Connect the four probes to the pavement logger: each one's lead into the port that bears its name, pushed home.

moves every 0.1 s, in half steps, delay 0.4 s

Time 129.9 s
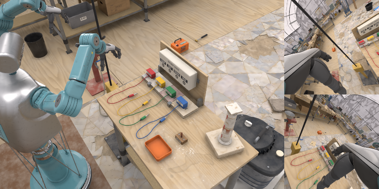C546 R443701505500600500557500582096t515488623i521606624m504606625e409688426 L372679563500600500443500418096t515512623i521394624m504394625e297666564

hold
Lm500502500
Li498500500m500519499
Li496500500m500544485
Li495500500m501555462
Lm502541456
Li498500500
Lm501504487
Lm501501493
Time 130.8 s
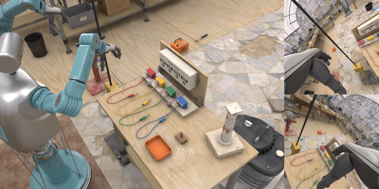C546 R443701505500600500557500582096t515488623i521606624m504606625e409688426 L372679563500600500443500418086t515512623i518395624m504427618e297666564

Lm500500495
B501497497
B503490489
B506480478
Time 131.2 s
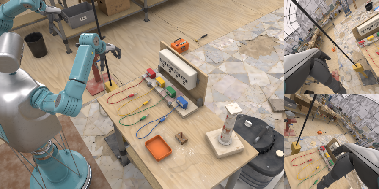C546 R443701505500600500557500582096t515488623i521606624m504606625e409688426 L371679563500600500443500418072t515512623i516395624m506456579e297666564

B509470466
B512461456
B514454448
B515447441
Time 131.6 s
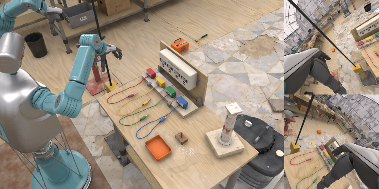C546 R445700501500600500559500581096t515488623i521606624m504606625e410688424 L375679561500600500441500419072t515512623i516394624m506456574e299666563

B515442435
B516438431
B517436429
B517436428
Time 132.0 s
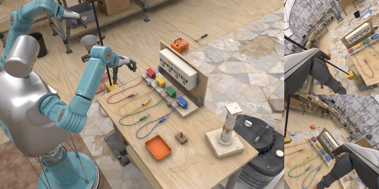C546 R464700474500600500570500572096t515488623i521606624m504606625e417688405 L403679543500600500430500428072t515512623i516394624m506456574e325666557

B517437430
B516440433
B515445438
B513451444
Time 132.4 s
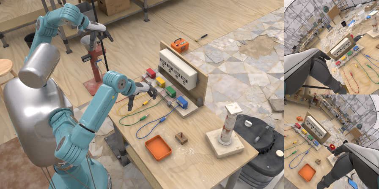C546 R484701429500600500583500555096t515488623i521606624m504606625e423688372 L439679509500600500416500445072t515512623i516394624m506456574e365666540

B512457452
B510465461
B508475471
B505485482
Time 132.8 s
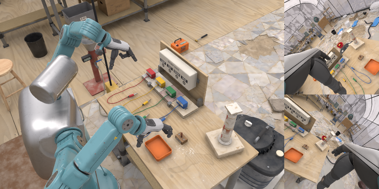C546 R494701383500600500593500537096t515488623i521606624m504606625e422688339 L466679471500600500407500463072t515512623i516394624m506456574e400666516

hold
hold
hold
hold
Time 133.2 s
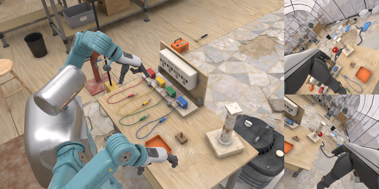C546 R495701358500600500596500527096t515488623i521606624m504606625e418688320 L477679448500600500404500473072t515512623i516394624m506456574e418666498

hold
hold
hold
L499522518504508499500t500497501i500502501
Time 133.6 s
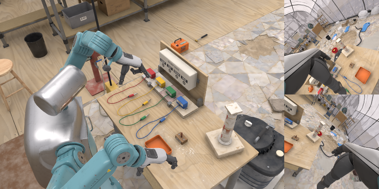C546 R494700358500600500596500527096t515488623i521606624m504606625e418688318 L477679448500600500404500474072t515512623i516394624m506456574e420666496

L503544538508516499500t500492501i500508501
L504564560510522496500t500489501i500511501
L502578571511526496500t500489500i500512500
L501586573514530498500t500490497i500513491e500534608
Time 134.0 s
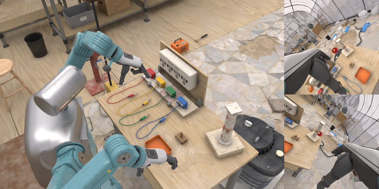C546 R495701357500600500596500527096t515488623i521606624m504606625e418688318 L477679448500600500403500474072t515512623i516395624m506456574e420666496

L500586571514530498500t500489492i500514485
L500586571513530496500t500487483i500512484
L502586571513530496500t501490485i501510490
L502586571514530498500t500490490i501510497
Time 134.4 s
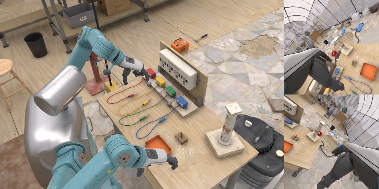C546 R495701357500600500596500527096t515488623i521606624m504606625e418688318 L478694461504600508400504492052t515500624i516408625m506456574e422670515

L502588569514530498500t501489496i501506499e481558578
L502588569514530498500t501490499i501505500e473560576
L500588569514530498500t500497500
L502588569514528498500i500502500
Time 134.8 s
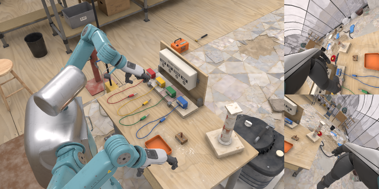C546 R495701357500600500596500527096t515488623i521606624m504606625e418688318 L478712477510598517401507515029t516485608i516425608m506456574e421680536

L501590567513528496500t500501500
L501590565513530496500
L501592563513530496500t500498499i500504499m500500499e451564547
L503592562513530496500t500498500i500501500m501500500e450560539
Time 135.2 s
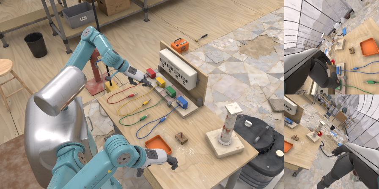C546 R495701357500600500596500527096t515488623i521606624m504606625e418688318 L479731492517596524407507537017t517476607i517432608m506456574e416693553

L500594561514530498500t500497499i500502499e449558535
L500594559514530498500t501499500i500499500m500500501e452554527
L502596557511528496500t500499500e457552520
L501600553510520496500e464546514
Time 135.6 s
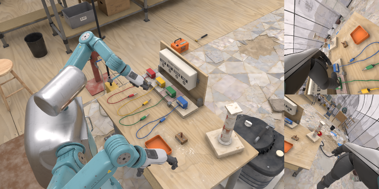C546 R495701357500600500596500527096t515488623i521606624m504606625e418688318 L480751506526592529418505557015t517475606i517433607m506456574e407708564

L500600547508514497500e475538508
L500592536
L501582528
L501564516
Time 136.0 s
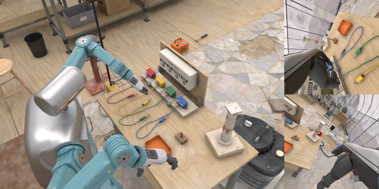C546 R495701357500600500596500527096t515488623i521606624m504606625e418688318 L480771518534589531432501573014t517474606i517433607m506456575e397720570

L499544506
L500522502
hold
L500500500
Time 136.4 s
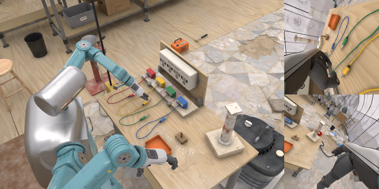C546 R495701357500600500596500527096t515488623i521606624m504606625e418688318 L481790526537588531435500576014t517473606i517433607m506456575e393728572

hold
L500504500
L502522502
L502540502500502502500
L502546502
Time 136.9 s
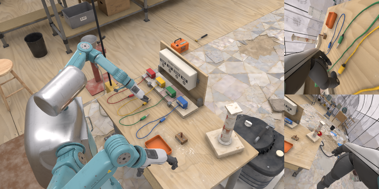C546 R495701357500600500596500527096t515488623i521606624m504606625e418688318 L480794526537588531435500576014t517473606i517433607m506456575e393730572

L502542502
L500532500
L500520500
L500510500
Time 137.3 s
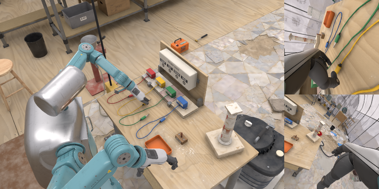C546 R495701357500600500596500527096t515488623i521606624m504606625e418688318 L481800527536588531435500576014t517473606i517433607m506456575e394732571

hold
hold
hold
L500502500
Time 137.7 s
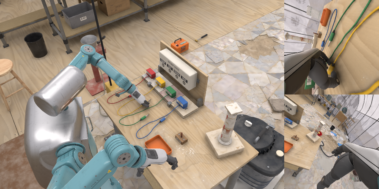C546 R495701357500600500596500527096t515488623i521606624m504606625e418688318 L481806527536588531436500576014t517473606i517433607m506456575e396735571

L500504500
L500506500
L500508500i500499501
L500500500
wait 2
Li499499501
hold
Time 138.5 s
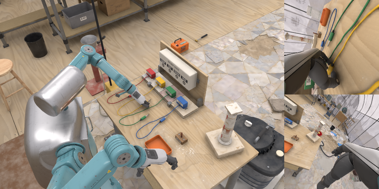C546 R495700357500600500596500527096t515488623i521606624m504606625e418688318 L481806527537588531435500576013t517473606i517433607m506456575e396736571

hold
L498498502t501496500i500504500
L498496502t501495500i501505500
hold
Li500505500
Li500505500
Lt500499500i500505500
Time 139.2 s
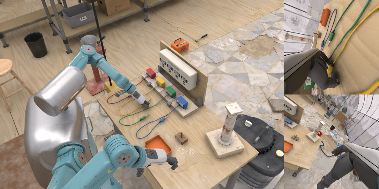C546 R495701357500600500596500527096t515488623i521606624m504606625e418688318 L481806527536588531436500576013t517473606i517433608m506456575e396735571

Lt500499500i500501500
Lt500499499i500502499m500500499
L500498500t500495497i501505497m500500497
L502488500t501493496i502508495
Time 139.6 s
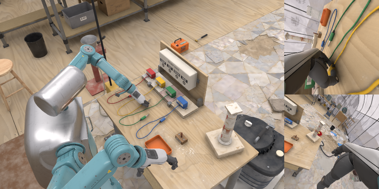C546 R495701357500600500596500527096t515488623i521606624m504606625e418688318 L481806527536588531435500576005t518468606i518439608m506456575e396735571

L506474497m500500497
L515458493500502500500t501492497i502509496m500500497
L527446491498504500500m500500497
L544436486498504500500m500500497
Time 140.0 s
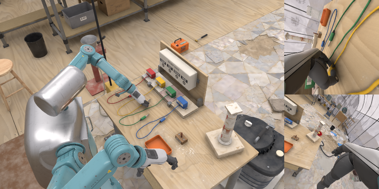C546 R495701357500600500596500527096t515488623i521606624m504606625e418688318 L481806527536588531435500576004t518468606i518441608m506456573e396735571

L558430482500506500500m500500497
L570432482500508500500
L574438483500508500500m500500497
L579444486498506500500e564464469
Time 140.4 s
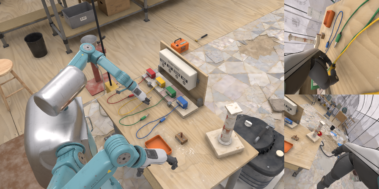C546 R495701357500600500596500527096t515488623i521606624m504606625e418688318 L484797526537588530437500577003t518467606i519441608m506456570e397731571

L583448489498506500500m500500497e565472464
L586454495500508500500e561484463
L585462499500508500500
L580468506m500499499
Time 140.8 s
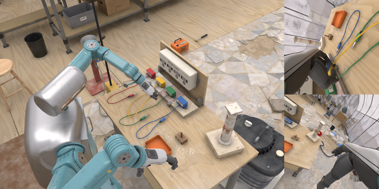C546 R495701357500600500596500527096t515488623i521606624m504606625e418688318 L498783522538588528441500580003t518467606i519441608m506456566e408725567

L571478512
L553488515500500500500
L537494514
L520496509
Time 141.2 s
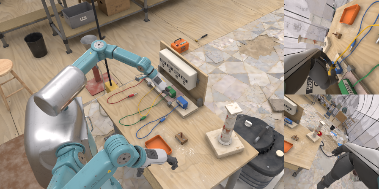C546 R495701357500600500596500527096t515488623i521606624m504606625e418688318 L516773521539589525445500584003t518467606i519441608m506456563e422721559

hold
hold
hold
hold
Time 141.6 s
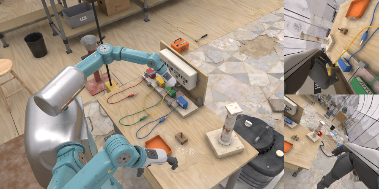C546 R495701357500600500596500527096t515488623i521606624m504606625e418688318 L528770523538589525446500584004t518467606i519441608m506455563e430723552

hold
L502500502500502498500
L506498501501502496500
L509498503504502497500
L509500505
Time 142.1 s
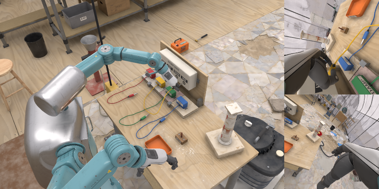C546 R495701357500600500596500527096t515488623i521606624m504606625e418688318 L529770523539589525445500584004t518467606i519441608m506455563e431723551

L509500507
L507500505
L507500503
L505500503
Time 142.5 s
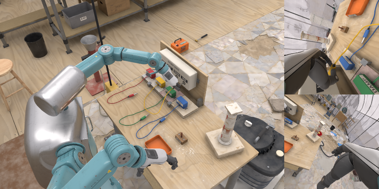C546 R495701357500600500596500527096t515488623i521606624m504606625e418688318 L530769524541588526447500585004t518467606i519441608m506455563e431723551

L507500505
L507498505
L505500503
L502500502
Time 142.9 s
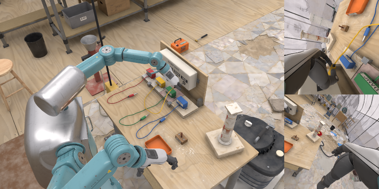C546 R495701357500600500596500527096t515488623i521606624m504606625e418688318 L532770525540588526447500585004t518467606i519441608m506455563e432724550

hold
hold
L503500504t501490495i501511493
L505500505t502485492i502516490m500500501
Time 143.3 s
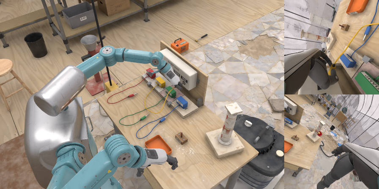C546 R495701357500600500596500527096t515488623i521606624m504606625e418688318 L533770526540588526447500585004t518467606i519441608m506455563e433724549

L510500508t502483490i503518488
L512500510t502481490
L517498515m500500499
L522498519
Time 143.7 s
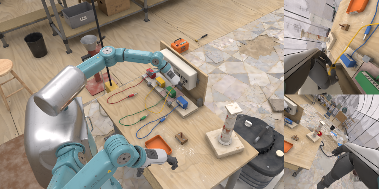C546 R495701357500600500596500527096t515488623i521606624m504606625e418688318 L533770526540588525447500585004t518467606i519441608m506455563e433724549

L522498519
L522498521
L522498521500498498500
L522498521
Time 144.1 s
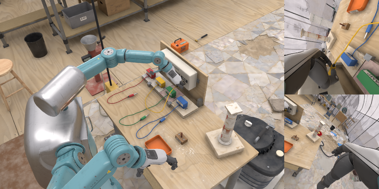C546 R494701357500600500596500527096t515488623i521606624m504606625e418688318 L536770527540588525447500585004t519467607i518441608m506455563e435725547

L517498517
hold
hold
hold
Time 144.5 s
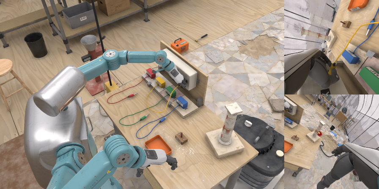C546 R494700357500600500596500527096t515488623i521606624m504606625e418688318 L539770529540588525447500585003t521467607i518441608m506455563e438727543

L504498510
L499498506
L497498505e492488510
L494498503
hold
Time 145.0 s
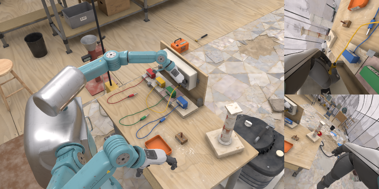C546 R494700357500600500596500527096t515488623i521606624m504606625e418688318 L539770529540588525448500585003t523467606i518441608m506455563e439727541

hold
hold
hold
hold
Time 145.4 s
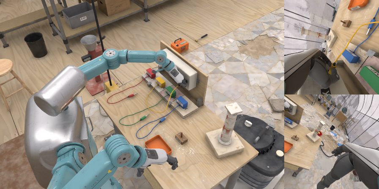C546 R495701357500600500596500527096t515488623i521606624m504606625e418688318 L539770529541588525447500585003t521466607i518441609m506455563e438726544

Lt500491495i502511494
Lt501500500i500501500
Lt500501500i500499500
Lt500502500i500498499
Lt500503501i500498499
Lt500503500i500498499
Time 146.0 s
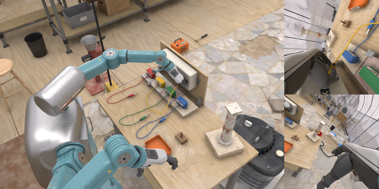C546 R495701357500600500596500527096t515488623i521606624m504606625e418688318 L539770529540588525447500585003t520466607i518440609m506455563e438726544

Lt498507501i499492499m500501504
Lt497505500i499494499m500502507
Li500497499m500501509
Lt498501499
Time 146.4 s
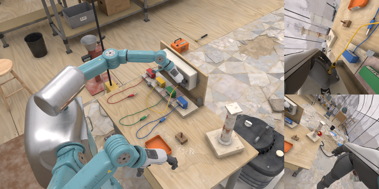C546 R495701357500600500596500527096t515488623i521606624m504606625e418688318 L538770530541588525447500585006t520468607i518438609m506455563e438725544

Lm500499505
hold
L494488501
L480466501500502500500
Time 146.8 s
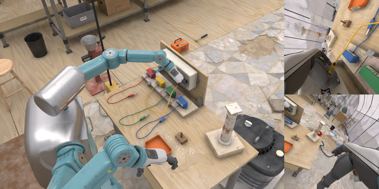C546 R495701357500600500596500527096t515488623i521606624m504606625e418688318 L538770530541588525447500585014t518474607i517432608m506457569e438725544

L453454508
L421460514500504500500
L400476520500504500500
L390490523498504500500e403488572
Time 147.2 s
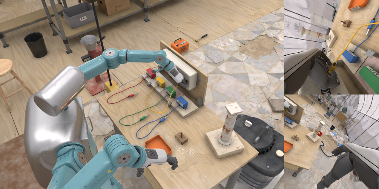C546 R495701357500600500596500527096t515488623i521606624m504606625e418688318 L538769530541588525447500585015t517474606i517432608m506456574e437725544

L388500524498504502500e399496562
L390508521498504502500e399504552
L390514519500504502500e398512544
L390516519500504502500e398512534
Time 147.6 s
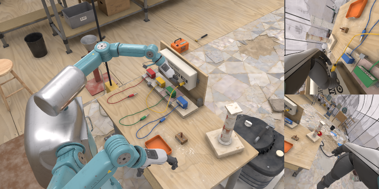C546 R495701357500600500596500527096t515488623i521606624m504606625e418688318 L523761532542587525449500586015t517474606i517432608m506456574e424720557

L390522519498504502500
L392524519498506500500
L396536518
L401544517500504502500
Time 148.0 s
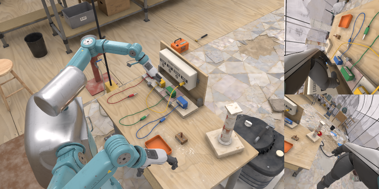C546 R495701357500600500596500527096t515488623i521606624m504606625e418688319 L500761537543587524451500587015t517474606i517432608m506456574e402721569

L407558516500504502500
L419574514500504502500
L441584512
L463584510e470516493
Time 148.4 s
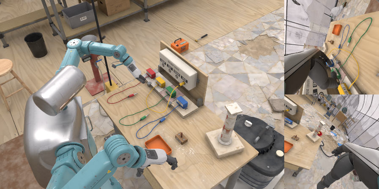C546 R495701357500600500596500527096t515488623i521606624m504606625e418687318 L477767541544587522454501589015t517474606i517432608m506456574e379725573

L481572507
L495554505
L500534502
hold
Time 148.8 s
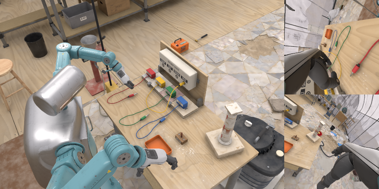C546 R494700357500600500596500527096t515488623i521606624m504606625e418687318 L460782544544587521456500590015t517474606i517432608m506456574e362729571

hold
hold
hold
L502522502500502500500
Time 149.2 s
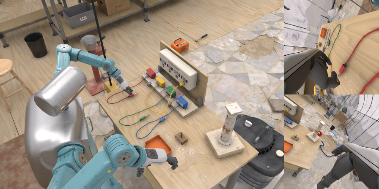C546 R495700357500600500596500527096t515488623i521606624m504606625e418688318 L458794545543588521456500590015t517474606i517432608m506456574e362731571

L504544501
L504552501
L502544500
L502532500
L500522500
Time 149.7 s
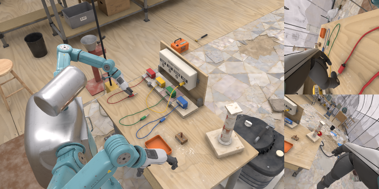C546 R495701357500600500596500527096t515488623i521606624m504606625e418688318 L458796545543588521456500590015t517474606i517432608m506456574e362731572

L500512500
hold
hold
L498500500t501495500i500504501
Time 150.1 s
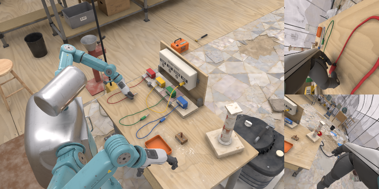C546 R495701357500600500596500527096t515488623i521606624m504606625e418688318 L459805545543588521456500590015t517474606i517432608m506456574e366733572

L498498500
Li501505500
Lt500498500i501505500
Li501505500
Lt500498500i500505500
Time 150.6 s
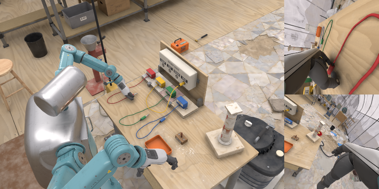C546 R495701357500600500596500527096t515488623i521606624m504606625e418688318 L459806545543588521456500590014t517473606i517433607m506456574e367733572

Lt500497500i500505500
Lt500500499i500502499
L500498500t501497497i501504497m500500498
L498488498t501493496i502507495m500500497
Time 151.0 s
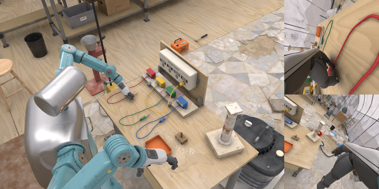C546 R495701357500600500596500527096t515488623i521606624m504606625e418688318 L458806545543588521456500590006t518469607i518439608m506456574e367733572

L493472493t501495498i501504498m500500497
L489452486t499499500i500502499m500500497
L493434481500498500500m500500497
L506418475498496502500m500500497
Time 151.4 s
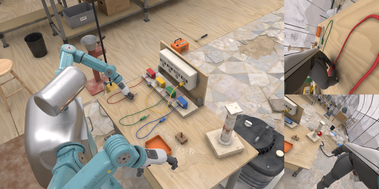C546 R495701357500600500596500527096t515488623i521606624m504606625e418688318 L458806545543588521456500590005t518469606i518441608m506456574e366733572

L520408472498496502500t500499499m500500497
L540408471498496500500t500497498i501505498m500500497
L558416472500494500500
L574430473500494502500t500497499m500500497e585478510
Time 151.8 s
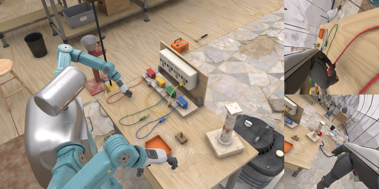C546 R495701357500600500596500527096t515488623i521606624m504606625e418688318 L457796542543588521456500590004t518467606i518441608m506456570e362731571

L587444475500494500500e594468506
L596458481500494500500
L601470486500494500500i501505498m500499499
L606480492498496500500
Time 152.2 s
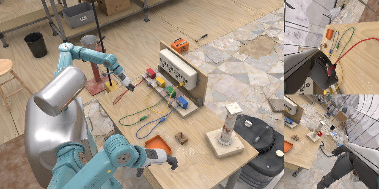C546 R495700357500600500596500527096t515488623i521606624m504606625e418688318 L464777536542588522453500588004t518467606i518441608m506456566e369730573

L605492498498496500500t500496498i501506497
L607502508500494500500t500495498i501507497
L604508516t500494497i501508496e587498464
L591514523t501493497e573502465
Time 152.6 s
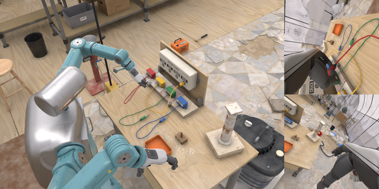C546 R495701357500600500596500527096t515488623i521606624m504606625e418688319 L484768532540589524449500586004t518467606i518441608m506456564e390723572

L576516527500498498500t501492496i502509495
L555516527m500500499
L538516522
L519508513502500498500
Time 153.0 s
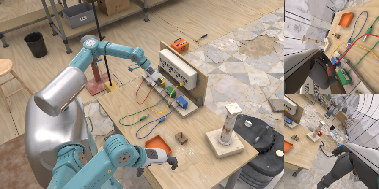C546 R495701357500600500596500527096t515488623i521606624m504606625e418688318 L507767533538589524446500584004t518467607i518441608m506455563e410722566

L505502505t500495497i501506496
Lt500497498i500504497
Li500504498m500500501
hold
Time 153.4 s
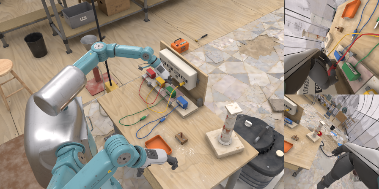C546 R495701357500600500596500527096t515488623i521606624m504606625e418688318 L520770538538589524445500584004t518467607i519441608m506455563e420724560

Li501505498
hold
hold
L495500497 B502501500
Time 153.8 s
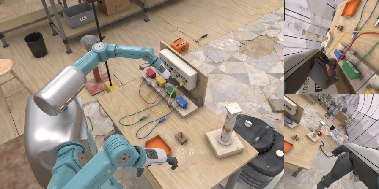C546 R495701357500600500596500527096t515488623i521606624m504606625e418688318 L520770539538589525445500584004t518467606i518441608m506455562e421725560

L489500494 B505502500
L486500492 B509503500
L484502491 B510503500
L484500491 B510503500
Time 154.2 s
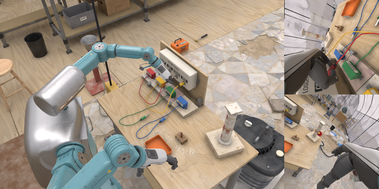C546 R495701357500600500596500527096t515488623i521606624m504606625e418688318 L520770539539589525445500584004t518467606i518441608m506455563e421725560

L486498492 B507502500
L493498495 B504501500
hold
hold
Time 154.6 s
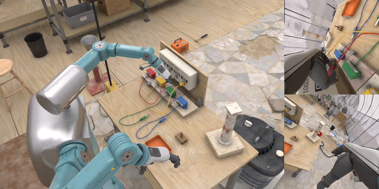C546 R498701359500600500596500527096t515488623i521606624m504606625e420688320 L520770539539589525445500584004t518467606i518441608m506455563e421724563

hold
hold
hold
L500500500498500502500
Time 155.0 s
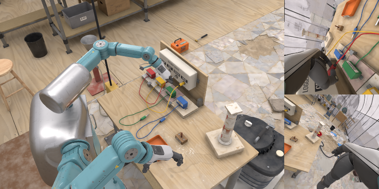C546 R499701361500600500596500527096t515488623i521606624m504606625e422688321 L521770539539589525445500584004t518467606i518441608m506455563e422724565

L502500500495500509500
L502500500490502514500
L502500500489502516500
L502500500489502516500
L504498499489502516500
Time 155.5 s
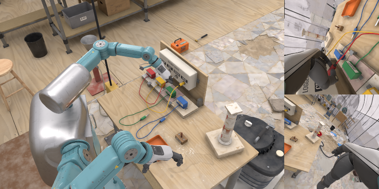C546 R499701360500600500596500527096t515488623i521606624m504606625e422688321 L520770539537590524445500584004t518467606i518441608m506455563e423724564

L504500499491502516500
L507500503
L509500505
L507500505
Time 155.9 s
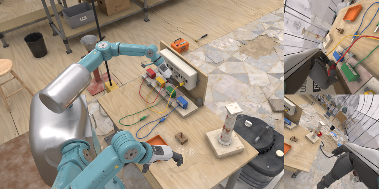C546 R499701360500600500596500527096t515488623i521606624m504606625e422688321 L520770539528594517446501584004t518467606i518441608m506455563e426725562

L507500505
L507500505
L507500503
L507500503
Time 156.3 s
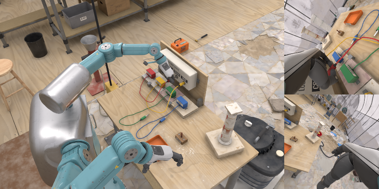C546 R499701360500600500596500527096t515488623i521606624m504606625e422688321 L522771539522597513447500585004t518467606i518441608m506455563e431725559

L507500505
hold
hold
hold
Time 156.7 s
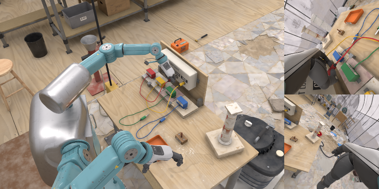C546 R499701360500600500596500527096t515488623i521606624m504606625e422688321 L523771540522597513447500585004t518467606i518441608m506455563e432726558

L503500504i501506497
L505500507t500494497i502509495
L507500507t500493497
L512500508
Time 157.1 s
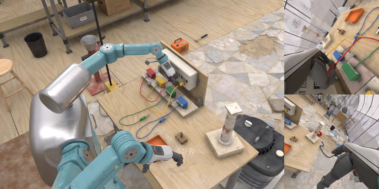C546 R499701360500600500596500527096t515488623i521606624m504606625e422688321 L524771540522597513447500585004t518467606i518441608m506455563e433726557

L516500511t500491496i502511494
L519500513t500489495i502512493
L519500513t500487493i501514491
L519500515t500485492i500514491m500500499
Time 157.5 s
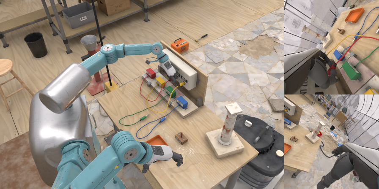C546 R499701360500600500596500527096t515488623i521606624m504606625e422688321 L525771541522597513447500585004t518467606i519441608m506455563e434726556

L519500515t500483491i499515490
L517500515t500483490i500517489
L512500512
hold
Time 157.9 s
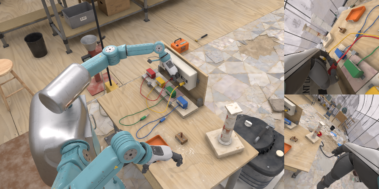C546 R499700360500600500596500527096t515488623i521606624m504606625e422688321 L528770543521597513447500585003t519467606i522442607m506455563e438726552

hold
hold
hold
hold
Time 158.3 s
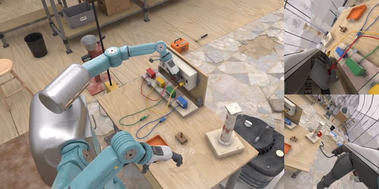C546 R499700360500600500596500527096t515488623i521606624m504606625e422688321 L530770544521597513448500585003t520467606i520442608m506455562e441727549

hold
L501500506
L498500502
L496500501
L496500501
L496500501
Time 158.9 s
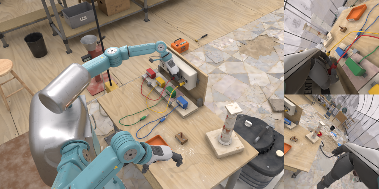C546 R499700360500600500596500527096t515488623i521606624m504606625e422688321 L530770544522597513448500585003t520467606i520442608m506455562e440727549

Lt499485492i502516489
Lt500484491i503518488
hold
Lt500487494i502514491
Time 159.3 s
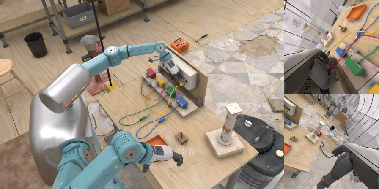C546 R499701360500600500596500527096t515488623i521606624m504606625e422688321 L529771544522597513447500585003t519466606i520442608m506455562e439726551

Lt501496498i502505497
Lt501501500i501500500
Lt500502500i499499500
Lt500503501i499498500
Lt500503501i500498499
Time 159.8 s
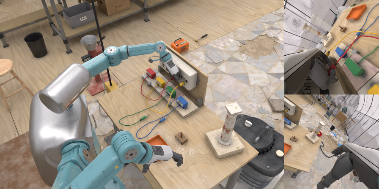C546 R499701360500600500596500527096t515488623i521606624m504606625e422688321 L529771544522597513447500585003t518466606i520441609m506455562e439726551

Lt499505500i499494499m500500502
Lt499505500i498492499m500501506
Li498494499m500501508
Li499498500m500501507
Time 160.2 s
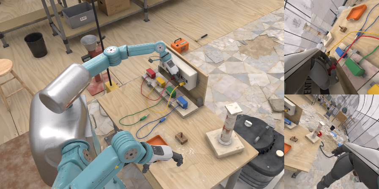C546 R499701360500600500596500527096t515488623i521606624m504606625e422688321 L529771544522597513447500585007t518469607i519439609m506455562e439726551

Lm500500506
hold
L500496500t500499499
L492476491502500498500m500500501
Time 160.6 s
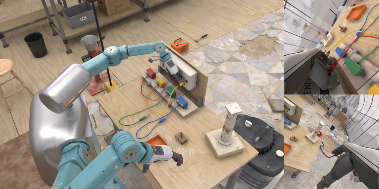C546 R499701360500600500596500527096t515488623i521606624m504606625e422688321 L529771544522597513447500585015t518474607i517432607m506456569e439726551

L480454481503498495500e467470532
L457454463505496495500e445464548
L439468444505496493500e432472554
L427484432503496493500e431478549
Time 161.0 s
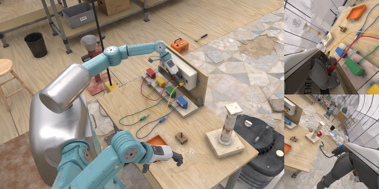C546 R499701360500600500596500527096t515488623i521606624m504606625e422688321 L529770544522597513447500585015t518474607i517432608m506456574e439726551

L418500425503496493500e432482542
L415508421505496493500
L413516420505498493500
L415518421505498493500
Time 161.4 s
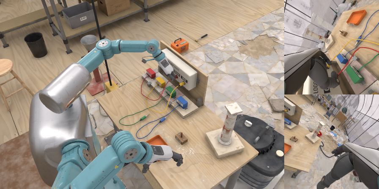C546 R499701360500600500596500527096t515488623i521606624m504606625e422688321 L519761535526595518445500583014t518474606i517432608m506457574e428720560

L416526423505496493500
L418536427505496493500
L421546431505496493500e498510502
L430562437505496493500e515520495
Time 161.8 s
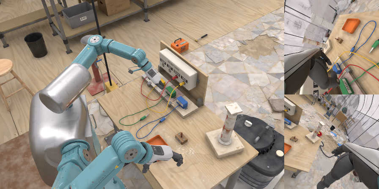C546 R499701360500600500596500527096t515488623i521606624m504606625e422688321 L502763519531592522442500582014t518474606i517432608m506457574e416717567

L440578446505496493500
L457584461
L476582478
L490570490
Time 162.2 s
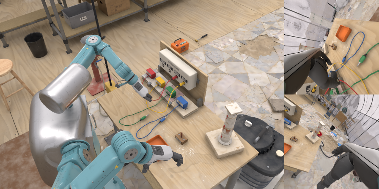C546 R499701360500600500596500527096t515488623i521606624m504606625e422688321 L485772504536589528440500580014t518474606i517432608m506457574e412718569

L497552496
L500530500
hold
hold
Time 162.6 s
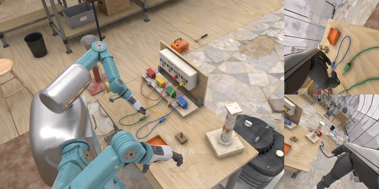C546 R499701360500600500596500527096t515488623i521606624m504606625e422688321 L477789497537588530438500579014t518474606i517432608m506457574e417728568

hold
hold
L504522499500498498500
L508544499e509524492
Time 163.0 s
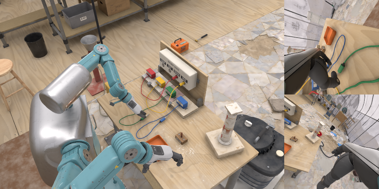C546 R499701360500600500596500527096t515488623i521606624m504606625e422688321 L477794497537588529438500579014t518474606i517432608m506457574e418733567

L508552499
L506544499
L502534500
L500522500
hold
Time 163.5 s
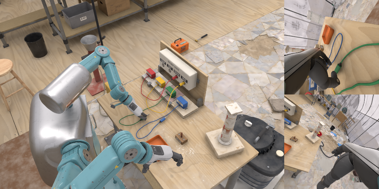C546 R499700360500600500596500527096t515488623i521606624m504606625e422688321 L478800497538588530438500578014t518474606i517432608m506457574e419736567

hold
Lt500498500i500502500
L498498500t500496500i500505500
hold
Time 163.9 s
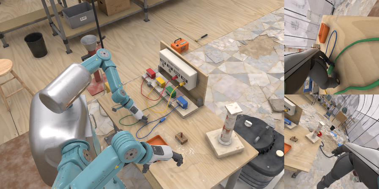C546 R499701360500600500596500527096t515488623i521606624m504606625e422688321 L478806497538588530438501578014t518474606i517432607m506457574e419740566

Lt500497500i501505500
Lt500498500i501505500
Lt500498500i501505500
Lt500498500i500505500
Lt500501500i500501500
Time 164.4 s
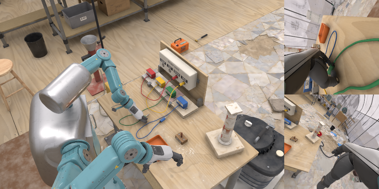C546 R499701360500600500596500527096t515488623i521606624m504606625e422688321 L478806497538588530438500578008t518470606i518437608m506457574e419740566

L500498500t500497498i500503498m500500498
L500488502t501494496i501506496m500500497
L500472502t501492496i501507496m500500497
L499452506t501492497i502509496m500500497
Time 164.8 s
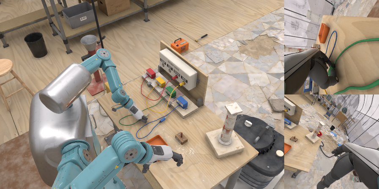C546 R499701360500600500596500527096t515488623i521606624m504606625e422688321 L478806497538588530438500578005t517469607i518441608m506457574e419740566

L496436513t500494498i501508497m500500497
L495422527500502500500t500497499i501505498m500500497e467440520
L493414540t500498499m500500497
L495414554500504502500t500497499m500500497
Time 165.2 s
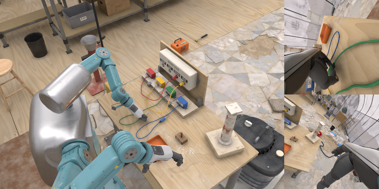C546 R499701360500600500596500527096t515488623i521606624m504606625e422688321 L478802497538588530438500578003t518467605i518441608m507456571e419739566

L497422565500504502500t500496498i501506497m500500497
L501434577i501507496m500500497
L507446584498504502500t500494497m500499498
L512456591i502508496m500499498
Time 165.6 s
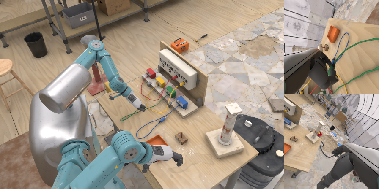C546 R499701360500600500596500527096t515488623i521606624m504606625e422688321 L477783505538588529439500579003t518467606i518441608m507456567e408725572

L517466595500504500500t500493496i502509495
L521476596500504500500
L527484597500504502500
L533490598502504502500
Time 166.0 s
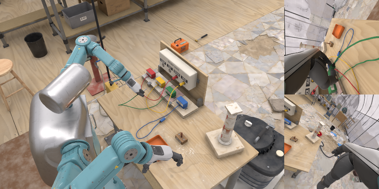C546 R499701360500600500596500527096t515488623i521606624m504606625e422688321 L477772520538588527441500581003t518467606i518441608m507456564e395721575

L539496595502504502500
L546504591e526490499
L551508584500502500500
L554510574
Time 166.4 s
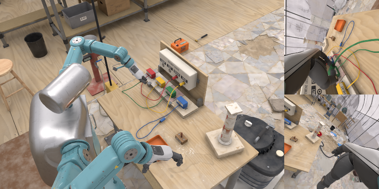C546 R499701360500600500596500527096t515488623i521606624m504606625e422688321 L482767541538589526443500582003t518467606i519441608m507455563e386723576

L553514558
L544514541502500500500
L531510525
L517506513t500495497i501508495
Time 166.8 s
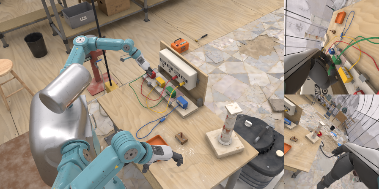C546 R499701360500600500596500527096t515488623i521606624m504606625e422688321 L492767560539589525445500584003t518467606i519441608m507455563e391722575

Lt500497499i501506497
Lt500498499i501505497
hold
hold
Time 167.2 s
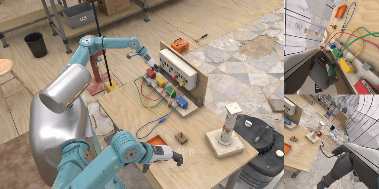C546 R499701360500600500596500527096t515488623i521606624m504606625e422688321 L501770568539589525445500584003t518467606i519441608m507455563e400722574

L504500499500504502500m500500501
L510502500498506502500
L513502502
L509500505
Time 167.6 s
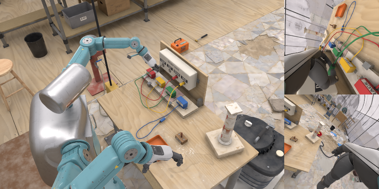C546 R499701360500600500596500527096t515488623i521606624m504606625e422688321 L501770568539589526445500584004t518467606i519441608m507455563e401722574

L507500505
L507500505
L507500503
L507500503
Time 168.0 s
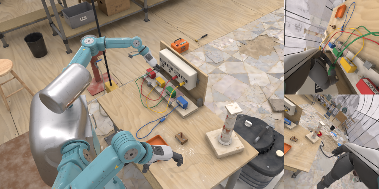C546 R499701360500600500596500527096t515488623i521606624m504606625e422688321 L503770568538589524447500585004t518467606i519441608m507455564e404723573

L507500505
L507500505
hold
hold
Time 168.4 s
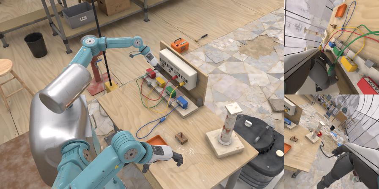C546 R499701360500600500596500527096t515488623i521606624m504606625e422688321 L504770569538589524447500585004t518467606i519441608m507455564e405723572

Lm500500499
hold
Lt499496498i501507496
L503500504t500493497i502510495
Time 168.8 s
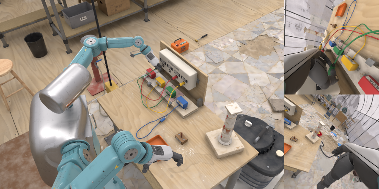C546 R499701360500600500596500527096t515488623i521606624m504606625e422688321 L505770570538589524447500585004t518467606i519441608m507455564e407723572

L505500507t500491496i502511494
L509500507t501490495i502512493
L512500508t500490495
L516500511500502500500t500488494i501513492
L521500515t500486493i501515491
L523500514500500500500t500485492i500516490
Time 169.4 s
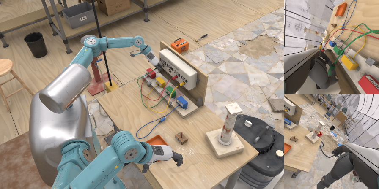C546 R499701360500600500596500527096t515488623i521606624m504606625e422688321 L506770571538589524447500585003t518467606i520442608m507455563e407723572

L525498514t500483491i500517489
L525498518
L523500518
L517496515t501482490
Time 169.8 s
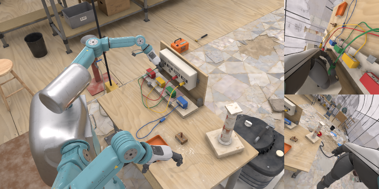C546 R499700360500600500596500527096t515488623i521606624m504606625e422688321 L508771572538590523448500586003t519467606i522442607m507455563e411724571

hold
hold
hold
hold
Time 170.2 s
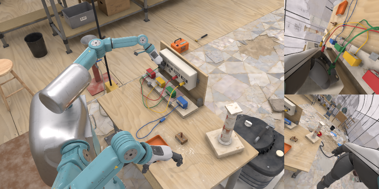C546 R499700360500600500596500527096t515488623i521606624m504606625e422688321 L511771573538590523449500586003t520466605i518442608m507455563e415724569

L507498507
L501498504e492490503
L498498502
L496498501
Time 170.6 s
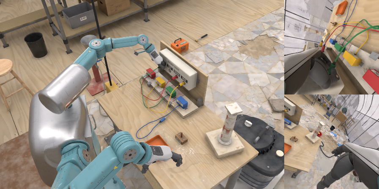C546 R499700360500600500596500527096t515488623i521606624m504606625e422688321 L511771574538590523449500586003t521466605i518442608m507455563e415724568

hold
hold
Lt500487493i503514491
Lt500495498i501505497
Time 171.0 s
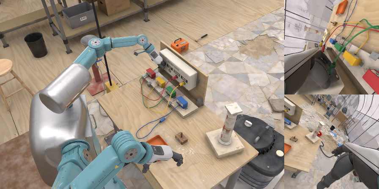C546 R499701360500600500596500527096t515488623i521606624m504606625e422688321 L511771574539589523448500586003t521466605i518441608m507455563e414723569

Lt500501500i500499500
Lt500502500
Lt500502500i500499500
Lt500503500i500499499
Lt499506500i499493499m500500502
Lt498507502i499492499m500501506
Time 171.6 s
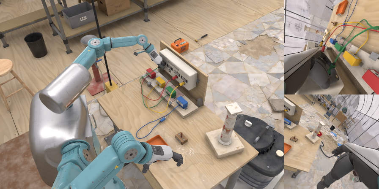C546 R499701360500600500596500527096t515488623i521606624m504606625e422688321 L511770574538589523448500585004t520466606i518440609m507455563e413723569

Lt498503500i499494499
Lt498501500i500498499m500500506
Li500501500m500500506
hold
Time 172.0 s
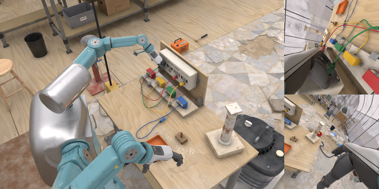C546 R499701360500600500596500527096t515488623i521606624m504606625e422688321 L511770574538589524448500585009t520470606i518437608m507455563e413723569

L502496498
L498478486500498500500
L494458467
L489456437500496500500
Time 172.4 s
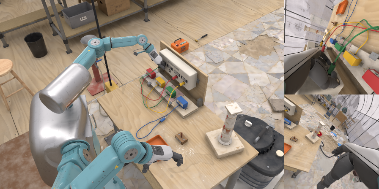C546 R499701360500600500596500527096t515488623i521606624m504606625e422688321 L510770574538589524448500585015t518474606i517432607m507456571e413723569

L486464409500494500500
L488478395500494500500e482470503
L489492388500494498500e493472497
L491502388500494498500m500500501e503476493
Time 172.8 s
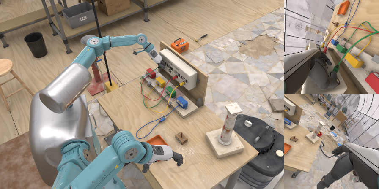C546 R499701361500600500596500527096t515488623i521606624m504606625e422688321 L510766570538589524447500585015t517474606i517433608m507456574e412721570

L491506388500496500500e514476489
L491510388500496500500e526474483
L493514388500494500500e535472478
L493522390500494500500e546478472
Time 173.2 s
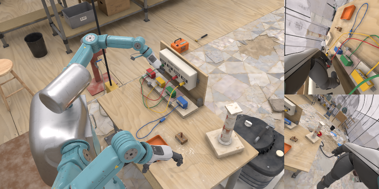C546 R499700360500600500596500527096t515488623i521606624m504606625e422687321 L507761549538589526443499582015t517474606i517433608m507456574e408715570

L497526391498494498500e551480467
L498536395498494498500e559494463
L499548401500494500500e566512460
Re500500500 L501566414500494500500e566530460
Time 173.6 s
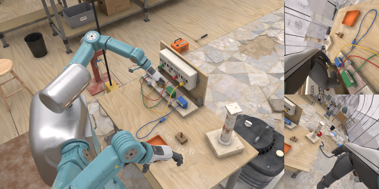C546 R499701360500600500596500527096t515488623i521606624m504606625e422688321 L506763525537588529440499580014t517474606i517433608m507456574e413709567

L504580428e561544463
L504584453500498498500
L503580473
L502564489
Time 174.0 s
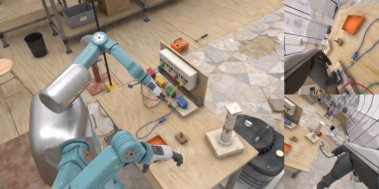C546 R499701360500600500596500527096t515488623i521606624m504606625e422688321 L505772501536588530437499577014t517474606i517433608m507456574e430710557

L504546497
L502524500
hold
hold
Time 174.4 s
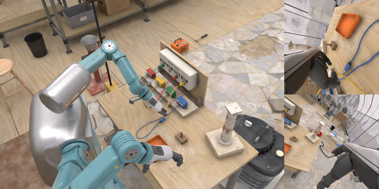C546 R499701360500600500596500527096t515488623i521606624m504606625e422688321 L506788492536588531435499576014t517474606i517433608m507456574e436719553

L502522500
L504544499500498500500
L504552499
L502544500e505528495
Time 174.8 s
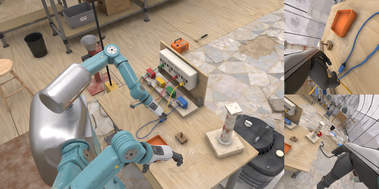C546 R499701360500600500596500527096t515488623i521606624m504606625e422688321 L506794491536588531435500576014t517474606i517433608m507456574e438724552

L500532500e503520495
L500522500e502514498
L500512500e502506498
hold
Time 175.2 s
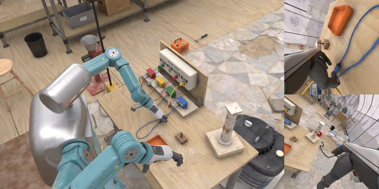C546 R499701360500600500596500527096t515488623i521606624m504606625e422688321 L507801491536588531435500576014t517474606i517433608m507456574e439729551

hold
Lt501500501
hold
hold
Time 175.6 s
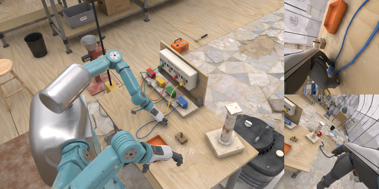C546 R499700360500600500596500527096t515488623i521606624m504606625e422688321 L507806491536588531435500576014t517474606i517433608m507456574e439732550

L500502500t501498501i500503500
Lt501496501i501505500
L502502500i501505500
Lt501500500i501505500
Li500505500
L500502500i500505500
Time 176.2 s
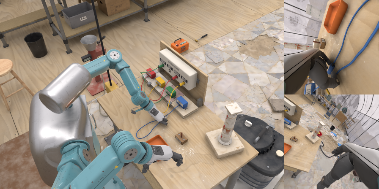C546 R499701360500600500596500527096t515488623i521606624m504606625e422688321 L507806491536588531435500576013t517473606i517434608m507456574e439732550

Lt500501500i500505500
Li501505500
Li501505500
Li500501500
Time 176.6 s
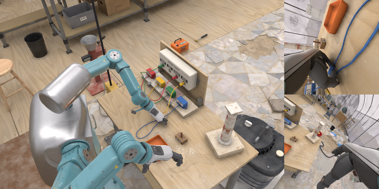C546 R499701360500600500596500527096t515488623i521606624m504606625e422688321 L507806491536588531435500576010t517473606i518439608m507456574e439732550

Lt501496500i500503498m500500499
Lt501492498i501506496m500500497
Lt502491497i502508495
Lt501491497i502510495m500500497
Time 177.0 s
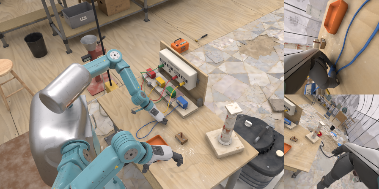C546 R499701360500600500596500527096t515488623i521606624m504606625e422688321 L507806491536588531435500576007t517473606i519445608m507456574e439732550

Lt501492496i502512494m500500497
Lt501492496m500500497
Li502513493m500500497
L493496495
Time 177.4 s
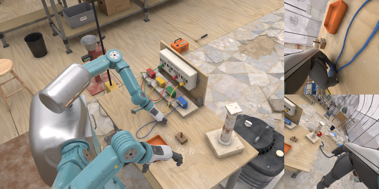C546 R499700361500600500596500527096t515488623i521606624m504606625e422688321 L507806491536588531435500576005t517470607i519444609m507456572e439732551

L482486489t501492495m500500497
L469468483t501493495i502512493m500500497
L458450481t501495496i502510495m500500497
L449432489498502500500t501496497i502509496m500499497
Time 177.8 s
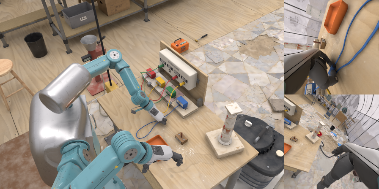C546 R499701360500600500596500527096t515488623i521606624m504606625e422688321 L507806491536588531435500576004t517468607i519443610m507456569e439732551

L447420501498506500500t500496497e467444530
L455414524500506500500t500495497i502510495e453436535
L467416546500504500500t500494496i502511494e437440544
L481424566500504502500t500493495i502512493e423444548
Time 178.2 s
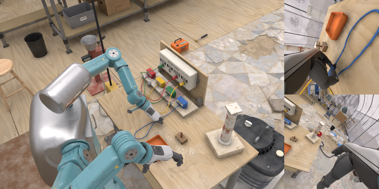C546 R499701360500600500596500527096t515488623i521606624m504606625e422688321 L500799488536588531435500576004t518468608i518443610m507456565e438729552

Re498500500 L492438583500506502500t500492495e417458545
L502448591498506500500t500491495i500513492e415474539
L507460596498504502500t501495497i497510494e423488534
L514470601500504502500t502497497i498509495e433494526
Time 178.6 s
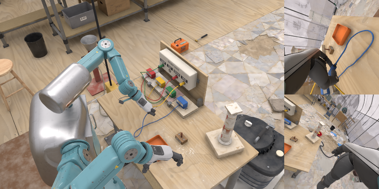C546 R499700360500600500596500527096t515488623i521606624m504606625e422688321 L491782492538588529438501578004t518469608i519444610m507455563e428717560

L518480602500506500500
L526488601500506500500t500495496
L532494600t500494496i502511494
L541502596502504502500t499492495i502512493
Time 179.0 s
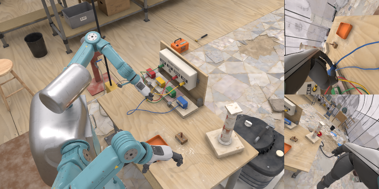C546 R499701360500600500596500527096t515488623i521606624m504606625e422688321 L490770511538588527441501581004t517468608i518443610m507455563e410711569

L548508591i502513493
L552512576500504500500t500491494i501514492
L551514560
L542514541e535510490
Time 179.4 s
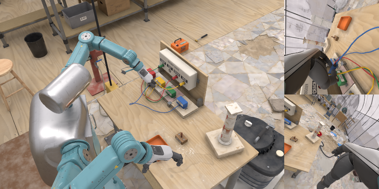C546 R499701360500600500596500527096t515488623i521606624m504606625e422687321 L496767533539589525444501583004t519468608i519444610m507455563e402713572

L531512527e525500490
L519504513t500492495i501513492e513498494
Lt500495496i500510494e504498497
Lt500496497i500509495
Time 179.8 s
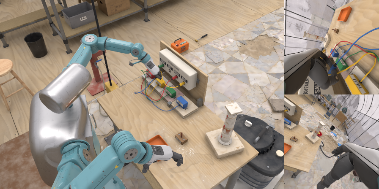C546 R499701360500600500596500527096t515488623i521606624m504606625e422687321 L506769549539589524446501584004t518468608i519444610m507455563e407717571

L500500500
hold
L498498498
L487482484500502500500t499498498i501504496m500501503
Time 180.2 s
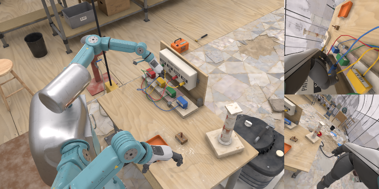C546 R499701360500600500596500527096t515488623i521606624m504606625e422687321 L510771553539589524446501584004t518468608i519444610m507455563e411718570

L476468466500504500500t499502498i500496497m500500506
L471464436500506500500t499505499i499490498m500503508
L470468412500508500500t499506500i499490499m499501508
L472480397502508500500t499504500i499492500m499500506
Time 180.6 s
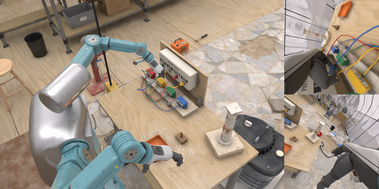C546 R499701360500600500596500527096t515488623i521606624m504606625e422687321 L510771553539589525446501584004t518468608i518444610m507455563e411718570

L472490395500508500500t500501500i500497500e505470491
L470498396500508500500m500499501
L466502396500508500500
L461504395500508500500
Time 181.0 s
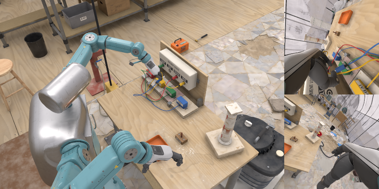C546 R499701360500600500596500527096t515488623i521606624m504606625e422687321 L505764540540588523449501586011t517473607i517435608m507458571e407714570

L460506397500508500500e527474479
L456508400498508500500e528474477
L453510403498508500500
L451512405500508500500
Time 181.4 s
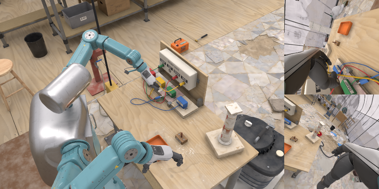C546 R499701360500600500596500527096t515488623i521606624m504606625e422687321 L498763518542588522454500589015t517474607i517432608m506456574e410708568

L449514405500508500500
L447516406498508500500
L445518406498508500500
L445524408500508500500
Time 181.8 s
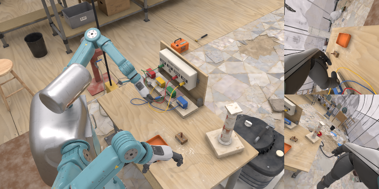C546 R499701360500600500596500527096t515488623i521606624m504606625e422687321 L489765496544588519460500591015t517474607i517432608m506456574e416703563

L446528410500508500500
L444534412500508500500e571516433
L447536420500508500500
L467524451
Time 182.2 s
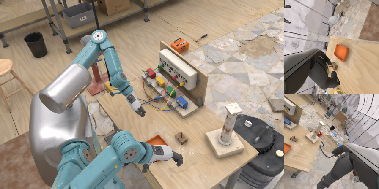C546 R499701360500600500596500527096t515488623i521606624m504606625e422687321 L478768476545588517465500594015t517474607i517432608m506456574e427703556

L489508484
L500500500
hold
L500502500
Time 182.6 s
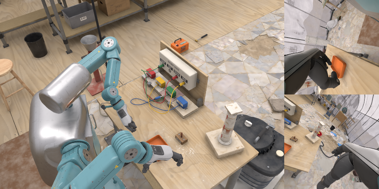C546 R499700360500600500596500527096t515488623i521606624m504606625e422687321 L466775457546587515471499596015t517474607i517432608m506456574e442707542

R500496500
R498488500e505498495 L500502502e498500502
R498482500e507492493 Le498498500
R498476498e505482495 L500502500e498496500
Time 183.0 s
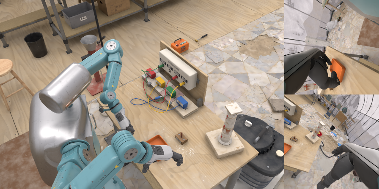C546 R499701361500600500596500527096t515488623i521606624m504606625e422687321 L465776455546588514471500596015t517474607i517432608m506456574e444708540

R500470498e502474498 Le498496498
R500466500e500468498 Le498494498
R500464500e500462498 Le496494499
R500460500e500460498 Le496492499
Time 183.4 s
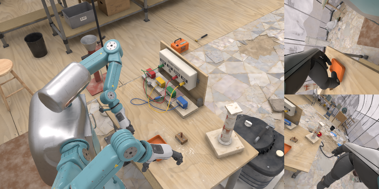C546 R499698360500600500596500527096t515488623i521606624m504606625e423686321 L465776455546588514471500596015t517474607i517432608m506456574e444708540

R500460500e498458498 Le493492497
R500460500e498458498 Le493492497
R502460502e498458498 Le493492497
R502464502e498462500 L500500500e494492499
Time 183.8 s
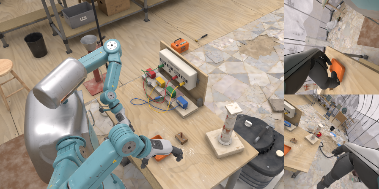C546 R499691360500600500596500527096t515488623i521606624m504606625e423679320 L465776455546588514471500596015t517474607i517432608m506456574e443706539

R502470500e498468500 Le494492499
R500474500e500474498 Le494494499
R500478500e500478498 L500498500
R500486500e500486500
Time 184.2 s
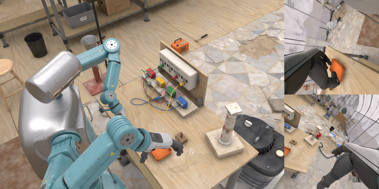C546 R499681360500600500596500527096t515488623i521606624m504606625e423668320 L465776455546588514471500596015t517474607i517432608m506456574e442704538

R502494500e502496500
hold
hold
hold
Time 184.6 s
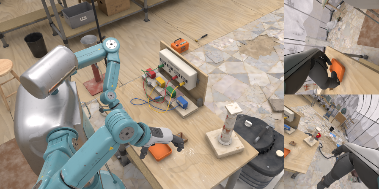C546 R499676360500600500596500527096t515488623i521606624m504606625e423664320 L465776455546588514471500596015t517474607i517432608m506456574e441703538

L480526469500502500500
L464554443500504500500
L464570445
L477570463
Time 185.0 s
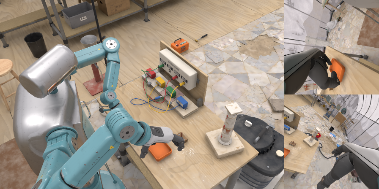C546 R499676360500600500596500527096t515488623i521606624m504606625e423663320 L465776455546588514471500596015t517474607i517432608m506456574e441703538

L489558482e490572488
L497542494e486554500
L500522500
L500508500
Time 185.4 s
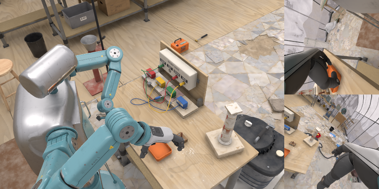C546 R499676360500600500596500527096t515488623i521606624m504606625e423663320 L460786447546588514473499596015t517474607i517432608m506456574e444715530

R500500500
hold
L503498504
L510492523
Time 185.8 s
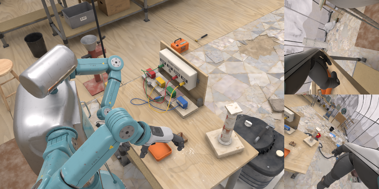C546 R499676360500600500596500527096t515488623i521606624m504606625e423663320 L458795444546588514473499596015t517474607i517432608m506456574e442726528

L522486545500500498500
L533484571501500496500
L542488588
L545492596501500496500e460454572
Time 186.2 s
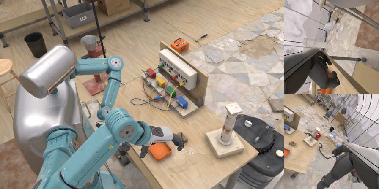C546 R499676360500600500596500527096t515488623i521606624m504606625e423663320 L458795445546588514473500596015t517474607i517432608m506456574e442726528

L545492596
L545494596501498496500
L545496596501498496500
L545496596501500496500
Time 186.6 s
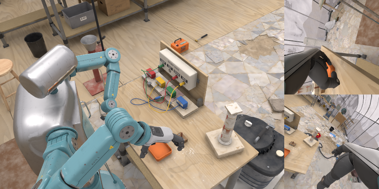C546 R499676360500600500596500527096t515488623i521606624m504606625e423663320 L465792458548587514473499596015t517474607i517432608m506456574e437719541

L547496595501500496500
L547498595501500496500
L545498596501498496500
L545498596501498496500
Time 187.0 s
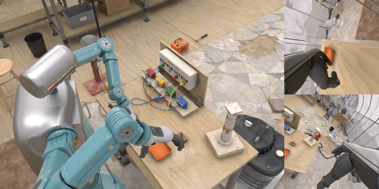C546 R499676360500600500596500527096t515488623i521606624m504606625e423663320 L475791479551585515472500596015t517474607i517432608m506456574e427711554

L545498596501500496500
L545498596
L545500594502500498500
L541500586
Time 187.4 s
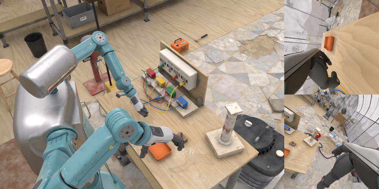C546 R499676360500600500596500527096t515488623i521606624m504606625e423663320 L485790499554583515472500596015t517474607i517432608m506456574e419706561

L535500573
L528502554
L519504539
L510502521
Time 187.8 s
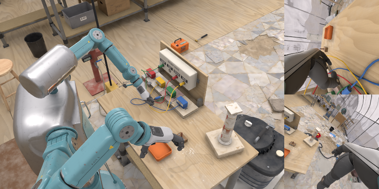C546 R499676360500600500596500527096t515488623i521606624m504606625e423663320 L494790520556582516472500596015t517474607i517432608m506456574e416702563

hold
hold
hold
L505520507499488504500
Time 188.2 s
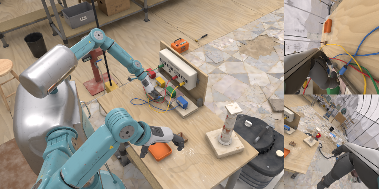C546 R499676360500600500596500527096t515488623i521606624m504606625e423663320 L500790533556582516472500596015t517474607i517432608m506456574e417702562

L509538517496476511500
L509548519495474515500
L507548517494476513500
L504544511497486509500
L503538508498494502500
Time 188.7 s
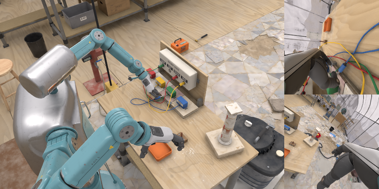C546 R499676360500600500596500527096t515488623i521606624m504606625e423663320 L501792534554582518469500595015t517474607i517432608m506456574e418703562

L502538510
L503526504
L498514502
hold
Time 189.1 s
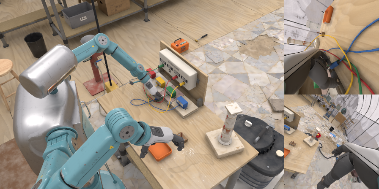C546 R499676360500600500596500527096t515488623i521606624m504606625e423663320 L502801537543587522455500589015t517474607i518432607m506456574e423708558

Lm500500503
Lm500500504
Li500501500
Lm500500505
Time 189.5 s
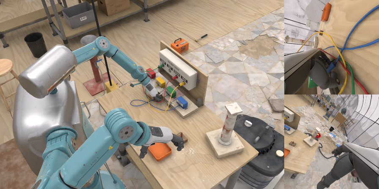C546 R499675360500600500596500527096t515488623i521606624m504606625e423663320 L503805538544587522454501589014t517474607i517432608m506456571e423713558

Lt500497500i500503500m500500504
L499506504t500495500i500505500m500500503
L499502504
Li500505500
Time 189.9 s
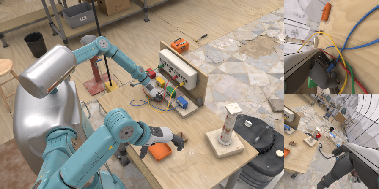C546 R499676360500600500596500527096t515488623i521606624m504606625e423663320 L503805538544587522454501589014t517474607i517432608m506456572e423713558

Lt500498500i500505500
Li501505500
Lt500498500i500501500
Lt500497499i500500499
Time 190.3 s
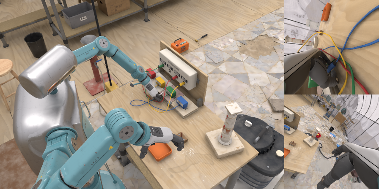C546 R499676360500600500596500527096t515488623i521606624m504606625e423663320 L503805538543587522454501589008t517470607i518437608m506457572e423712558

Lt500496499
L501502504t500501499i500502499
L500492502t501498498i501505498m500500501
L500478502t501495497i502508497m500500498
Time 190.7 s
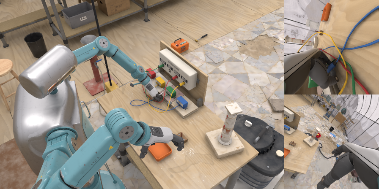C546 R499676360500600500596500527096t515488623i521606624m504606625e423663320 L503805538543587522454501589004t517468607i518440609m506457572e423712558

L501458504t501492496i502509495m500500497
L501440504500498502500i501508496m500500497
L501422504500494502500t500495498i500506497m500500497
L503412508500494502500t500497499i500504499m500500497e490422502
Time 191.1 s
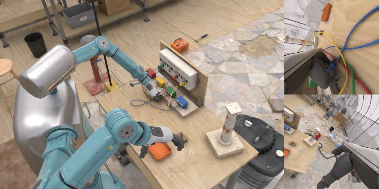C546 R499676360500600500596500527096t515488623i521606624m504606625e423663320 L502804538543587522454500589003t517467606i518440608m506457573e423711558

L502408514498494502500m500500497e483430505
L503408518498494502500m500500497e471440509
L505414528500492502500i501504498m500500497e470456511
L509424539500492502500t500497499m500499498e477468508
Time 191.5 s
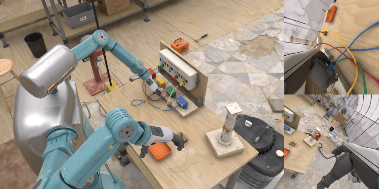C546 R499676360500600500596500527096t515488623i521606624m504606625e423663320 L503792539542588523452500588001t518465605i518442607m506457569e422700559

L520462547498494502500e491506508
L535496547e509538505
Re500502500 L533518537500498502500m500499499e516548501
L526516522t501496498i501505497e512538498
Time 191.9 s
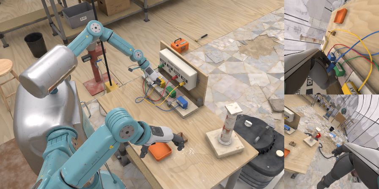C546 R499675360500600500596500527096t515488623i521606624m504606625e423663320 L503773543540588525448500585002t518466606i518442608m506457565e416687561

L514510510t501495498i501506497
Lt500497499i500504498m500500499
hold
hold
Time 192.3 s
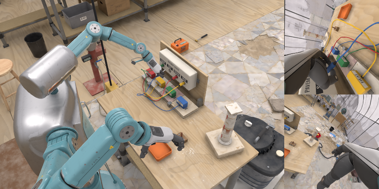C546 R499676361500600500596500527096t515488623i521606624m504606625e423664320 L509769552538589525446499584002t518466606i519442608m506456564e417692561

hold
L498500498
L495500497 B502501500
L491500493 B505502500
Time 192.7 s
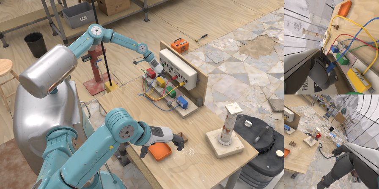C546 R499676360500600500596500527096t515488623i521606624m504606625e423663320 L511771553538589526445499584003t518466606i518442608m506455563e418695561

L486500492 B509502500
L484502491 B510503500
L486500490 B510503500
L486500490 B508503500
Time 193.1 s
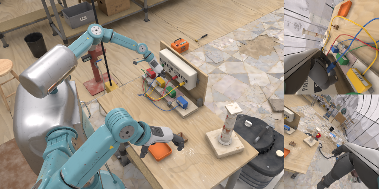C546 R499676360500600500596500527096t515488623i521606624m504606625e424663320 L510771553538589526445499584003t518466606i518442608m506455563e418695562

L491498495
hold
hold
hold
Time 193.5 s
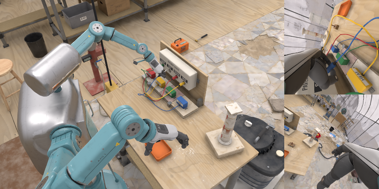C546 R504676363500600500596500527096t515488623i521606624m504606625e428663323 L511771553538589526445499584003t518466606i518442608m506455563e419692566

L500502500
hold
hold
hold
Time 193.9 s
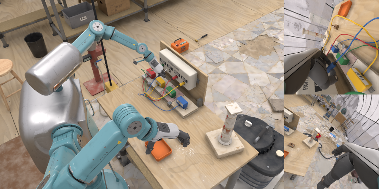C546 R504676363500600500596500527096t515488623i521606624m504606625e428663323 L510770553538589526445499584003t518466606i518442608m506455563e419692566

L502500500497500505500
L504502501492500512500e510516496
L506504501489500516500
L507506503489500518500e519526491
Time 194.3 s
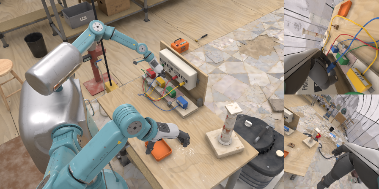C546 R504676364500600500596500527096t515488623i521606624m504606625e428663323 L510771553538589526445499584003t518466606i518442608m506455563e419692566

L507502503489502518500
L505504503489502518500
L507506503489500518500m500500501
L509504503489500518500
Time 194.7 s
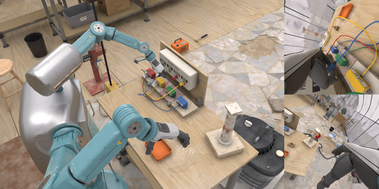C546 R504676364500600500596500527096t515488623i521606624m504606625e428664324 L511771553532592521446499584003t518466606i518442608m506455563e421694565

L509502503492500512500
L509500505497500505500
L509500507
L507500505
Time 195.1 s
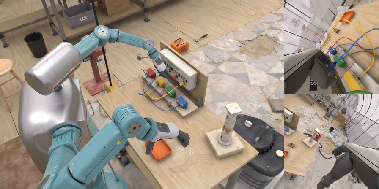C546 R504676363500600500596500527096t515488623i521606624m504606625e428663323 L512772554519597513446499584003t518466606i518442608m506455563e427699561

L507500505
L507500503
L507500503
L507500505
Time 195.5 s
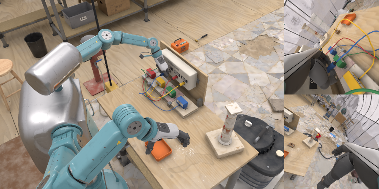C546 R504676364500600500596500527096t515488623i521606624m504606625e428663323 L513773554514599509447499584003t518466606i518442608m506455564e431702558

L507500505
hold
hold
hold
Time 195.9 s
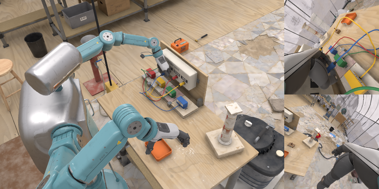C546 R504676364500600500596500527096t515488623i521606624m504606625e428663323 L515773555514599510447499584003t518466606i518442608m506455564e433703556

hold
hold
L503500504t501496498
L507498505m500500499
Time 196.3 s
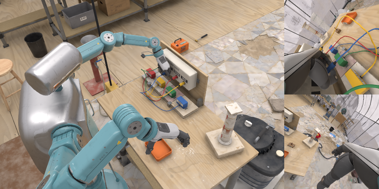C546 R504676364500600500596500527096t515488623i521606624m504606625e428663323 L515773556514599510446499584003t518466606i518442608m506455564e434704555

L509500505
L509500507t500495498
L512500508i501505498
L512500508t499494497i501506497
L509500507t499493497i501506497
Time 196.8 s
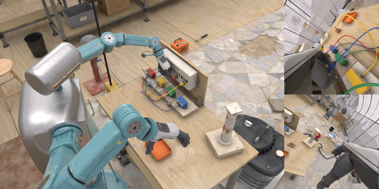C546 R504676364500600500596500527096t515488623i521606624m504606625e428663323 L516773556514599510447499584003t519466606i518442608m506455563e435705554

Lt499493496i501506497
Lt499492496i501506497
L502494502t500492496i502507496
hold
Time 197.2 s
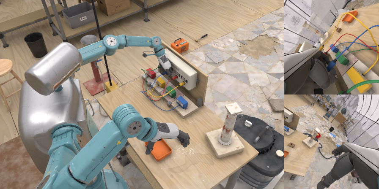C546 R504676364500600500596500527096t515488623i521606624m504606625e428663323 L518773557514599510447499585000t519465605i519444607m506455563e438707551

Lt500491496i502509496
hold
hold
Lt500491496i499509495
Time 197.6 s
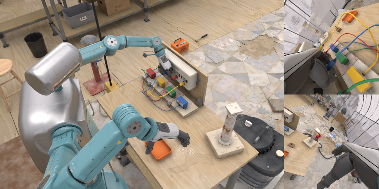C546 R504676364500600500596500527096t515488623i521606624m504606625e428663323 L518773558514599510447499585000t519463605i520445607m506455563e438708551

hold
Lt499491496
Li500509494
hold
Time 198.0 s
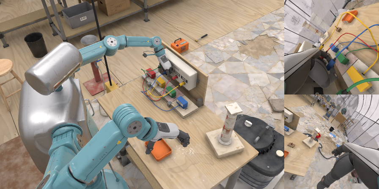C546 R504675364500600500596500527096t515488623i521606624m504606625e428663323 L518774558514599510447499585000t519461605i522447607m506455563e438708551

L504494499t500490495i500509494
L506494501
hold
L506494501
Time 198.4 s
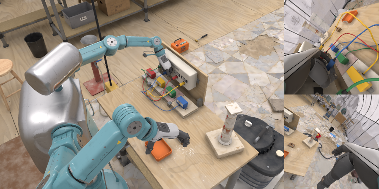C546 R504675364500600500596500527096t515488623i521606624m504606625e428663323 L518774558514599510447499585000t519461605i521448608m506455562e438708551

L509494503
hold
Lt500490495i500509494
L506492501
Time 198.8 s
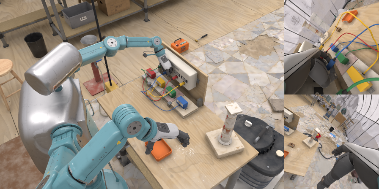C546 R504675363500600500596500527096t515488623i521606624m504606625e428663323 L518774558514599510447499585000t519460605i521449607m506455562e439709550

hold
hold
Lt500489494
Li502509494
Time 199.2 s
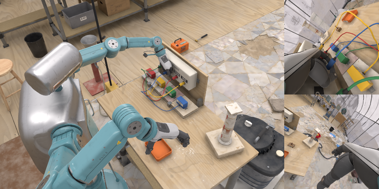C546 R504676364500600500596500527096t515488623i521606624m504606625e428663323 L519774559514599510447499585000t519460606i520449608m506455562e440710548

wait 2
L502494500502500498500t500492495i501506495m500500502
L500498498503498493500t500500498i500498498m500502504
L495498497506498489500t499506500i499491500m500501509
L491498493509500482500t499508500i499490500m500501510
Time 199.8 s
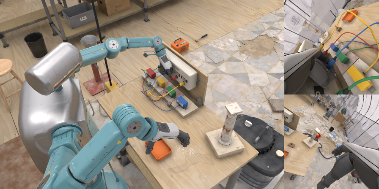C546 R504676364500600500596500527096t515488623i521606624m504606625e428663323 L519774559514599510447499585000t518459606i519449608m506455563e440710548

L481500487512500478500t499507500i499492500m500500510
L472500480514498477500t499505500i499495499m500499507
L468496479514498477500t500501500i500498500m500499502
L468498479511500480500t500499500i500501500
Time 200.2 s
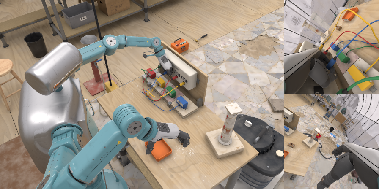C546 R504676364500600500596500527096t515488623i521606624m504606625e428663323 L519774559518598513446499584000t518461606i519446608m506457565e436707553

L477494484506500487500m500500499
L484490489i500502500
L493488493
L498490498e494498503
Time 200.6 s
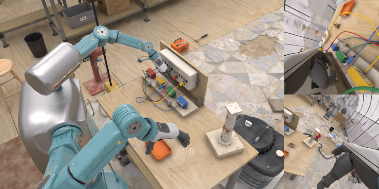C546 R504676363500600500596500527096t515488623i521606624m504606625e428663323 L515773556534591523445500583007t517469606i518437607m506456576e423699564

L500492500e494502503
Le494504503
hold
hold
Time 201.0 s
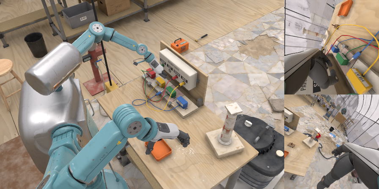C546 R504676363500600500596500527096t515488623i521606624m504606625e428663323 L511771553539589525445501583005t517467606i518439608m507456575e418695567

hold
hold
hold
hold
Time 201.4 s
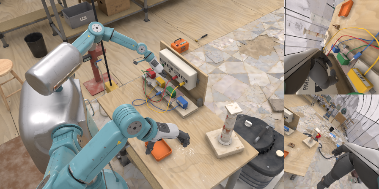C546 R504676364500600500596500527096t515488623i521606624m504606625e428664323 L511770553539589525445501583005t517467606i518439608m507456575e418695567

hold
hold
hold
hold
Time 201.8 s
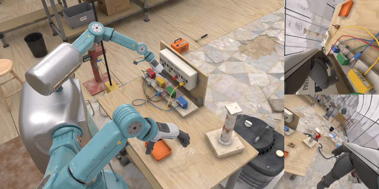C546 R504676364500600500596500527096t515488623i521606624m504606625e428663323 L511770553539589525445501583005t517467606i518439608m507456575e418695567

L483506485505504493500t500505501i499495500
L468514467510510486500t500507501i499494500
L459532452512514478500
L460552448514514473500t500503500
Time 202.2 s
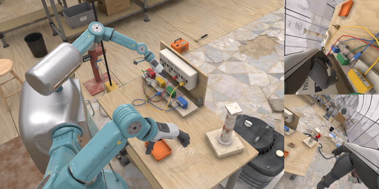C546 R504676364500600500596500527096t515488623i521606624m504606625e428663323 L511770553539589525445501583005t517467606i518439608m507456575e418695567

L472562458514514475500
L487562472513512480500
L495552485
L499538494501502496500
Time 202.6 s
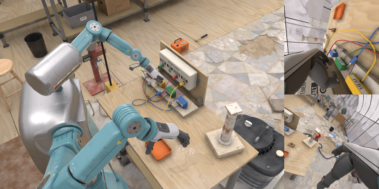C546 R504676363500600500596500527096t515488623i521606624m504606625e428663323 L505775546551581528451501587014t517473607i517433608m507456575e414694569

L500520500
hold
hold
hold
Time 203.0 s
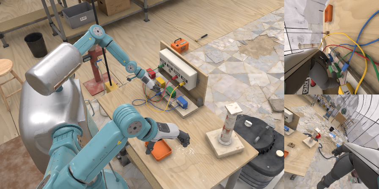C546 R504676364500600500596500527096t515488623i521606624m504606625e428664323 L503787541562573530457500590014t517474607i517433608m507456575e416700569

L502520502
L504542501502498500500
L503548504
L502538502
L500528502
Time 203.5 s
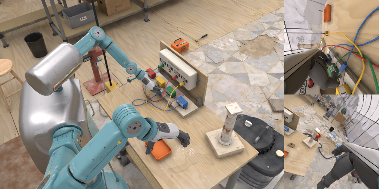C546 R504676363500600500596500527096t515488623i521606624m504606625e428663323 L503788541562572529457500590014t517474607i517433608m507456575e415703569

L500520500
L500512500
hold
hold
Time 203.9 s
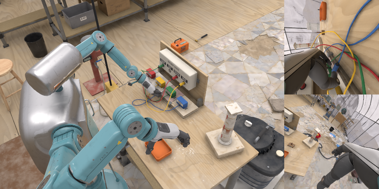C546 R504676364500600500596500527096t515488623i521606624m504606625e428664323 L504797541562572531456499590014t517474607i517433608m507456575e416711568

hold
L500500500t500495500i501505500
L500502500
Li500505500
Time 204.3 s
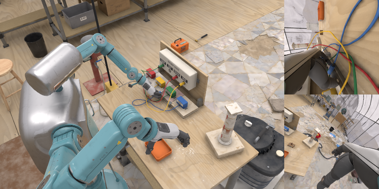C546 R504676364500600500596500527096t515488623i521606624m504606625e428663323 L504800541562572531456499590014t517474607i517433608m507456575e416714568

Lt500498500i500505500
Li500505500
Lt500498500i501505500
Lt500501499i500501499
Lt501497497i501503497m500500498
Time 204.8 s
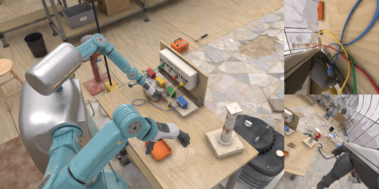C546 R504676364500600500596500527096t515488623i521606624m504606625e428663323 L504800541562572531456499590007t518469607i518438608m507456575e416714568

Lt501493496i501506496m500500497
Lt501492496i501507496m500500497
Lt500492497i501508497m500500497
Li502509496m500500497
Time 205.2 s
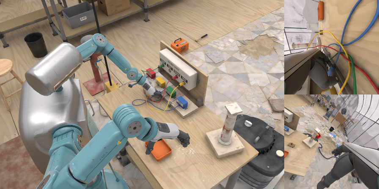C546 R504676363500600500596500527096t515488623i521606624m504606625e428663323 L504800541562572531456499590006t517469607i518441608m507456574e416714568

Lm500500497
Lm500500497
hold
L500496500m500500497
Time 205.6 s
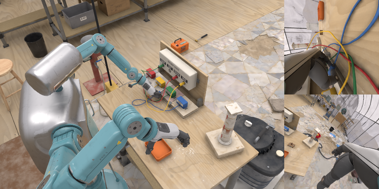C546 R504676364500600500596500527096t515488623i521606624m504606625e428663323 L504800541562572531456499590004t518467606i518441608m507456571e416714568

L500484500
L500468500498498502500m500500497
L502448502495496507500
L503430504492494514500
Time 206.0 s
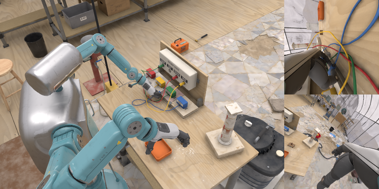C546 R504676364500600500596500527096t515488623i521606624m504606625e428663323 L504800541562572531456499590003t518467606i519441608m507456567e416714568

L503412508491492518500m500499498
L504402513489490520500
L506402521487488520500
L511418529487490520500
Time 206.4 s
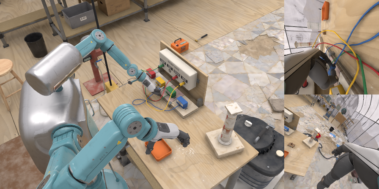C546 R504676364500600500596500527096t515488623i521606624m504606625e428663323 L504791542559575530455500589003t518467606i519441608m507456564e416708568

L521452539491492516500e494498503
L530486542494494511500e503530506
Re500498500 L528510534e511542502
L522516521e508536501
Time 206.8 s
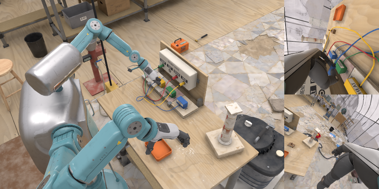C546 R504676363500600500596500527096t515488623i521606624m504606625e428663323 L504772545546585527448501585004t518467606i519441608m507455562e416690567

Le502522502
hold
L500500500
hold
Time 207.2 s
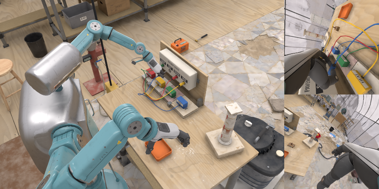C546 R504676364500600500596500527096t515488623i521606624m504606625e428663323 L509770552539589525445500584004t518467606i519441608m507455562e416693568

hold
L502498502
L507498503499502504500
L511498502495504507500
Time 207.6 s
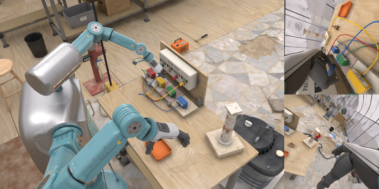C546 R504675363500600500596500527096t515488623i521606624m504606625e428663323 L510770553539589525445500584004t518467606i519441608m507455562e416696568

L513498502
L511500504498502502500
L509498505
L507500505
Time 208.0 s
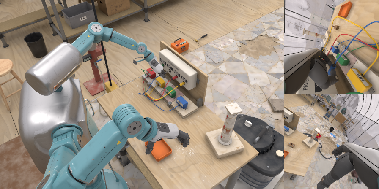C546 R504676364500600500596500527096t515488623i521606624m504606625e428663323 L511770553537590524446500584004t518467606i519441608m507455562e417696568

L507500505
L507500505
L507500505
L507500503
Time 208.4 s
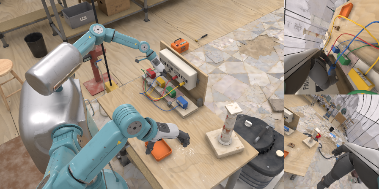C546 R504676364500600500596500527096t515488623i521606624m504606625e428663323 L513770554536590522447500585004t518467606i519441608m507455562e419698567

L505500503
L502500502
hold
hold
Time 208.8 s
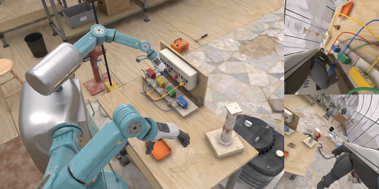C546 R504676364500600500596500527096t515488623i521606624m504606625e428663323 L514770555536590522447500585004t518467606i519441608m507455562e420699566

L503500504t501491496i501511494m500500501
L505500505t502485492i503516490
L510500508t502483491i503518489
L514498512t502482490i504519488
L517498513
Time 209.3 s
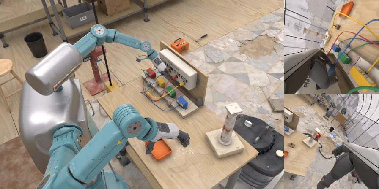C546 R504676364500600500596500527096t515488623i521606624m504606625e428663323 L515770555536590522447500585004t518467606i519441608m507455562e421699566

L519500515m500500499
L521500517
L524498520
L524498520
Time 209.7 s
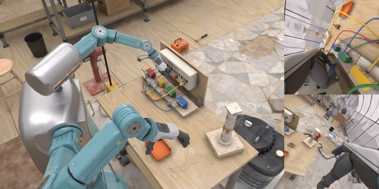C546 R504676363500600500596500527096t515488623i521606624m504606625e428663323 L516770556536591522448500585004t519467607i519441608m507455563e423701565

L522498519
hold
L515496514
hold
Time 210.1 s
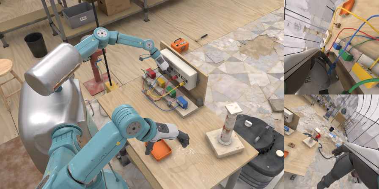C546 R503675363500600500596500527096t515488623i521606624m504606625e428663323 L519770558536591522448500585003t520467606i519442608m507455562e426703563

hold
hold
L508496509
L501498506
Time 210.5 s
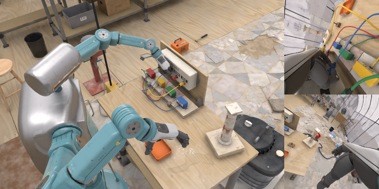C546 R503675363500600500596500527096t515488623i521606624m504606625e428663323 L520770559536591522448500586003t521467606i519442608m507455562e427704561

L499498504
L498498502
L498498502
hold
hold
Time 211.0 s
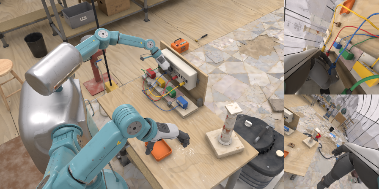C546 R504676363500600500596500527096t515488623i521606624m504606625e428663323 L520770559536590522448500585003t521467606i519441608m507455562e426703562

Lt500491496i502510495
Lt500501500i500501500
Li500499500
Lt500502500i499498499
Lt500502500i500498499
Lt500503500i500498499
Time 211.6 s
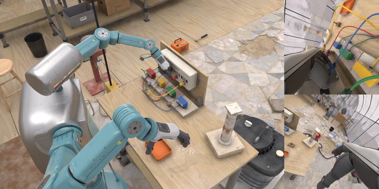C546 R504676363500600500596500527096t515488623i521606624m504606625e428663323 L520770559536590522447500585003t520466606i519441609m507455562e426703563

Lt499508500i499491499m500501504
Lt497512501i497484499m500501506
Lt496514504i497483502m500500507
Lt495514510i497485509m500500506
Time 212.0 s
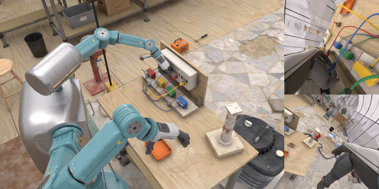C546 R504676364500600500596500527096t515488623i521606624m504606625e428663323 L520770559536590523447500585007t520468606i518438609m507455562e426703563

Lt496510507i499492508m500500506
Lt498506504
hold
hold
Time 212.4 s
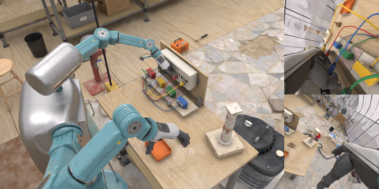C546 R504676364500600500596500527096t515488623i521606624m504606625e428663323 L520770559536590522447500585025t518480608i516424608m507456568e426703563

Lt501500500
hold
L495488497
L486466490
L472448479
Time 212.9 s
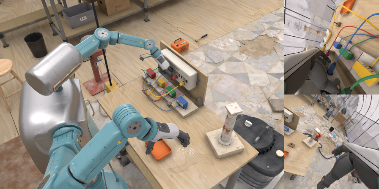C546 R504676364500600500596500527096t515488623i521606624m504606625e428663323 L520770559536590522447500585039t514490615i515416616m507456574e426703563

L453442466
L437446454
L430452447e434462528
L427460442e430484528
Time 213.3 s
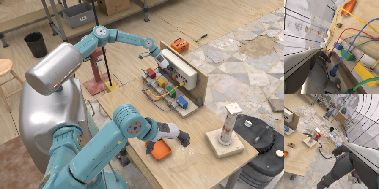C546 R504676364500600500596500527096t515488623i521606624m504606625e428663323 L518765557536590523447500585039t515490615i515416616m507456574e424700564

L427464442e431498526
L429470443e441502521
L436476450e452502515
L448480460e463506510
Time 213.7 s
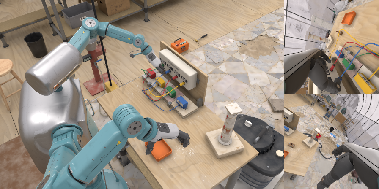C546 R504676363500600500596500527096t515488623i521606624m504606625e428663323 L505754547537590523447500585039t515490615i515416616m507456574e412689569

L462486470e473512509
L477494482
L490498492
hold
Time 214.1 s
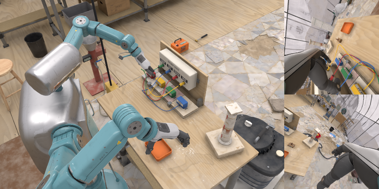C546 R504676363500600500596500527096t515488623i521606624m504606625e428663323 L490748536537590523447500585039t515490615i515416616m507456574e399688574

hold
hold
hold
hold
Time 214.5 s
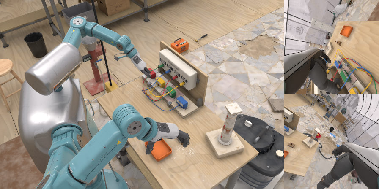C546 R504676364500600500596500527096t515488623i521606624m504606625e428663323 L486747533536590523447500585039t515490615i515416616m507456574e395690575

hold
hold
hold
hold
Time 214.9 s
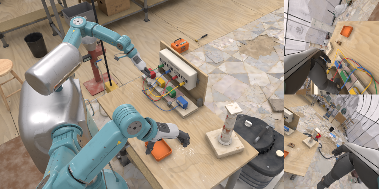C546 R504676364500600500596500527096t515488623i521606624m504606625e428663323 L486747533536590522447500585039t515490615i515416616m507456574e395690575

hold
hold
hold
hold
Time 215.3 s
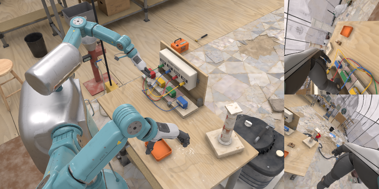C546 R504676364500600500596500527096t515488623i521606624m504606625e428663323 L486747533536590522447500585039t515490615i515416616m507456574e395690575

done
